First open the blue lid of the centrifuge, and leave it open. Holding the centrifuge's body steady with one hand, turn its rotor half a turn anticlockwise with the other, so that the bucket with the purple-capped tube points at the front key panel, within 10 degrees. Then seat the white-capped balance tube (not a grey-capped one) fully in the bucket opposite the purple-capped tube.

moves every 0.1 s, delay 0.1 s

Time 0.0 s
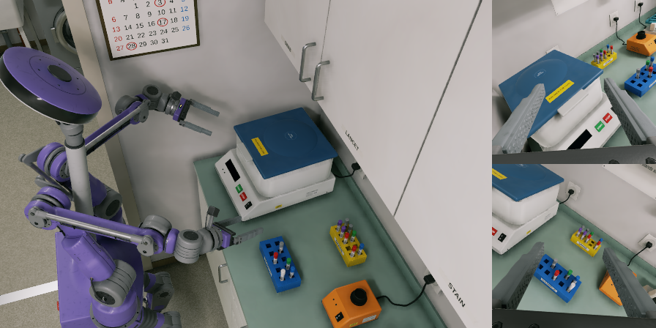C547 R508796462568542560572474436080e365764452 L476789568592533480473518405080e363761494

hold
R500496500 L500496500
R501488500e501491501 L501488500e501491500
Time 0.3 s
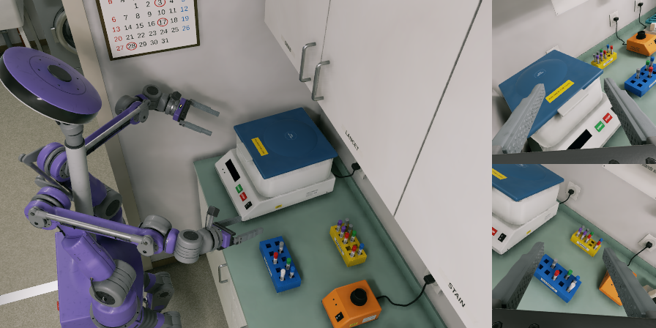C547 R508796462568542560572474436080e365764452 L477789568592533480473518405080e363761494

R502479500e501483502 L501479501e502482499
R503475501500500499500e501479503 L503475501500500499500e503477499
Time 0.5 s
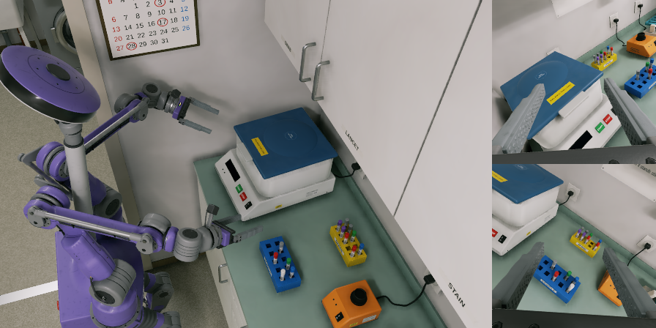C547 R508791462568542560572474436080e365763452 L476785568592533480473518405080e363760493

R503479501e500481504 L503479501e503479498
R499483500e501483505 L500483500e503481497
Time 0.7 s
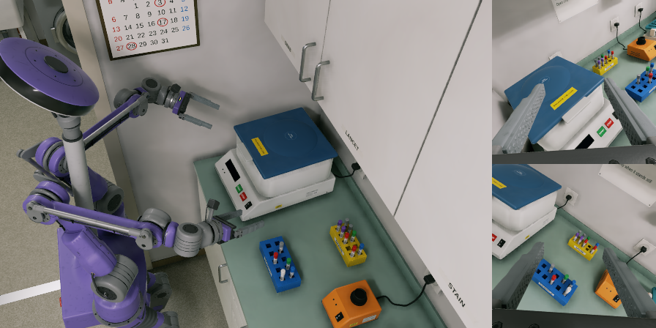C547 R509786462569541560572474436080e366759453 L477780569593532480473518405080e363755493

R497492499500500501500e500488505 L497492499500500501500e503486497
R498500499 L498500499
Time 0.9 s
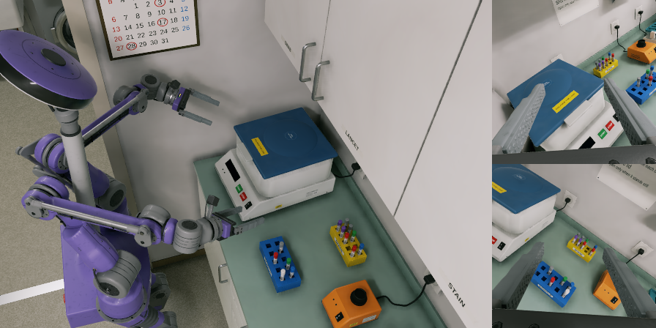C547 R508783462569541560572474435080e366755454 L477776569593532480473518405080e364751493

hold
R497500500
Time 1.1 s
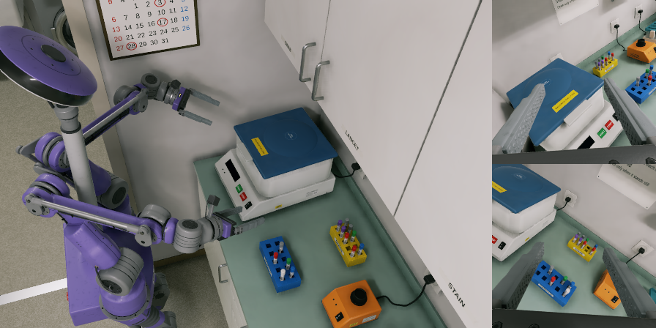C547 R509784462568542560572474436080e366753455 L477778569592533480473518405080e365749492

hold
hold
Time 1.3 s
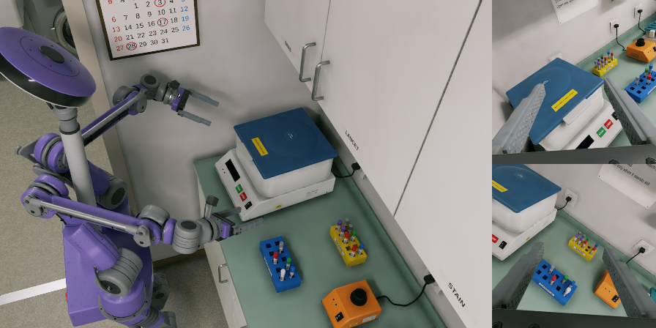C547 R507783462568542560572474436080e366754455 L476777568592533480473518405080e364749492

R505503507496497500500 L509519500500499499460
R505507513492494499500 L513539498501499497460
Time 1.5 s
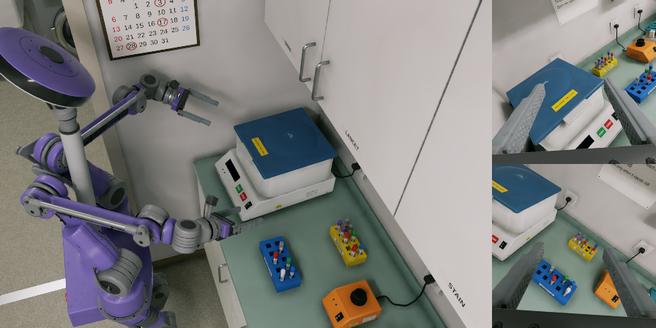C547 R508783462568542560572474436080e365754455 L477778568592533480473518405080e364749492

R504508515490492499500 L514547496501499496460
R503507515490492499500 L514546497501498496460
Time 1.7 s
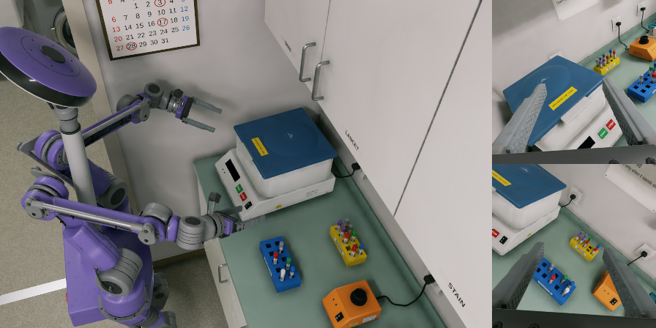C547 R509785465565546560575469442080e366753452 L480788568593530481474520405069e364749494

R504507516490492499500 L515546497501498496460
R505508516490492498500 L515547497501498497460
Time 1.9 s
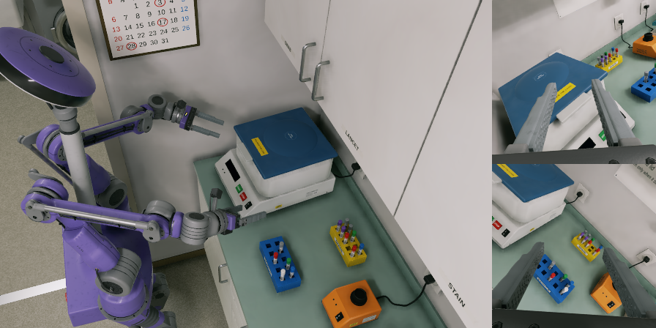C547 R510787469562550560578465449080e368752449 L483798567595527483477521405040e365747499

R505508515490492498500 L514547498501498497467
R504507515490492498500 L513546498501498497500
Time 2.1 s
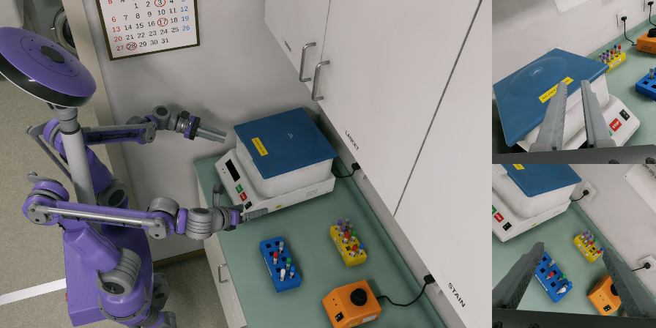C547 R511788471560553560580461455080e370750446 L485805566595525484478522405018e368745505

R504507515490492498500 L511544499501498497500
R505508515491492498500 L509543500501498497500
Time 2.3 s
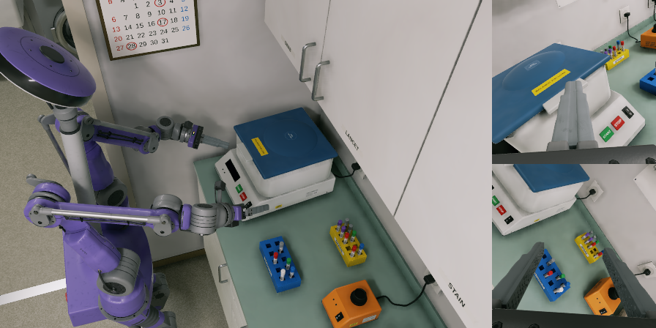C547 R512790475556557560582456465080e372749443 L489817566597522486481523405000e375743514

R505508514491492498500 L507542502501499497500
R504507513491492498500 L506538502501499498500
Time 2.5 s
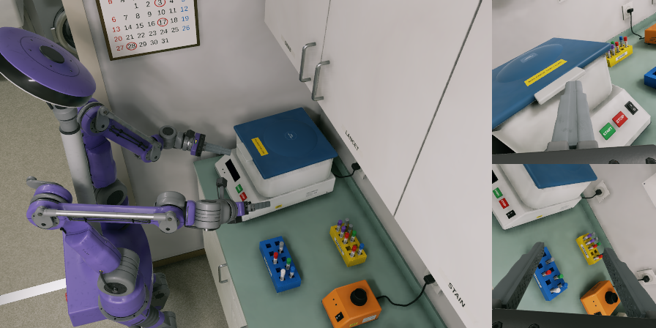C547 R513792478554560559583452473080e374748441 L491827566597519487483524405000e385743525

R502504509 L503524501
R501501503498498499500
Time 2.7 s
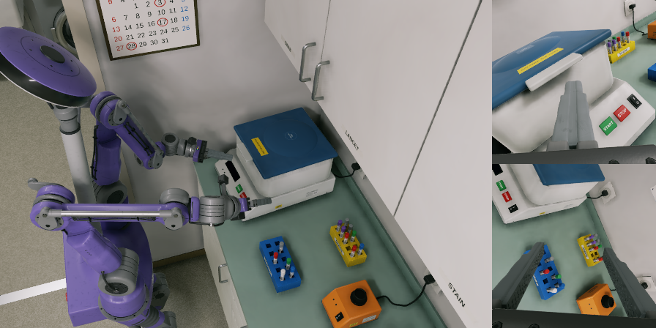C547 R514793481551563558584450480080e377747439 L492834567598517488484525405000e396745536

hold
hold
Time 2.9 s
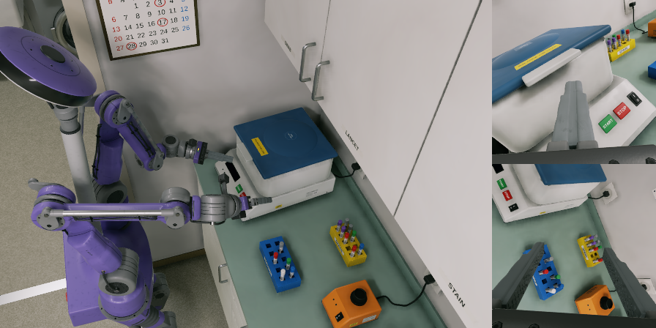C547 R514793481551563558584449481080e378747439 L492835566598518488484525405000e398746538

R502504508495495498466 L517501508500500500500
R505509517490491496500 L532501515
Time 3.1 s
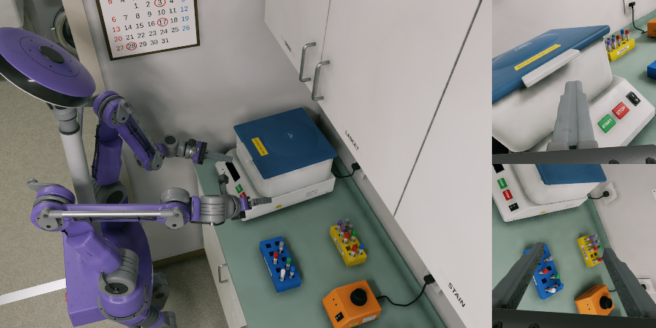C547 R513793481551564558584448482080e378747439 L492835567598518488483525405000e398746538

R508511521488489496500 L531501513
R507510520488488495500 L518498508
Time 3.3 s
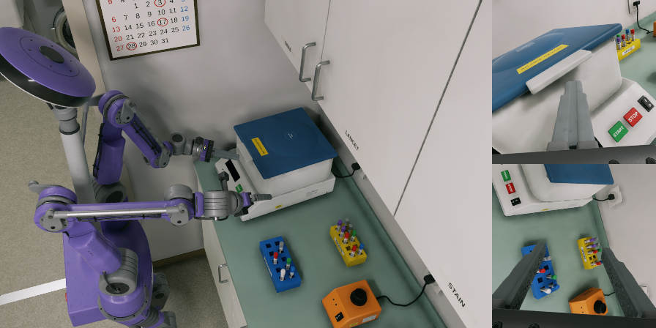C547 R515796486549567556583445494069e380746437 L500835570598518488483525405000e401747540

R505509519488487495500 L507491503502500499500
R505509519488488495500 L501483500503500499500
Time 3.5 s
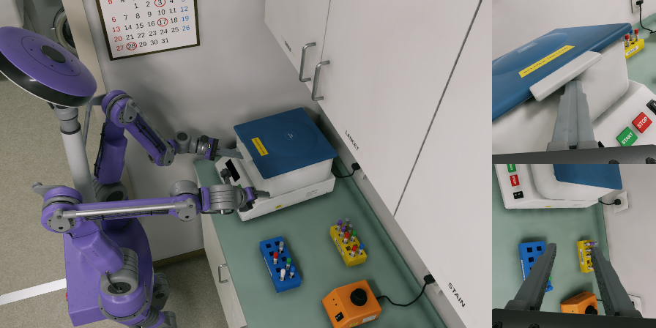C547 R516798490546570554581442506046e384745436 L503834572598518488483526405000e403748541

R506509519488488495500 L500476499506500498500
R506509518489488494500 L500467499509501497500
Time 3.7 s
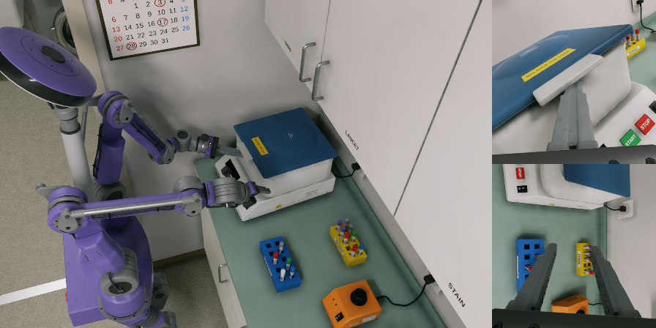C547 R518800494544573552578440519046e389744435 L503831572598518488483528406000e400747539

R506510517489488494500 L502462500512501497500
R506510518489488495500 L504456502514501496500
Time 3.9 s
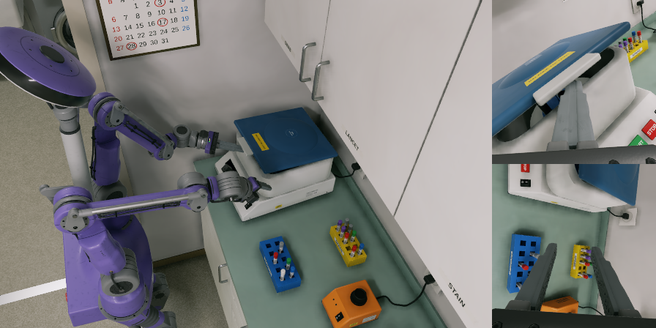C547 R519802498543575550573439531046e393743435 L504824572598517489483536408000e395745534

R506509519489487495500 L507452502515501495500
R506509519489487494500 L510451503516501495500
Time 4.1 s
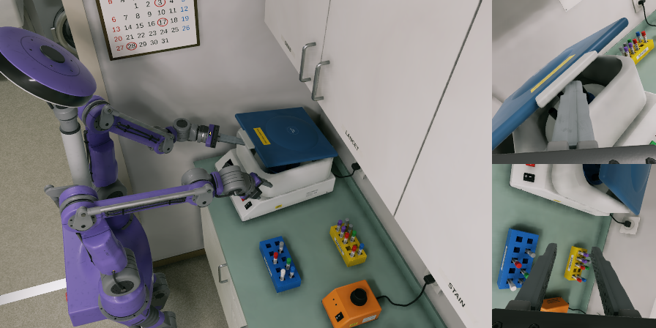C547 R520804502541578547567439542046e397743435 L505814572598516490484546413000e388743528

R506509518489487494500 L513450504517501495500
R506509518489488494500 L516450506517501494500
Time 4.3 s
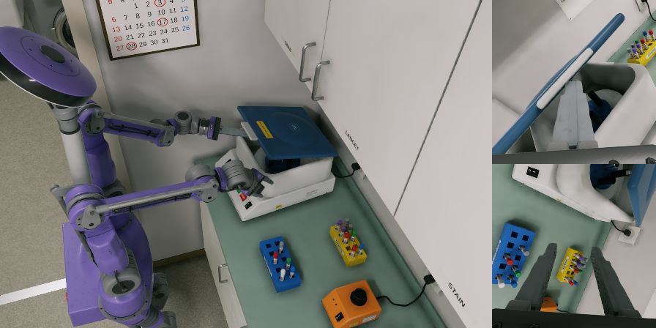C547 R522806506541580544559440554046e401743436 L507804573599514491484556419000e382743523

R507509518489488494500 L519452508517501495500
R507510519489487494500 L522453509517501495500
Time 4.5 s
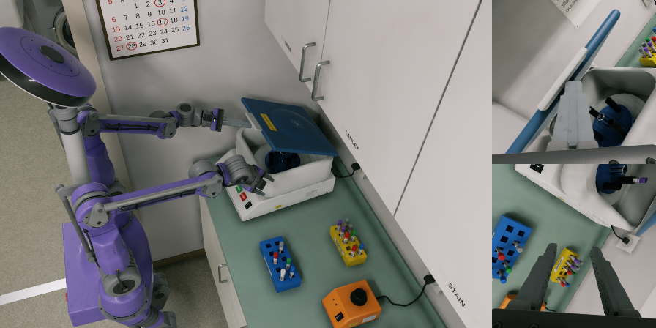C547 R523808510540582541552442563046e405742438 L511794575599512492486566427000e379742520

R507509519490487494500 L526454510517501495500
R506509518490487493500 L529457512516500495500
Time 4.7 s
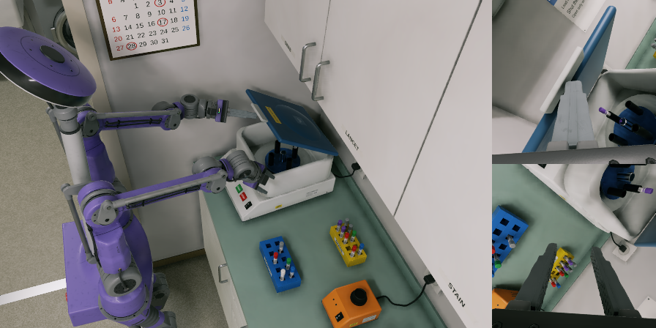C547 R525810514540583539542446573046e409743439 L516784577599510493487576436000e379742520

R507509518490487493500 L531459513516500495500
R507509519490487494500 L534461514517500495500
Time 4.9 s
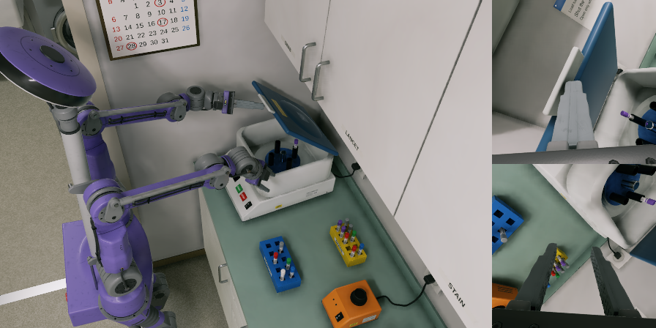C547 R526812518541584536532450580046e412743441 L522775580599508494489583445000e380742521

R507509519489488494500 L536464514517500496500
R507509519489488493500 L537468515516499496500
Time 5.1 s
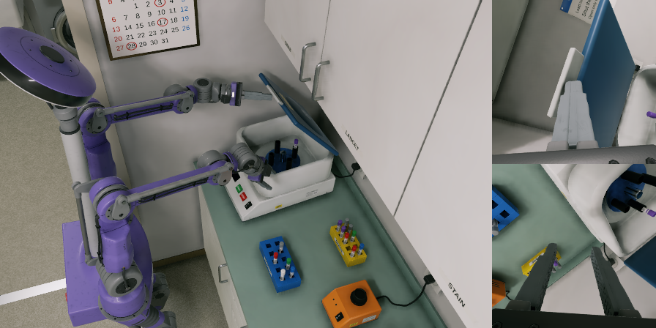C547 R528814522541585534522455586046e416743444 L530767583600506494492590456000e384743524

R507508519490487493500 L538471515516499496500
R507508518490487493500 L540473517517499496500
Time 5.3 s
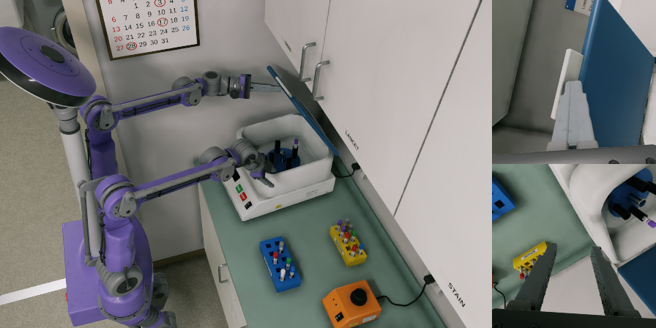C547 R529816527543585530512461591046e419744446 L538760586600505496494594467000e389743528

R507509518490487493500 L543476518517499496500
R508509519490487493500 L544479519517499496500
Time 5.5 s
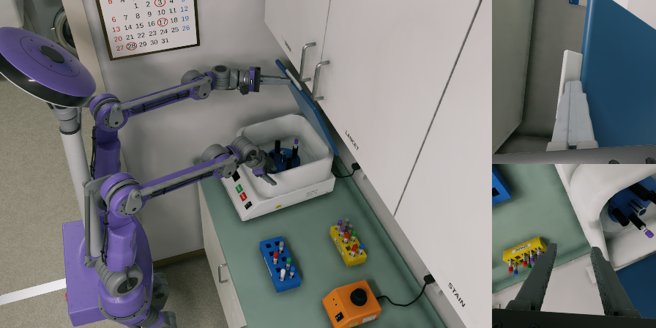C547 R531818530544585528501468595046e422745449 L546755590600503497497598479000e396745532

R508509519490487493500 L544483518516499497500
R507509519490487493500 L544486518515499497500
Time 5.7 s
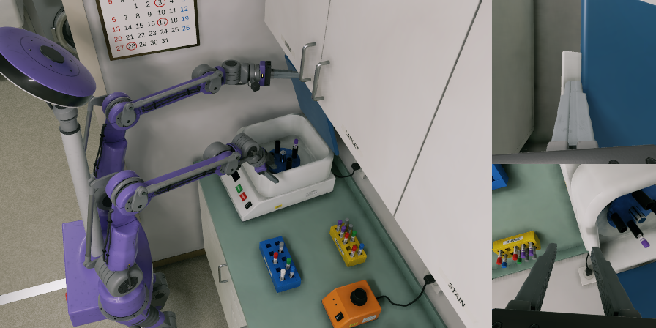C547 R532820535546585526490475596046e425746452 L556751594600501498499600492000e404748537

R507508519491488493500 L542490517515499497500
R508508519491488493500 L539493516514499497500
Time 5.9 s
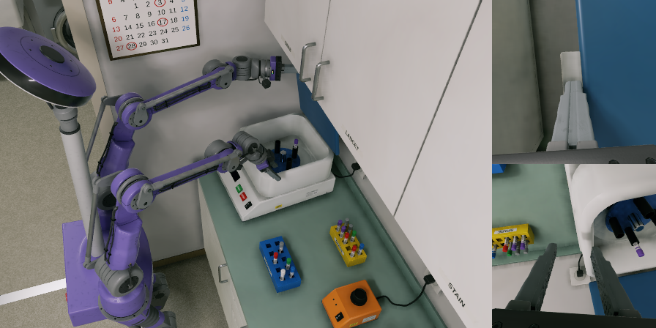C547 R534822539548584525480483597046e428747455 L565748598600499498501600503000e412752543

R508508519490487492500 L531496513511498498500
R507508518491488493500 L523498510508499498500
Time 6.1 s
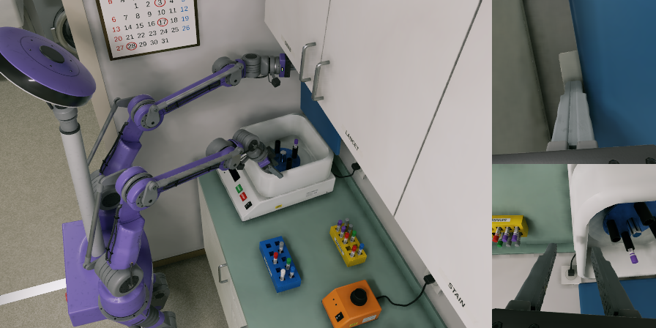C547 R536823543550583523470491595046e430748458 L573747601600498499502599513000e421758547

R504505511494493496500 L512499505505499499500
R502502504498497498500
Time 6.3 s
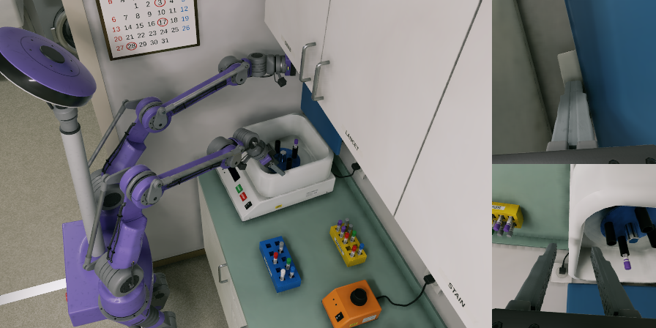C547 R537825546552582522462499593046e432750461 L577747603600497499503598518000e426763550

L500500500
R499499499
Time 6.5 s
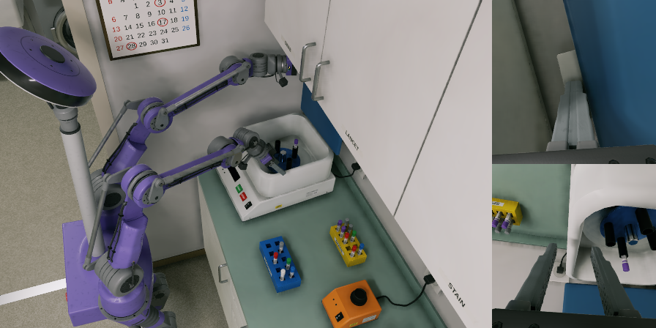C547 R537825547553582522461500592046e433750461 L578747603600497500503598519000e427764551

R500500500 L498501499501501500540
R502506501 L490507494506505502540
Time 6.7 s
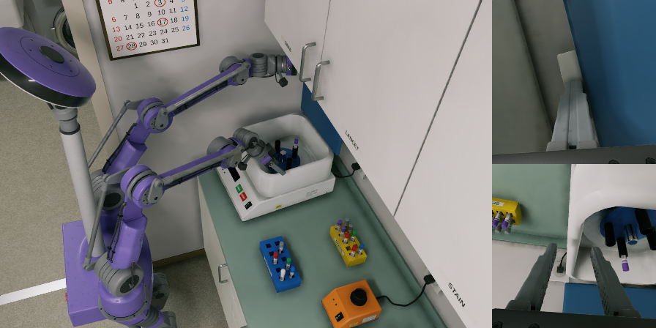C547 R537825547553582522461500592046e433750461 L578747603600497500503598519000e427764551

R503512501 L481513488511509505540
R505516502 L478522485515510508535
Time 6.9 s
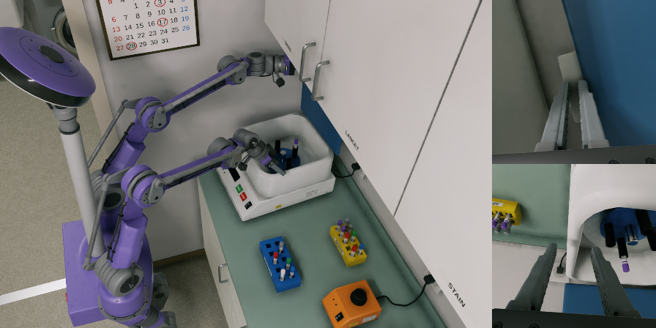C547 R537826547553582523461500592046e433750462 L574746601600497495504597524018e426762550

R508518504 L483532486516511510500
R512516506 L487530487514511510500
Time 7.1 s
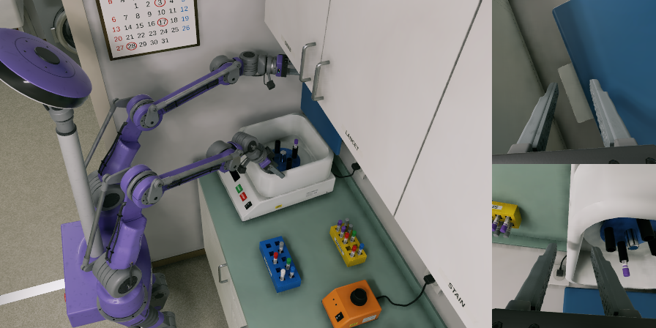C547 R537830547553582523461500592046e434751463 L568751597599504488501594535046e421759549

R507510503 L481522483514511509500
R503509500 L480524480514511509500
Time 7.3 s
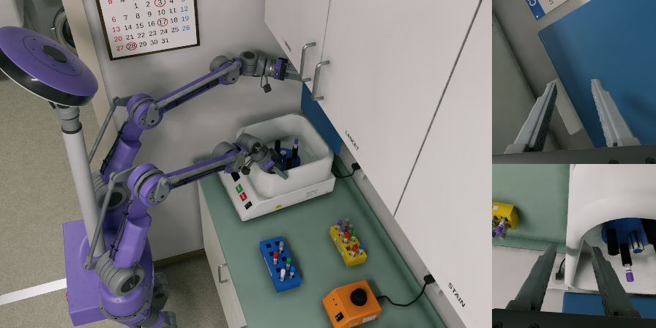C547 R540834548553582522461500592046e435752464 L566757594597512481498590544046e419757548

R505509501 L485528482514512509500
R508510503 L492532486514512509500
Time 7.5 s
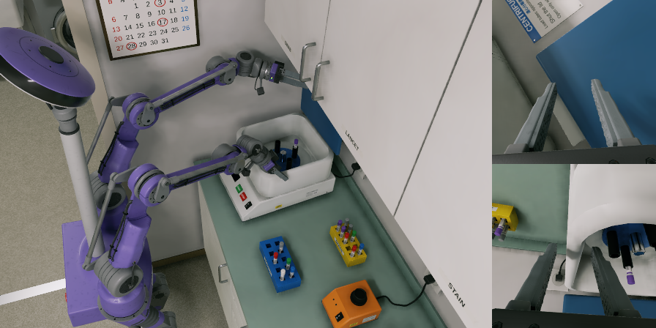C547 R540835548553582523461500592046e437753465 L561762590595520475497584553046e417756547

R508510504 L496534489513511509500
R503506502 L495534489513511510500
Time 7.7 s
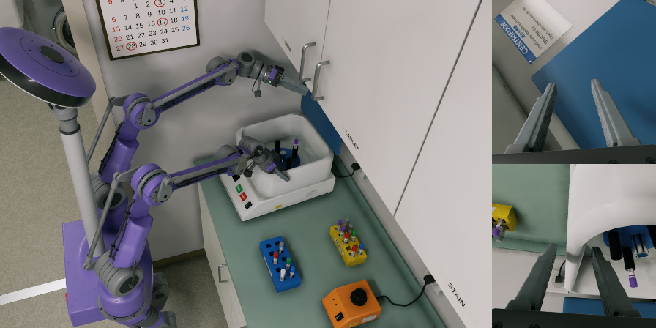C547 R542837549553582522461500592046e438754466 L560769587591528469496578562046e417756548

L494534489513511510500
L493534491513511510500
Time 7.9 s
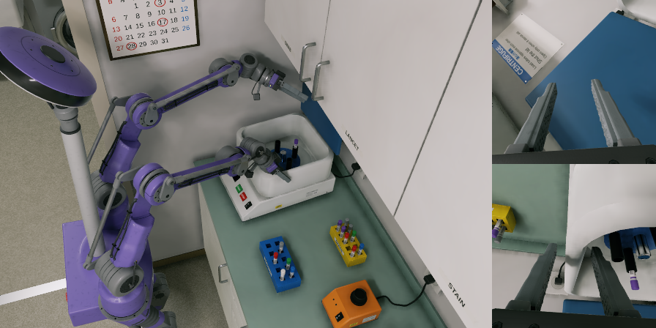C547 R543838549553582522461500592046e439755467 L559776585586538465496572570046e419757548

L494534494513511510500
L493534497513511511500
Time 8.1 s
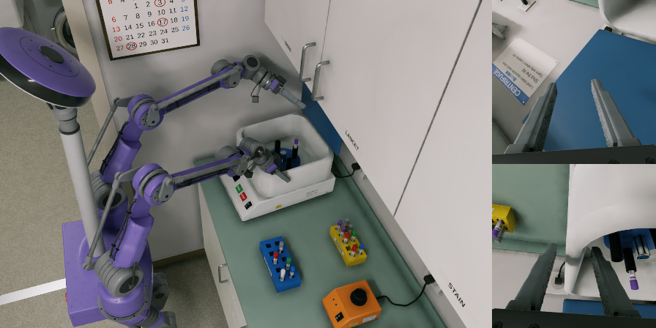C547 R543838549553582522461500592046e439755467 L558784583580547463497564576046e420758549

L492534498513510511500
L491534499512510511500
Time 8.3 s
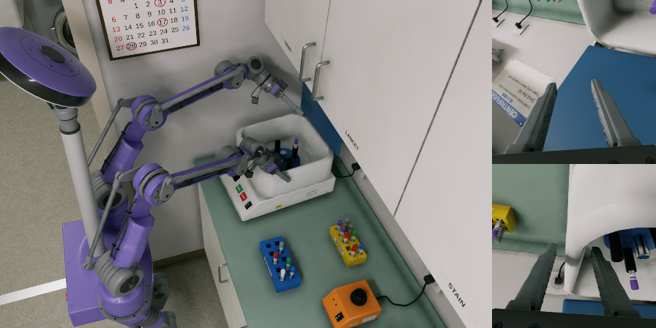C547 R543838549553582522461500592046e439755467 L556791583573557462499557582046e423760550

L490534500512510512500
L489535502512509512500
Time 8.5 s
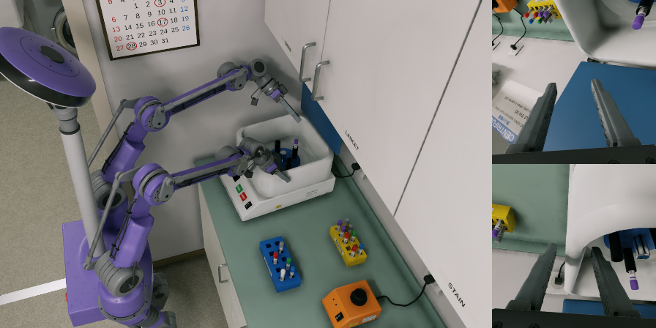C547 R543838549553582522461500592046e439755467 L554798582565566462501549587046e425762551

L489535503513509512500
L489534504513509513500
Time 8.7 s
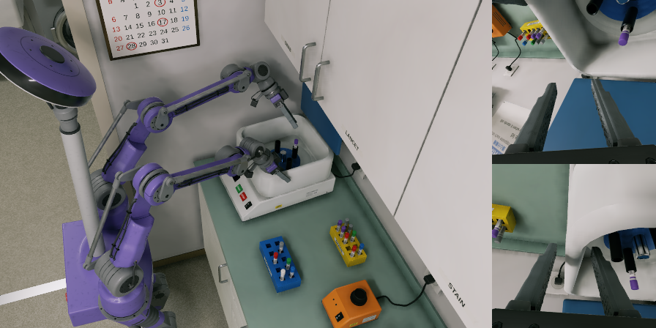C547 R543838549553582522461500592046e439755467 L552806583557574465503541591046e427764551

L489534505512509513500
L488534505512508513500
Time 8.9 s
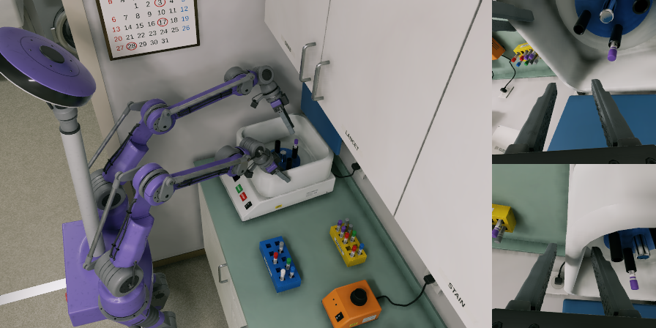C547 R543838549553582522461500592046e439755467 L549813584547583468506533594046e429766552

L488534505512508513500
L489533504512508514500
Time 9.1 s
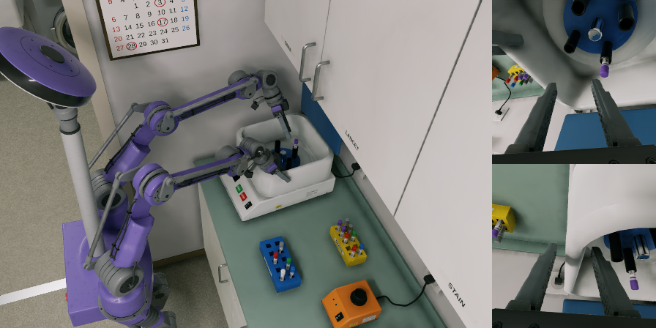C547 R543838549553582522461500592046e439755467 L547820585537589474509525596046e432768552

L491534504512507514500
L494534505512506514500
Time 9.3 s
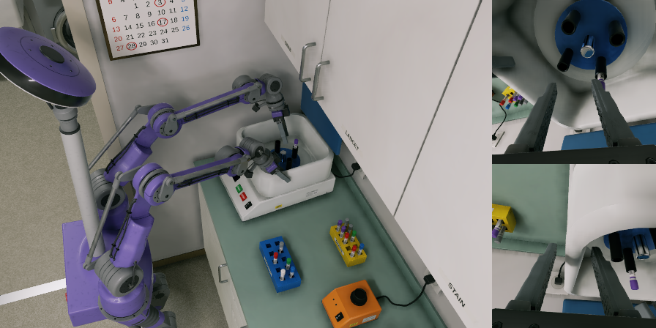C547 R543838549553582522461500592046e439755467 L544827586526594480512518598046e435770551

L497534505512506514500
L499533505512506514500
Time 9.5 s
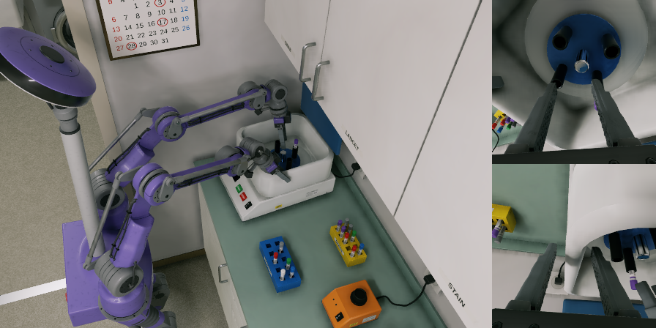C547 R543838549553582522461500592046e439755467 L543835587516598487515510598046e438774551

L500532504512505513500
L500529502508503509500
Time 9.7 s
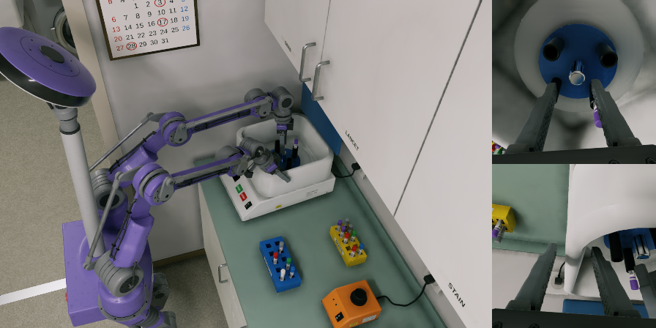C547 R543838549553582522461500592046e439755467 L543842588506600495519504598046e443779551

L500526501
R500500500 L500519500
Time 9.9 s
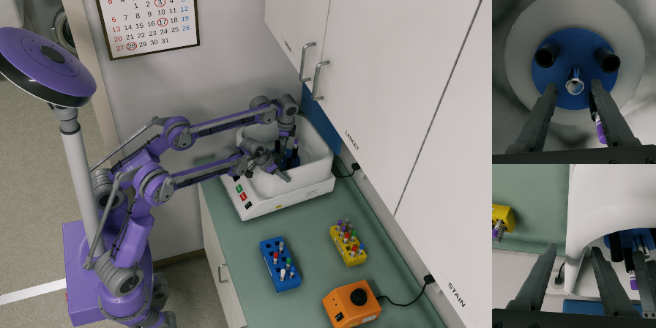C547 R543838549553582522461500592046e439755467 L543848588500600500520500598046e446784550

L500512500
L500506500
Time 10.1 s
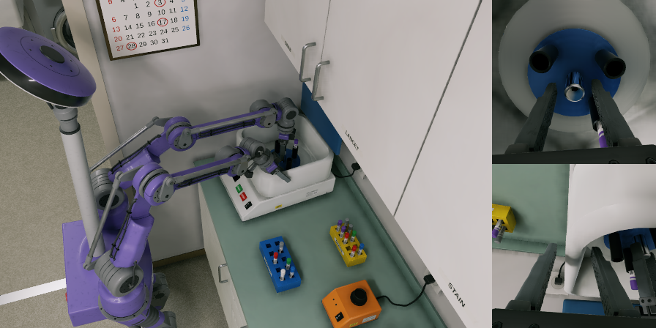C547 R543838549553582522461500592046e439755467 L543852589500600500521500598046e447784550

hold
hold
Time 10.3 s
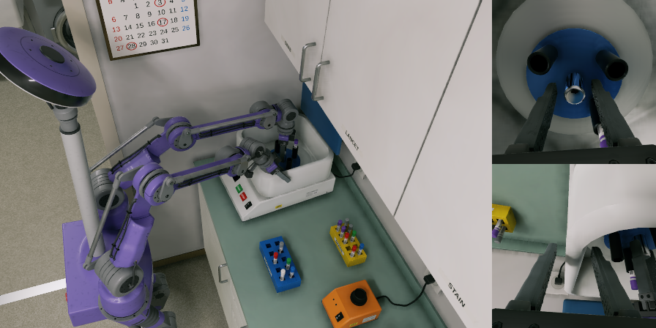C547 R543838549553582522461500592046e439755467 L543853589500600500520500598046e447784550

hold
R500500500500500500460 L500500500500500500460
R500500500500500500460 L500500499500500500460
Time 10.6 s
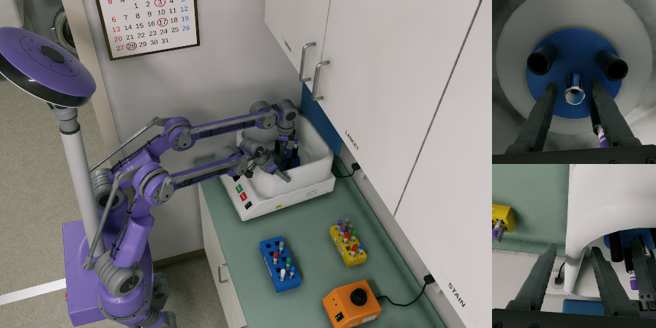C547 R543838549553582522461500592046e439755467 L543853589500600500520500598046e447784550

R500500500500500500460 L500500499500500500460
R500500500500500500464
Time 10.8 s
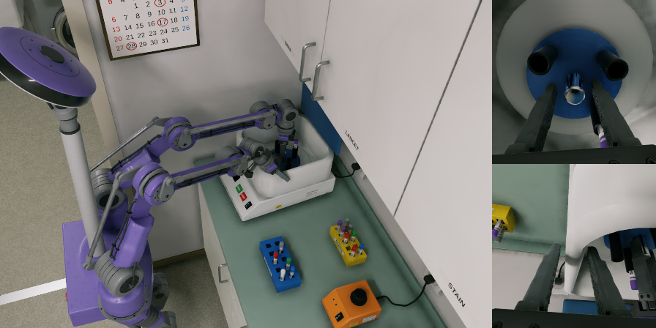C547 R543838549553582522461500592029e439755467 L543853588500600500520500598046e447784550

hold
hold
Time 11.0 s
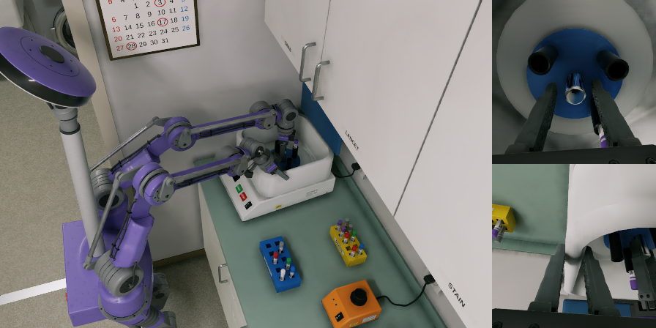C547 R543838549553582522461500592022e439755467 L543853588500600500520500598046e447784550

L500500500500500500460
L500500500500500500471
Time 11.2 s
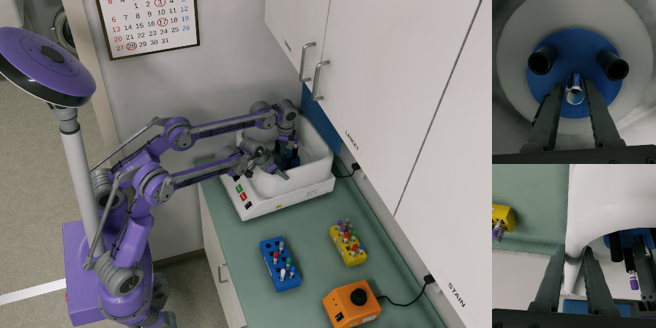C547 R543838549553582522461500592022e439755467 L543853589500600500520500598025e447784550

hold
hold
L500500499500496500500
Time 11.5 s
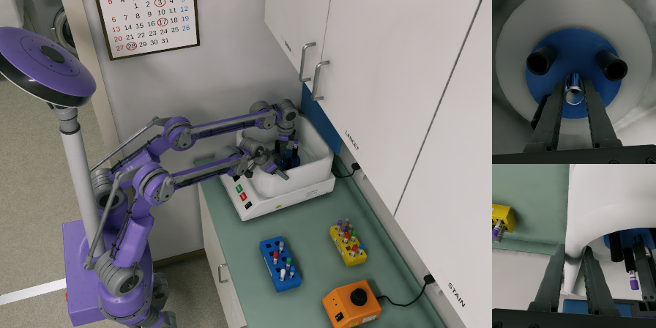C547 R543838549553582522461500592022e439755467 L543853589500600500520500598025e447784550

L500500499500489500500
L501500499500476500500
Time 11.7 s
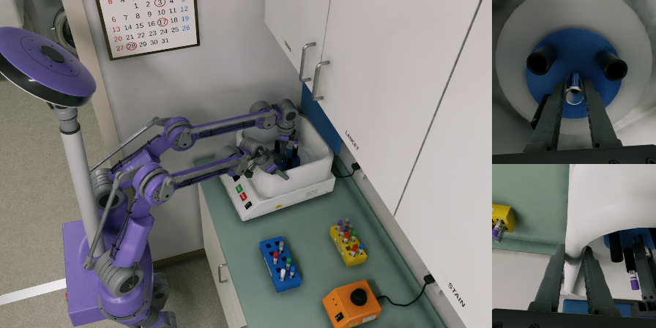C547 R543838549553582522461500592022e439755467 L543853589500600500516500599025e447784550

L501500500500460500500
L501500500500449500500
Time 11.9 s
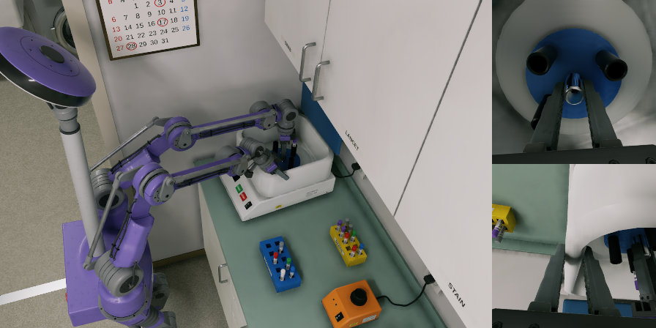C547 R543838549553582522461500592022e439755467 L543853589500600500495500600025e447784550

L501500500500446500500
L501500500500446500500
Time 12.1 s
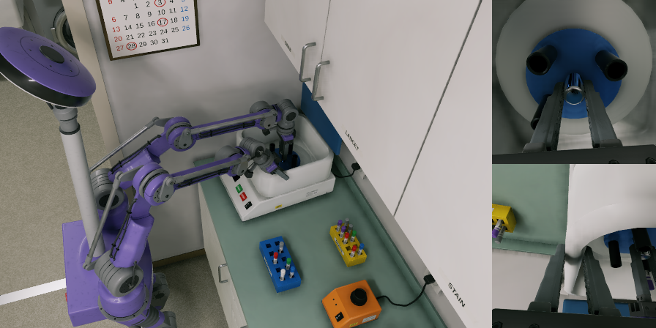C547 R543838549553582522461500592022e439755467 L543853588500600500457500590025e447785550

L500500501500446500500
L500500501500446500500
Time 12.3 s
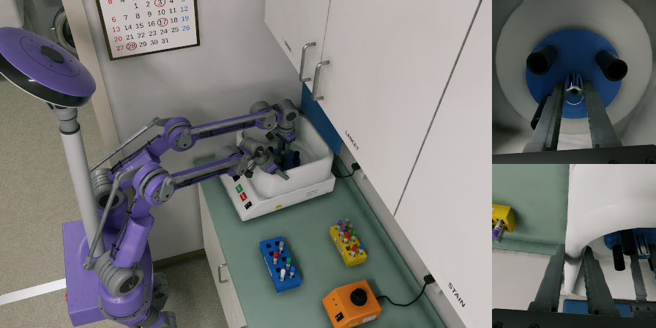C547 R543838549553582522461500592022e439755467 L544853588500600500425500566025e447785550

L500500501500445500500
L500500501500445500500
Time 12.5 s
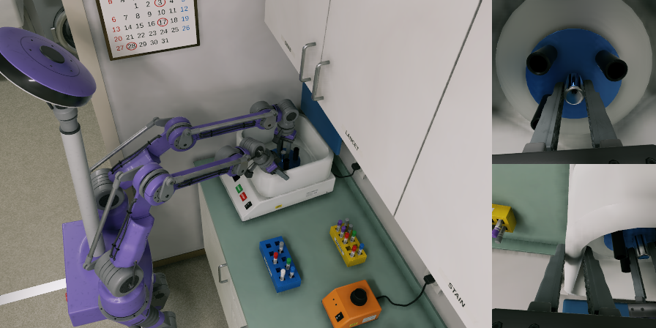C547 R543838549553582522461500592022e439755467 L544853588500600500405500532025e447785550

L499500501500446500500
L499500501500446500500
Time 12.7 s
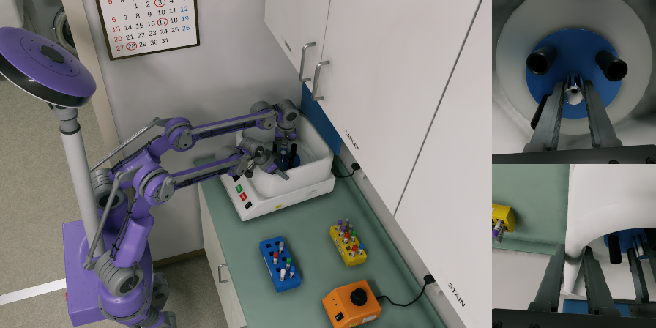C547 R543838549553582522461500592022e439755467 L544853588500600500400500492025e447785550

L499500501500446500500
L499500501500446500500
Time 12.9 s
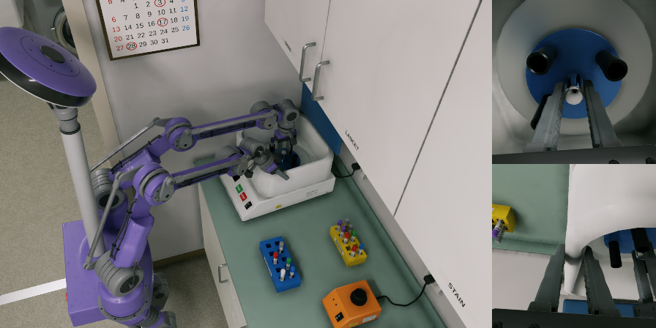C547 R543838549553582522461500592022e439755467 L544853588500600500411500454025e447785550

L498500501500446500500
L498500501500451500500
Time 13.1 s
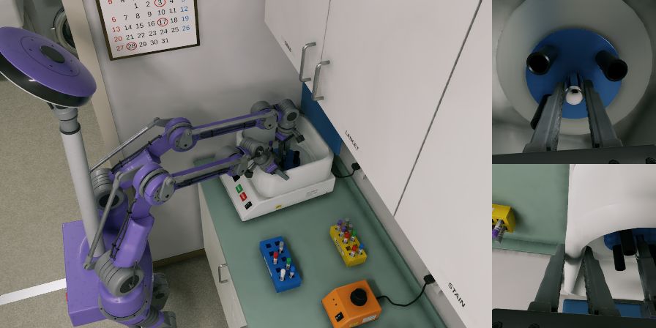C547 R543838549553582522461500592022e439755467 L544853588500600500436500423025e447785550

L498500501500462500500
L498500500500476500500
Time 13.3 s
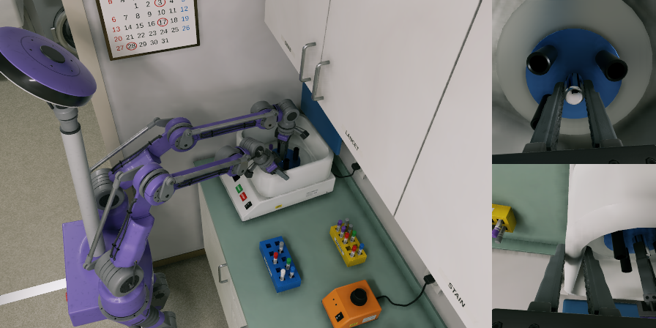C547 R543838549553582522461500592022e439755467 L544853588500600500465500406025e447785550

L498500500500489500500
hold
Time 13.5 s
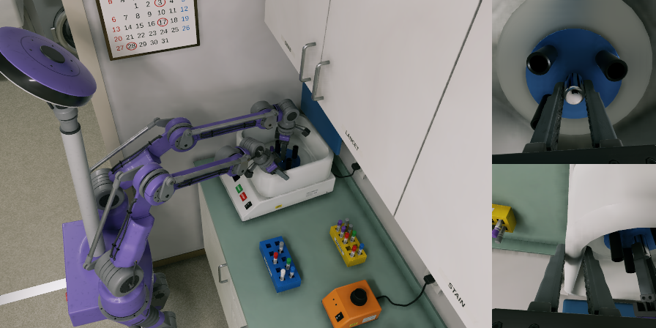C547 R543838549553582522461500592022e439755467 L544853589500600500479500402025e447785550

hold
R500500499500500500516 L497500500500501500521
hold
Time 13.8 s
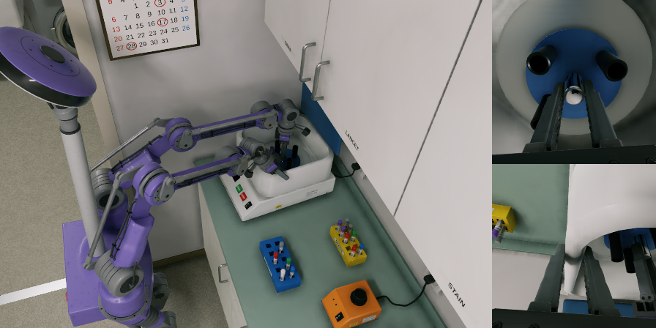C547 R543838549553582522461500592022e439755467 L544853589500600500480500402025e447785550

hold
hold
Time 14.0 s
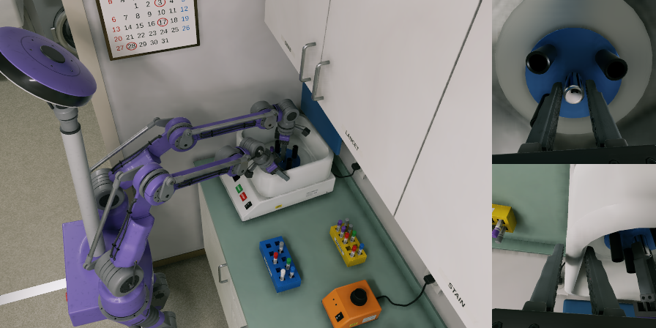C547 R543838549553582522461500592035e439755467 L544853589500600500480500402038e447785550

R499497500 L501496500
R490484497 L501480500499499496500
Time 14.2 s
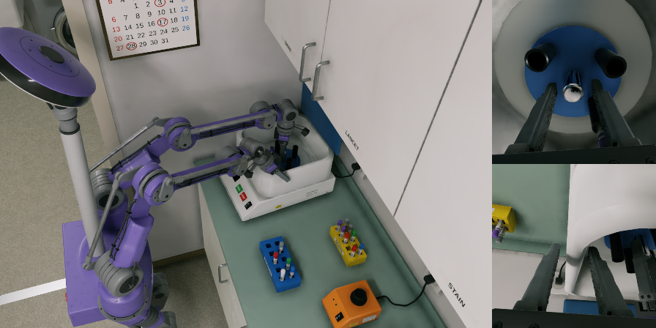C547 R543838549553582522461500592038e439755467 L543853588500600500480500402046e447785550

R480471491 L500462499498497491500
R478470481 L497452499497496487500
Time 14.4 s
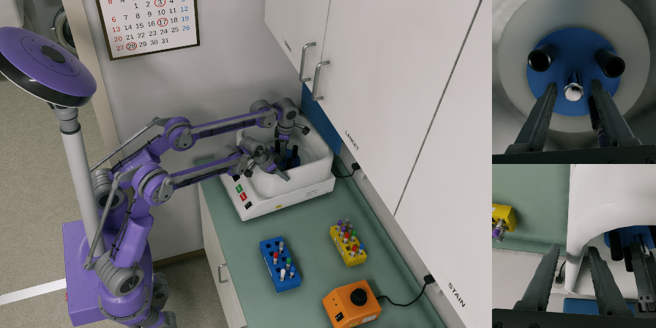C547 R542836549553582522461500592038e437753466 L544850589502600499480500402046e446783550

R482479472 L495454500497495484500
R490492461 L488461506497494483500
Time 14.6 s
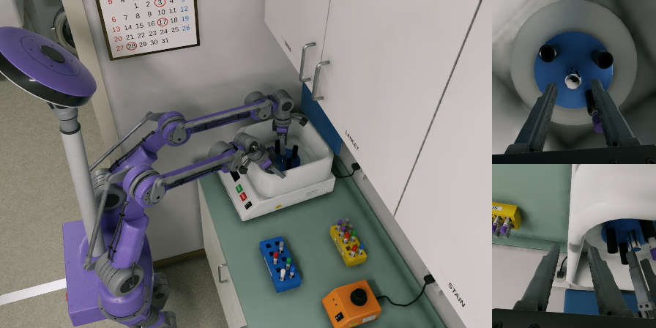C547 R537829545553582522461500592038e432750461 L543839588511599498483500401046e441776549

R495502453 L479467510498494483500
R496507450 L472471513499493483500
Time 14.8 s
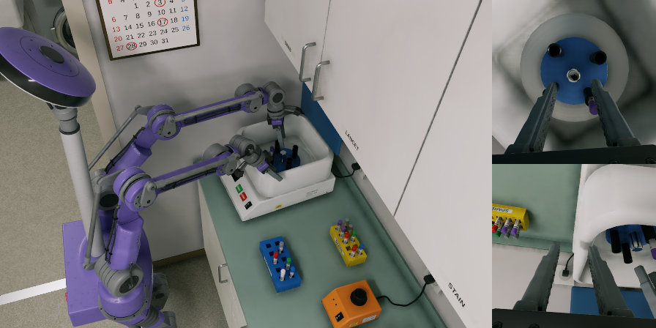C547 R534827539553582522461500592038e428747455 L542832589520598497486499401046e432766547

R495509449500501500500 L470473514499492483500
R496512450500502499500 L469475515499492483500
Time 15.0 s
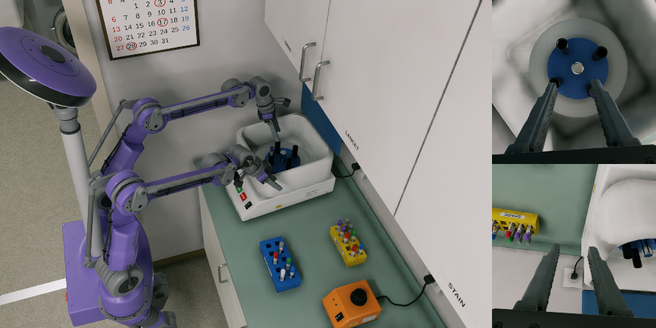C547 R533828526553582522461500592038e424745450 L535824592536593497492500400046e421757545

R498515451500502498500 L470476515500491483500
R498519452501503497500 L470475515501491484500
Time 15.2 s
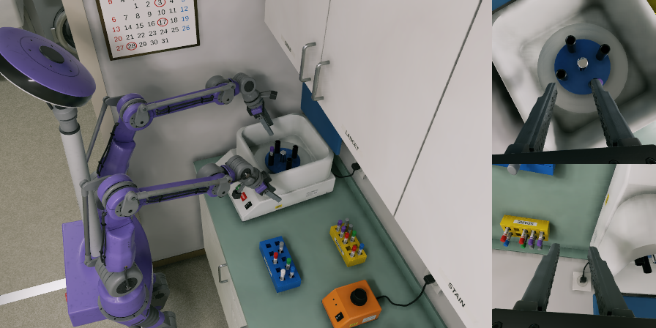C547 R532831515554581522462500593038e420744446 L529819595547588499498500400046e411751541

R497522453501504496500 L472476514501491486500
R497523453501504496500 L482485509501494491500
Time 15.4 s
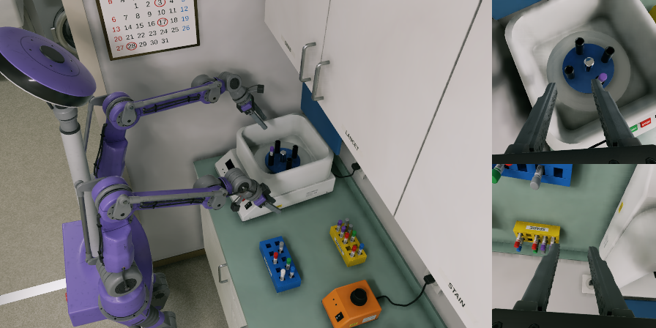C547 R532834505556580522464500593038e416743444 L522813598558582503505500400046e402747537

R498523454501504497500
R499523454500505497500 L501501501
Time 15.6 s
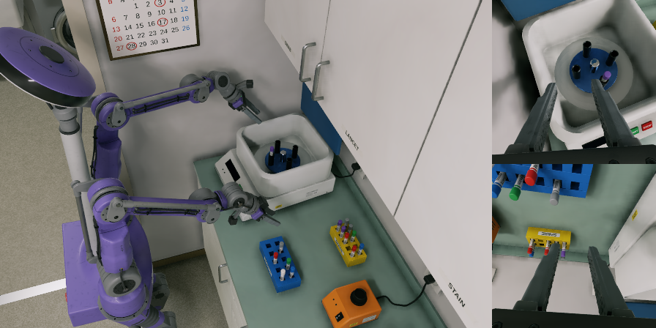C547 R531839495559578521467500594038e414743442 L518809600564577507510500401046e396745534

R499523454500505496500
R497523453501504496500
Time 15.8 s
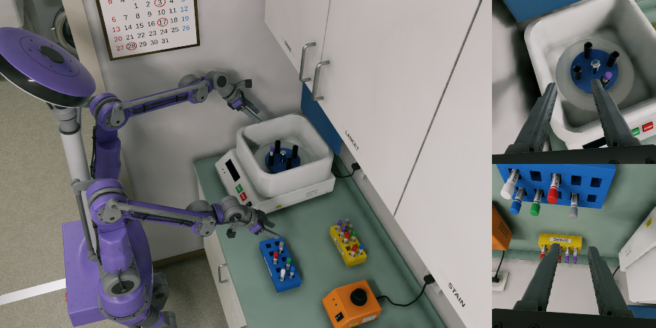C547 R531844485562576520470500595038e413743442 L518809601564577507510500401046e396745534

R497523453501504496500 L499500500
R498523453501505497500
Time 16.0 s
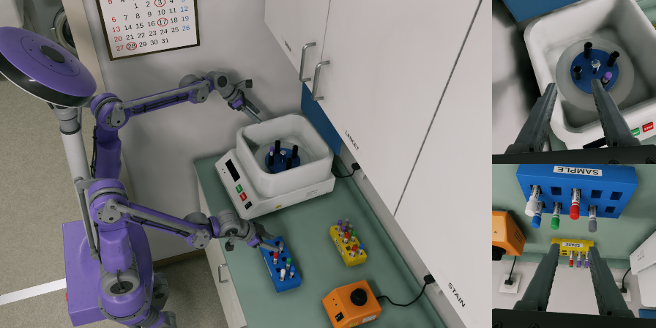C547 R530849475565574519472500596038e414743442 L518810601564577507510500401046e396745534

R498521457501504497500
R498513473500503498500
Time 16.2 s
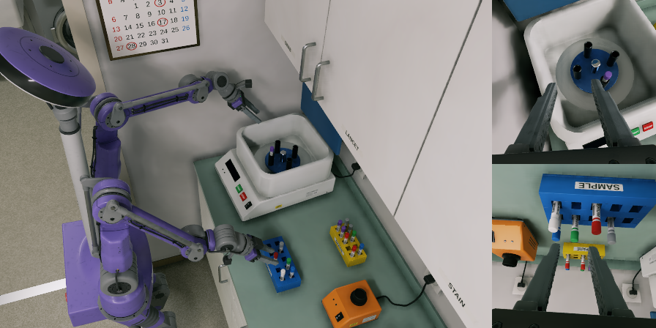C547 R530854465567572517476500597038e417743442 L518810601564577507510500401046e396745534

R499505490
hold
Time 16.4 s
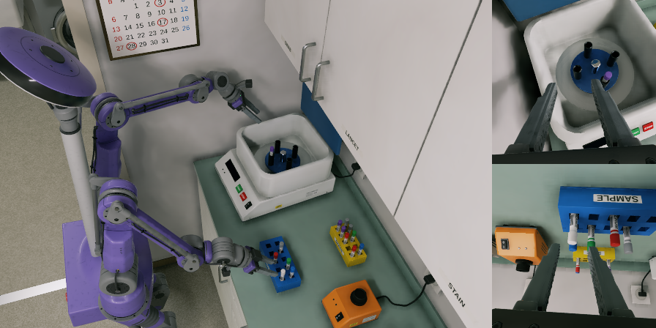C547 R529857459569570516478499597038e420744442 L518810601564577507510500401046e396745534

hold
R512512503
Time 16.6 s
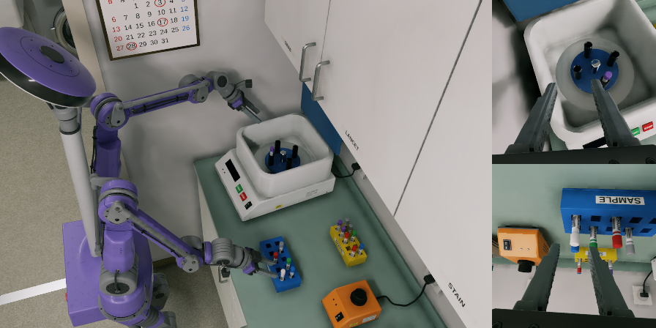C547 R529858458569571516478500598038e420744442 L518810601564577507510500401046e396745534

R523523506
R525524506
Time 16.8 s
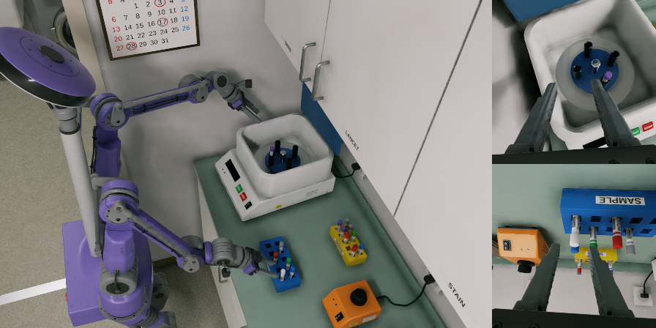C547 R531859459569571516478500598038e424745442 L517809601564577507510500401046e396745534

R518518505
R511512503
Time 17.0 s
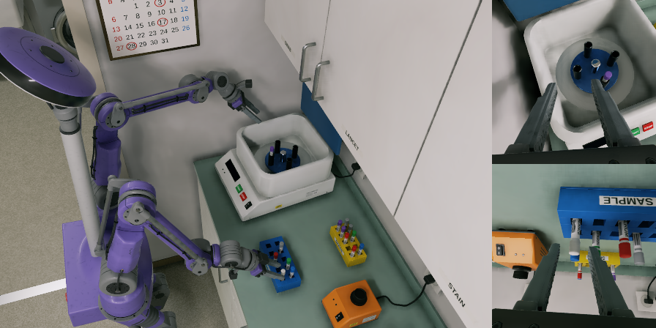C547 R537865460569571515478500598038e434747444 L518810601564577507510500401046e396745534

R507508502
hold
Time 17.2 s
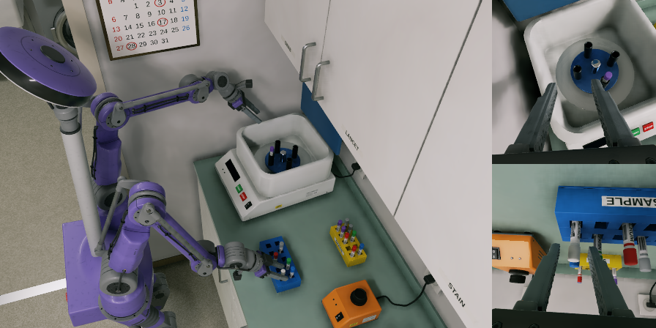C547 R539868461569571516478500598038e438749445 L518810601564577507510500401046e396745534

hold
hold
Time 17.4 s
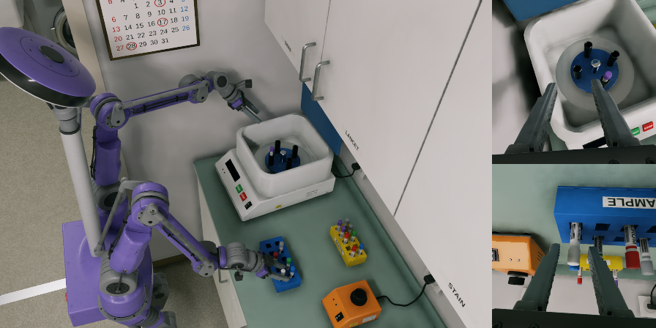C547 R540869461569571516478500598038e440750445 L518810601564577507510500401046e396745534

hold
R500500499500500500462
hold
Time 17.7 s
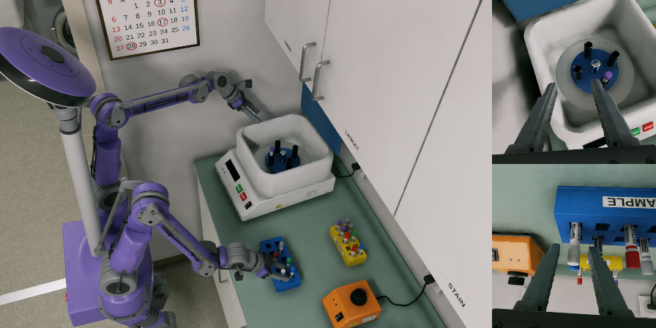C547 R540869461569571515478500598038e440750445 L518810601564577507510500401046e396745534

hold
hold
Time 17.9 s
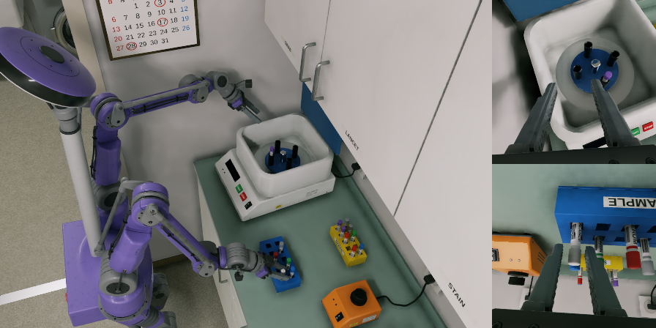C547 R540869461569571515478500598022e440750445 L518810601564577507510500401046e396745534

hold
hold
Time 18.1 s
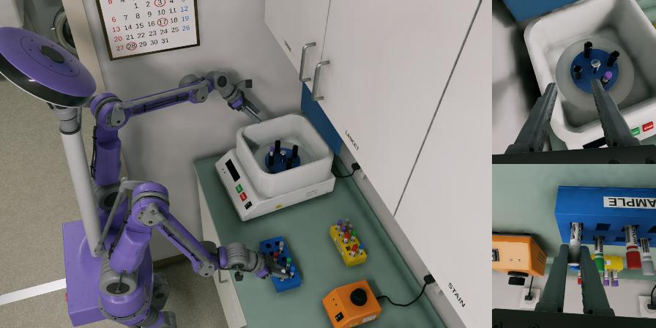C547 R540869461569571515478500598014e440750445 L518810601564577507510500401046e396745534

R500498501
R500486501
R500471500
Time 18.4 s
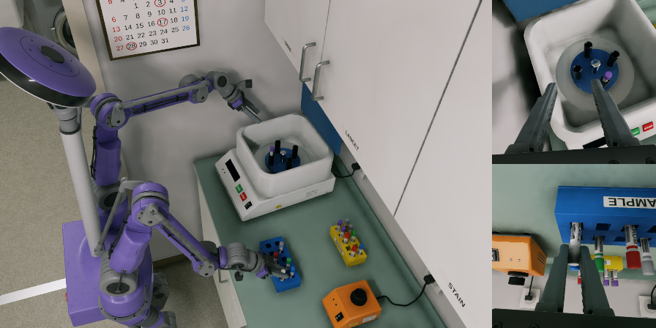C547 R540869461569571515478500598014e440750445 L518810601564577507510500401046e396745534

R499457499
R500449500
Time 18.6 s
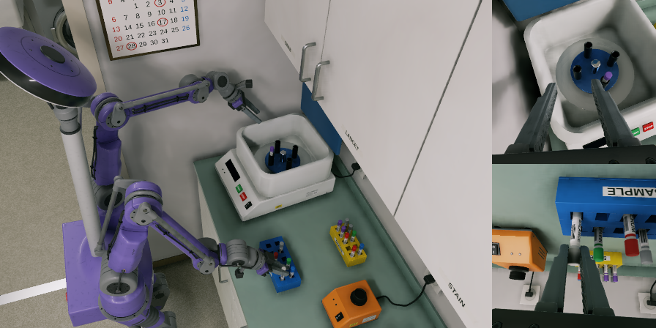C547 R540863461569571515478500598014e433747444 L518810601564577507510500401046e396745534

R500447503
R501449507500499499500
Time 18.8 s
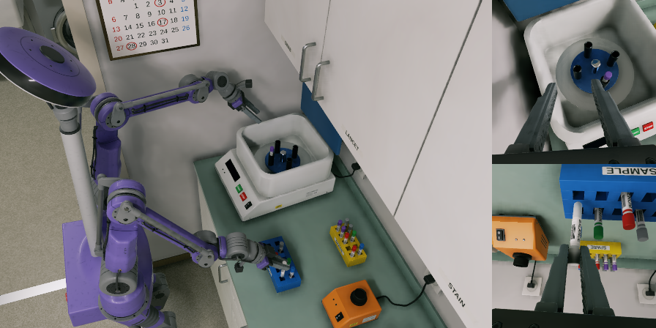C547 R540852461568571515478500598014e422744442 L518810601564577507510500401046e396745534

R503457517500497499500
R505465530500496499500
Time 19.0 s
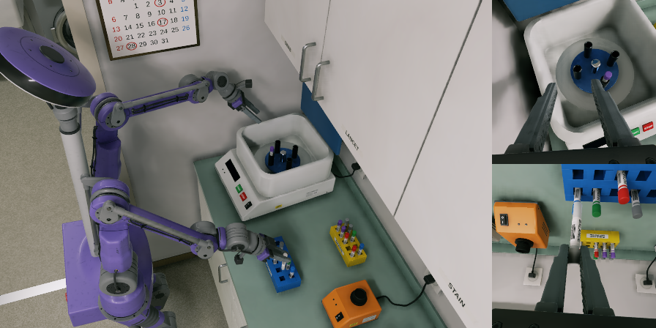C547 R540841462568571516478500598014e413743441 L518810601564577507510500401046e396745534

R507473542501495499500
R508478550501494500500
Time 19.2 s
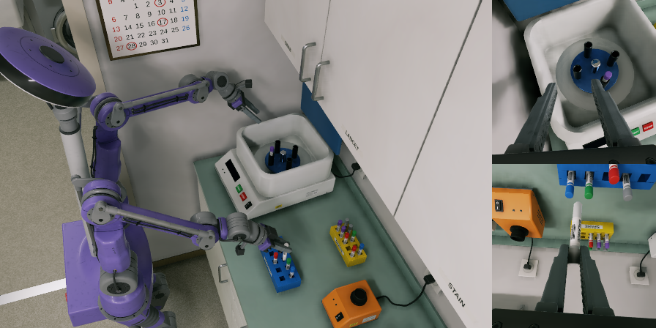C547 R541833468568571517475500597014e409743441 L518810601564577507510500401046e396745534

R508481553500494500500
R507481553500494500500
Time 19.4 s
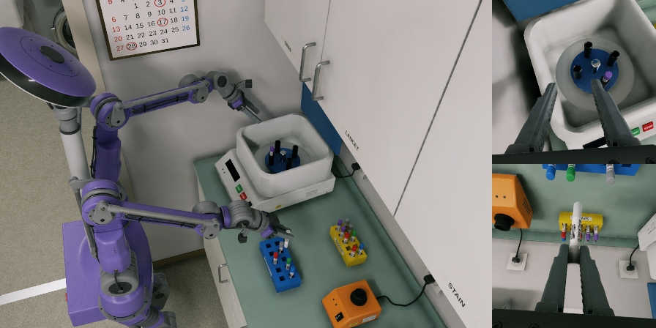C547 R543828478567571520471500596014e410743441 L518810601564577507510500401046e396745534

R507481553501493499500
R507481553501493499500
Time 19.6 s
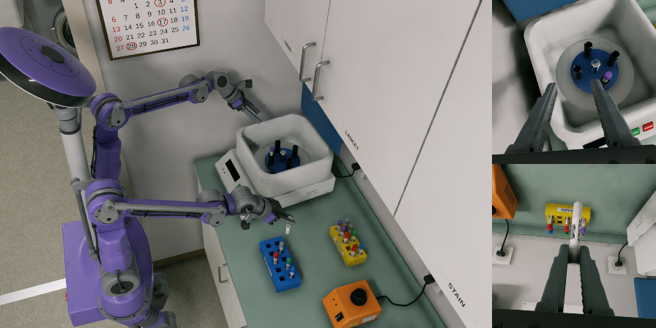C547 R544824490567571523467500594014e413743441 L518810601564577507510500401046e396745534

R507481552500493500500
R507481552500493500500
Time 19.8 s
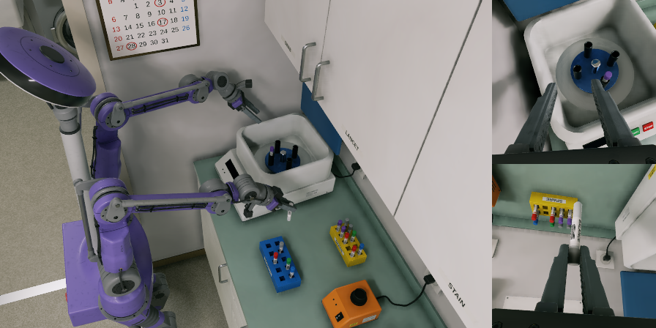C547 R546820501566571527463500593014e416743443 L518810601564577507510500401046e396745534

R507481552501494500500
R507481553501494500500
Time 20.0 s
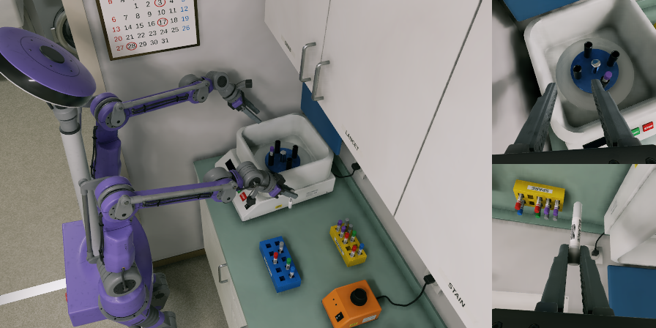C547 R547816512564571529458500591014e420744445 L518810601564577507510500401046e396745534

R507483553500493500500
R508485553500493499500
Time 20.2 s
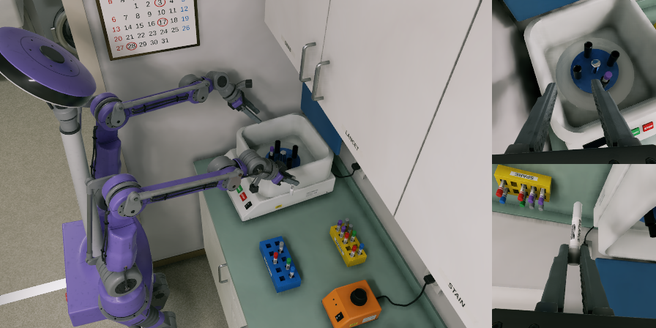C547 R549812523563571532454500589014e424745449 L518810601564577507510500401046e396745534

R508490554501493499500
R507494554501493500500
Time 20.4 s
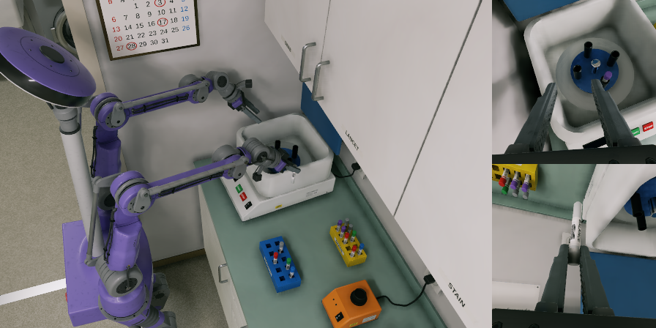C547 R550809535561571535450500586014e429747453 L518810601564577507510500401046e396745534

R507499555500493500500
R507502555500494500500
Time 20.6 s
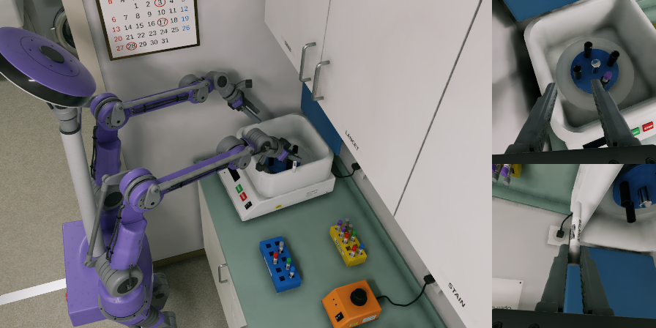C547 R552807546559571539445500584014e434750458 L518810601564577507510500401046e396745534

R508506554501494500500
R508509552501493500500
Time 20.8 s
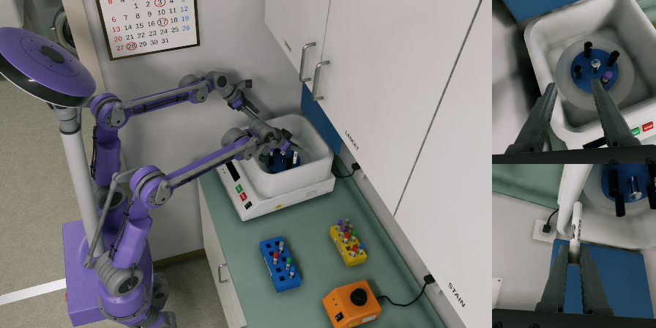C547 R553808558557571541442500581014e439754465 L518810601564577507510500401046e396745534

R508513550500493499500
R508516547500494499500
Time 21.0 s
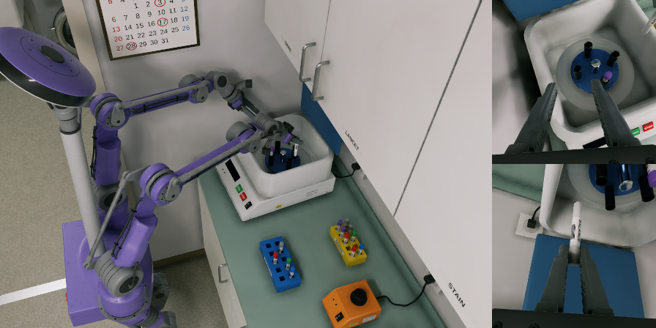C547 R555810569555571544438500578014e444759471 L518810601564577507510500401046e396745534

R508518546500494500500
R507519544501495500500
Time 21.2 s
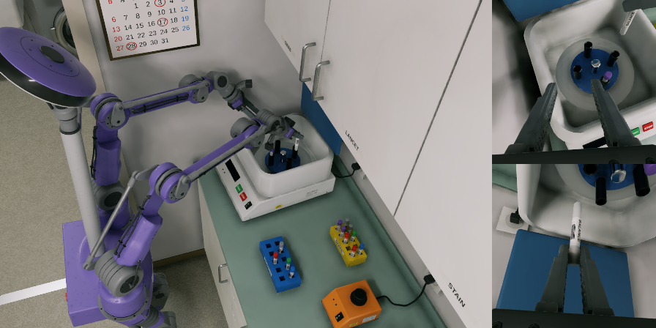C547 R557813580553571546434500575014e449766478 L518810601564577507510500401046e396745534

R504521536501496500500
R501521525
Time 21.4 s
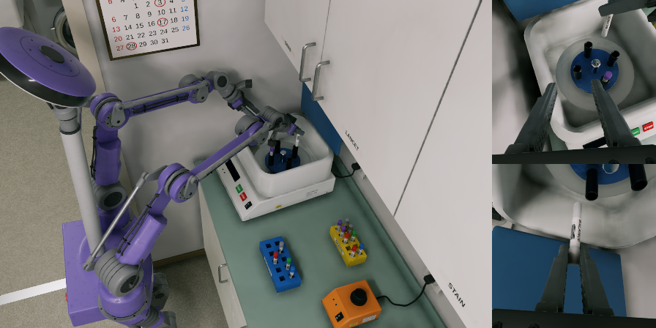C547 R558817589551571548431500573014e453774485 L518810601564577507510500401046e396745534

R499513513500499500500
hold
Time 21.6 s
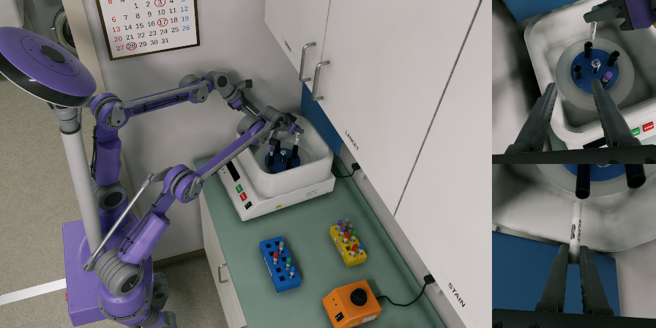C547 R559822595550571550430500571014e456780489 L518810601564577507510500401046e396745534

hold
hold
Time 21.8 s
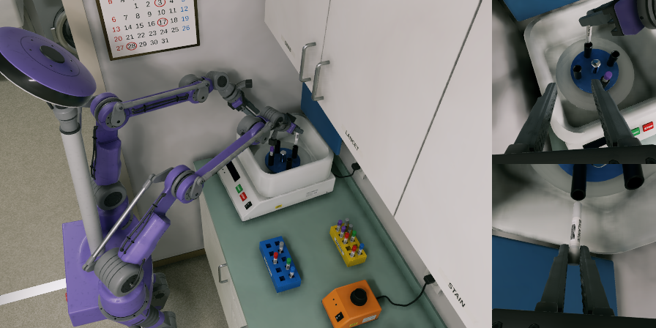C547 R559823596550571550430500571014e456781490 L518810601564577507510500401046e396745534

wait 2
R500503499
R499507498
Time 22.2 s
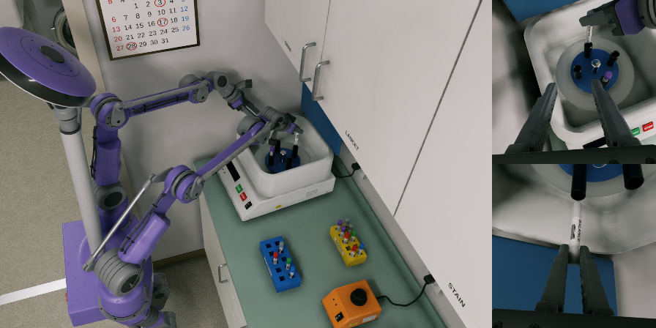C547 R559823596550571550430500571014e456781489 L518810601564577507510500401046e396745534

R499511499
R500514500
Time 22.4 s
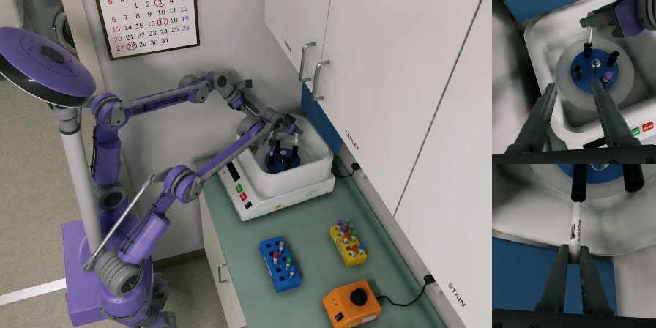C547 R558824596550571550430500571014e455780489 L518810601564577507510500401046e396745534

R500520500
R500525500
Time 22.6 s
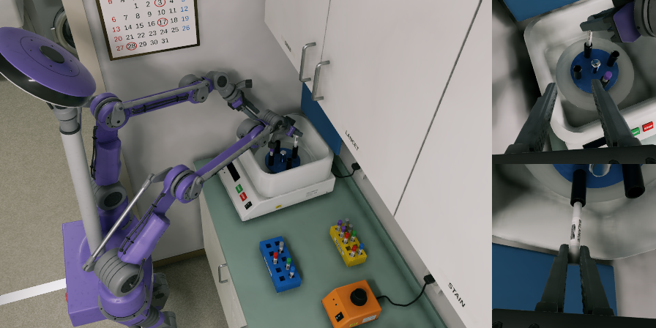C547 R558827596550571550430500571014e455780489 L518810601564577507510500401046e396745534

R500525500
R500522500
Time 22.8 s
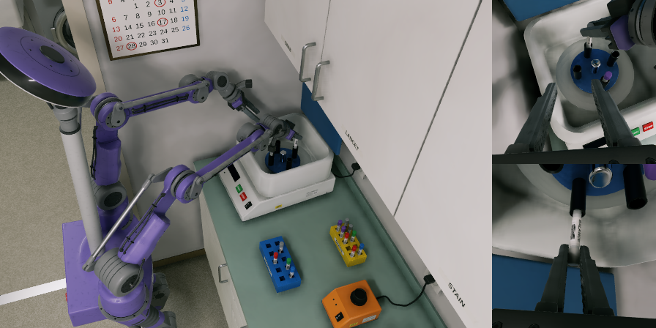C547 R558832596550571550430500571014e456780489 L518810601564577507510500401046e396745534

R500516500
R500510500
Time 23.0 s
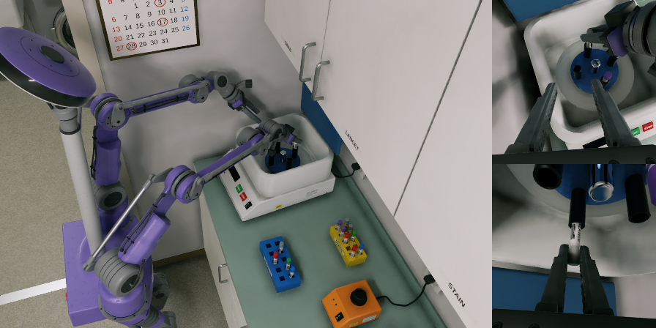C547 R558837596550571550430500571014e456781489 L518810601564577507510500401046e396745534

R500505500
hold
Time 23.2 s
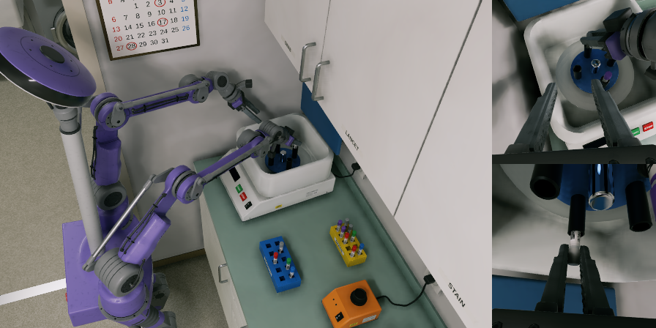C547 R558840596550571550430500571014e456782490 L518810601564577507510500401046e396745534

hold
hold
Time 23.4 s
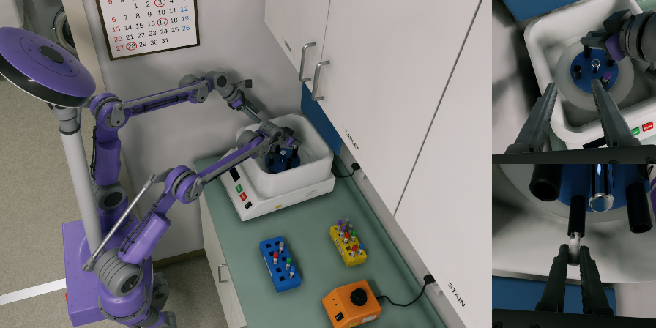C547 R558840596551570550430500571014e456781489 L518810601564577507510500401046e396745534

R500501500500500500526
hold
hold
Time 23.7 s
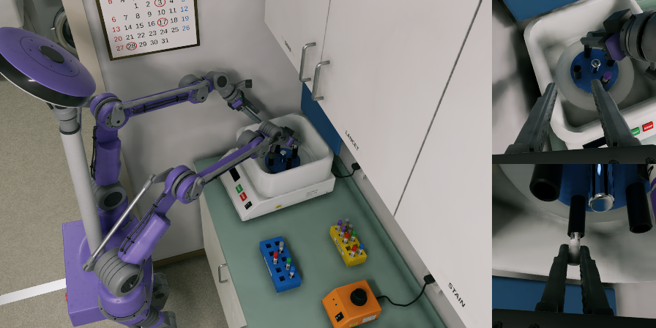C547 R558840596551570550430500571014e456781489 L518810601564577507510500401046e396745534

hold
hold
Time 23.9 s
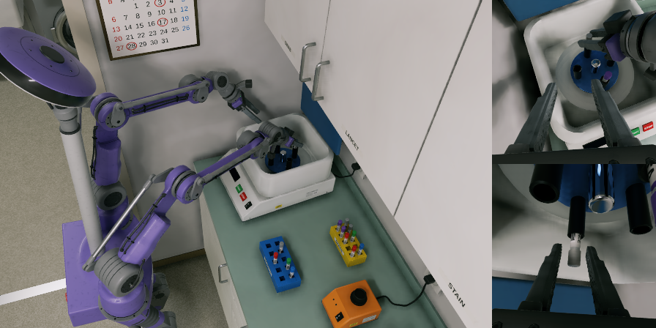C547 R558840596551570550430500571039e456781489 L518810601564577507510500401046e396745534

R500500500
R496494496
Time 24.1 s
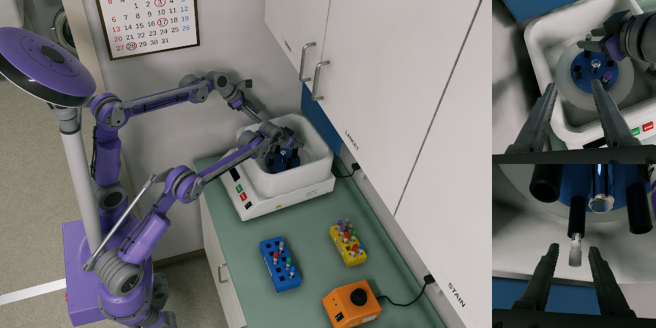C547 R558840596551570550430500571040e456781489 L518810601564577507510500401046e396745534

R488483488
R481474480
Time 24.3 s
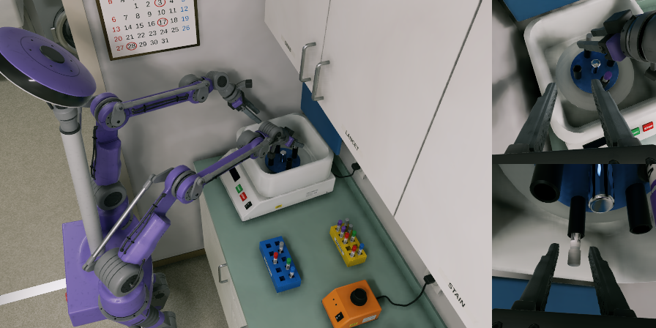C547 R558839595551570550430500571040e456780489 L518810601564577507510500401046e396745534

R480471476
R481472473
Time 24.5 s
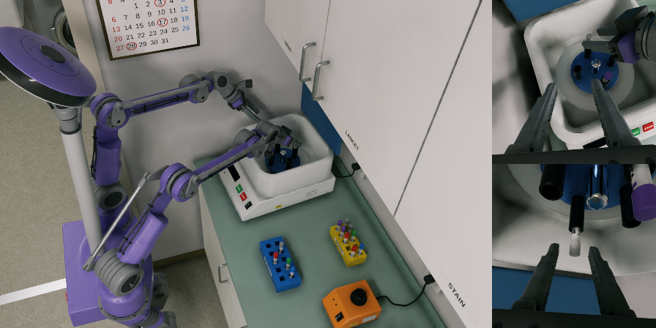C547 R554834591551570550430500571040e452773485 L518810601564577507510500401046e396745534

R483472469
R484472466
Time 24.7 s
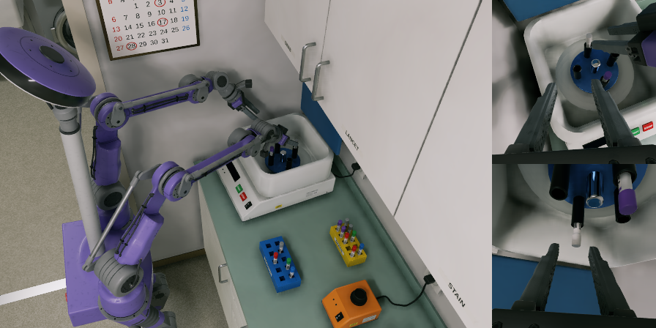C547 R550828585551570550430500571040e448766480 L518810601564577507510500401046e396745534

R484472464
R484473463
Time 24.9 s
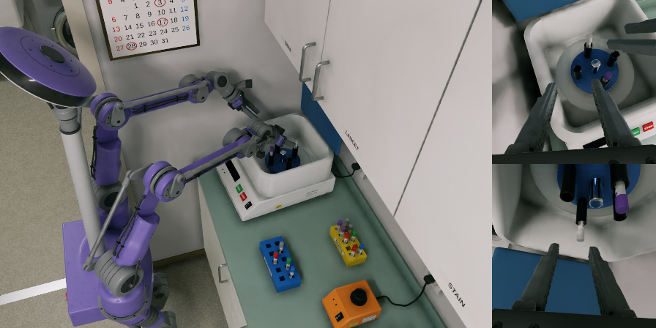C547 R546821578551570550430500571040e443760473 L518810601564577507510500401046e396745534

R484473463
R487479472
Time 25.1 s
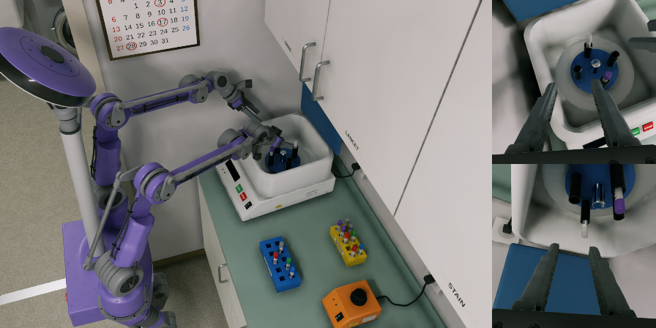C547 R543816570551570550430500571040e438754467 L518810601564577507510500401046e396745534

R494489487
hold
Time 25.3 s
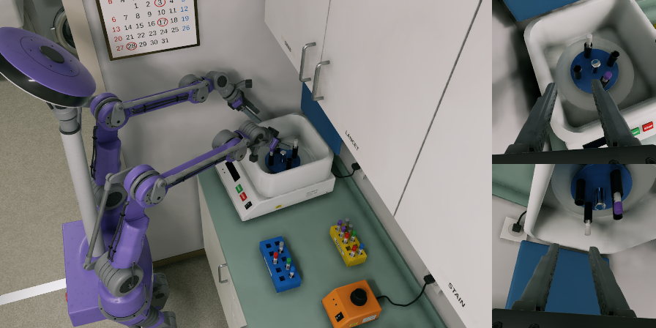C547 R540811564551570550430500571040e434751462 L518810601564577507510500401046e396745534

R501501501
hold
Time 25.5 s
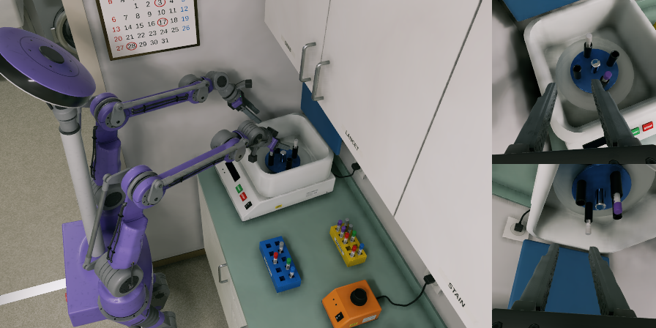C547 R539810563551570550430500571040e433750461 L518810601564577507510500401046e396745534

hold
hold
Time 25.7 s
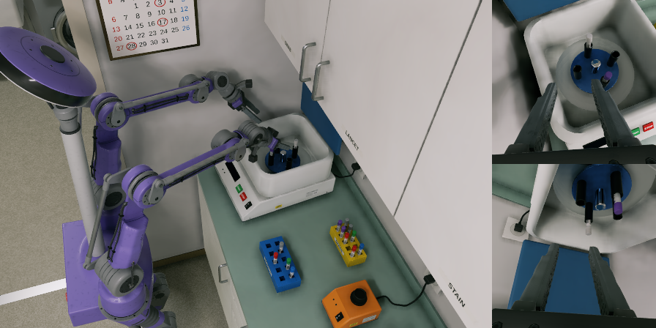C547 R540810563551570550430500571040e433750461 L518810601564577507510500401046e396745534

hold
hold
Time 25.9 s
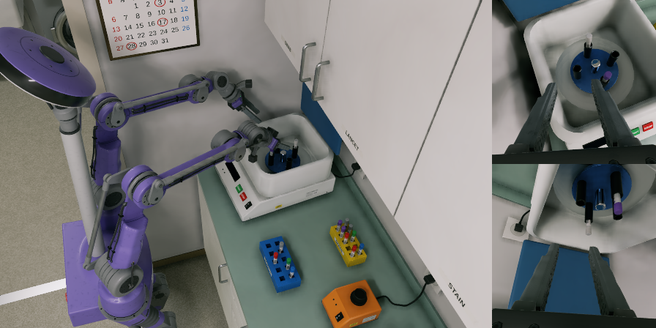C547 R539810563551570550430500571040e433750461 L518810601564577507510500401046e396745534

hold
hold
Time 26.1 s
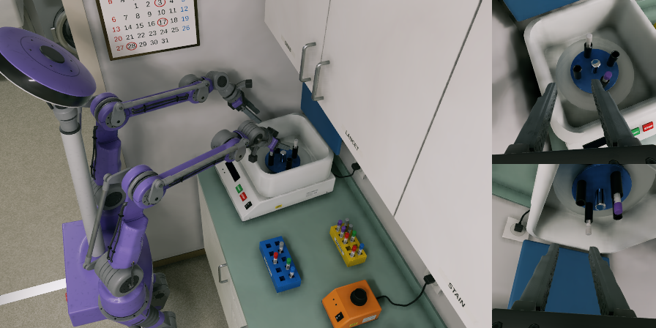C547 R540810563551570550430500571040e433750461 L518810601564577507510500401046e396745534

hold
hold
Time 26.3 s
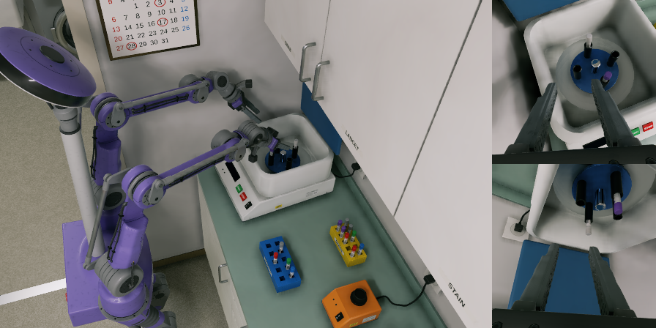C547 R540810563551570550430500571040e433750461 L518810601564577507510500401046e396745534

hold
hold
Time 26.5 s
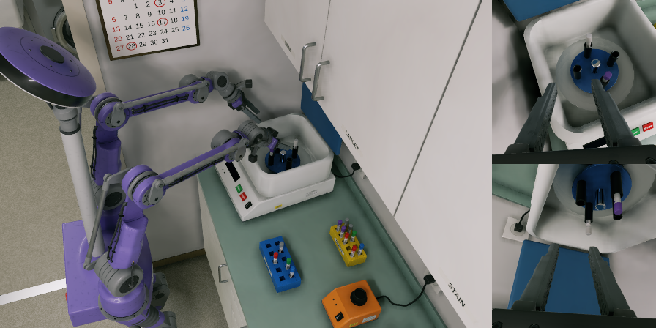C547 R540810563551570550430500571040e433750461 L518810601564577507510500401046e396745534

done
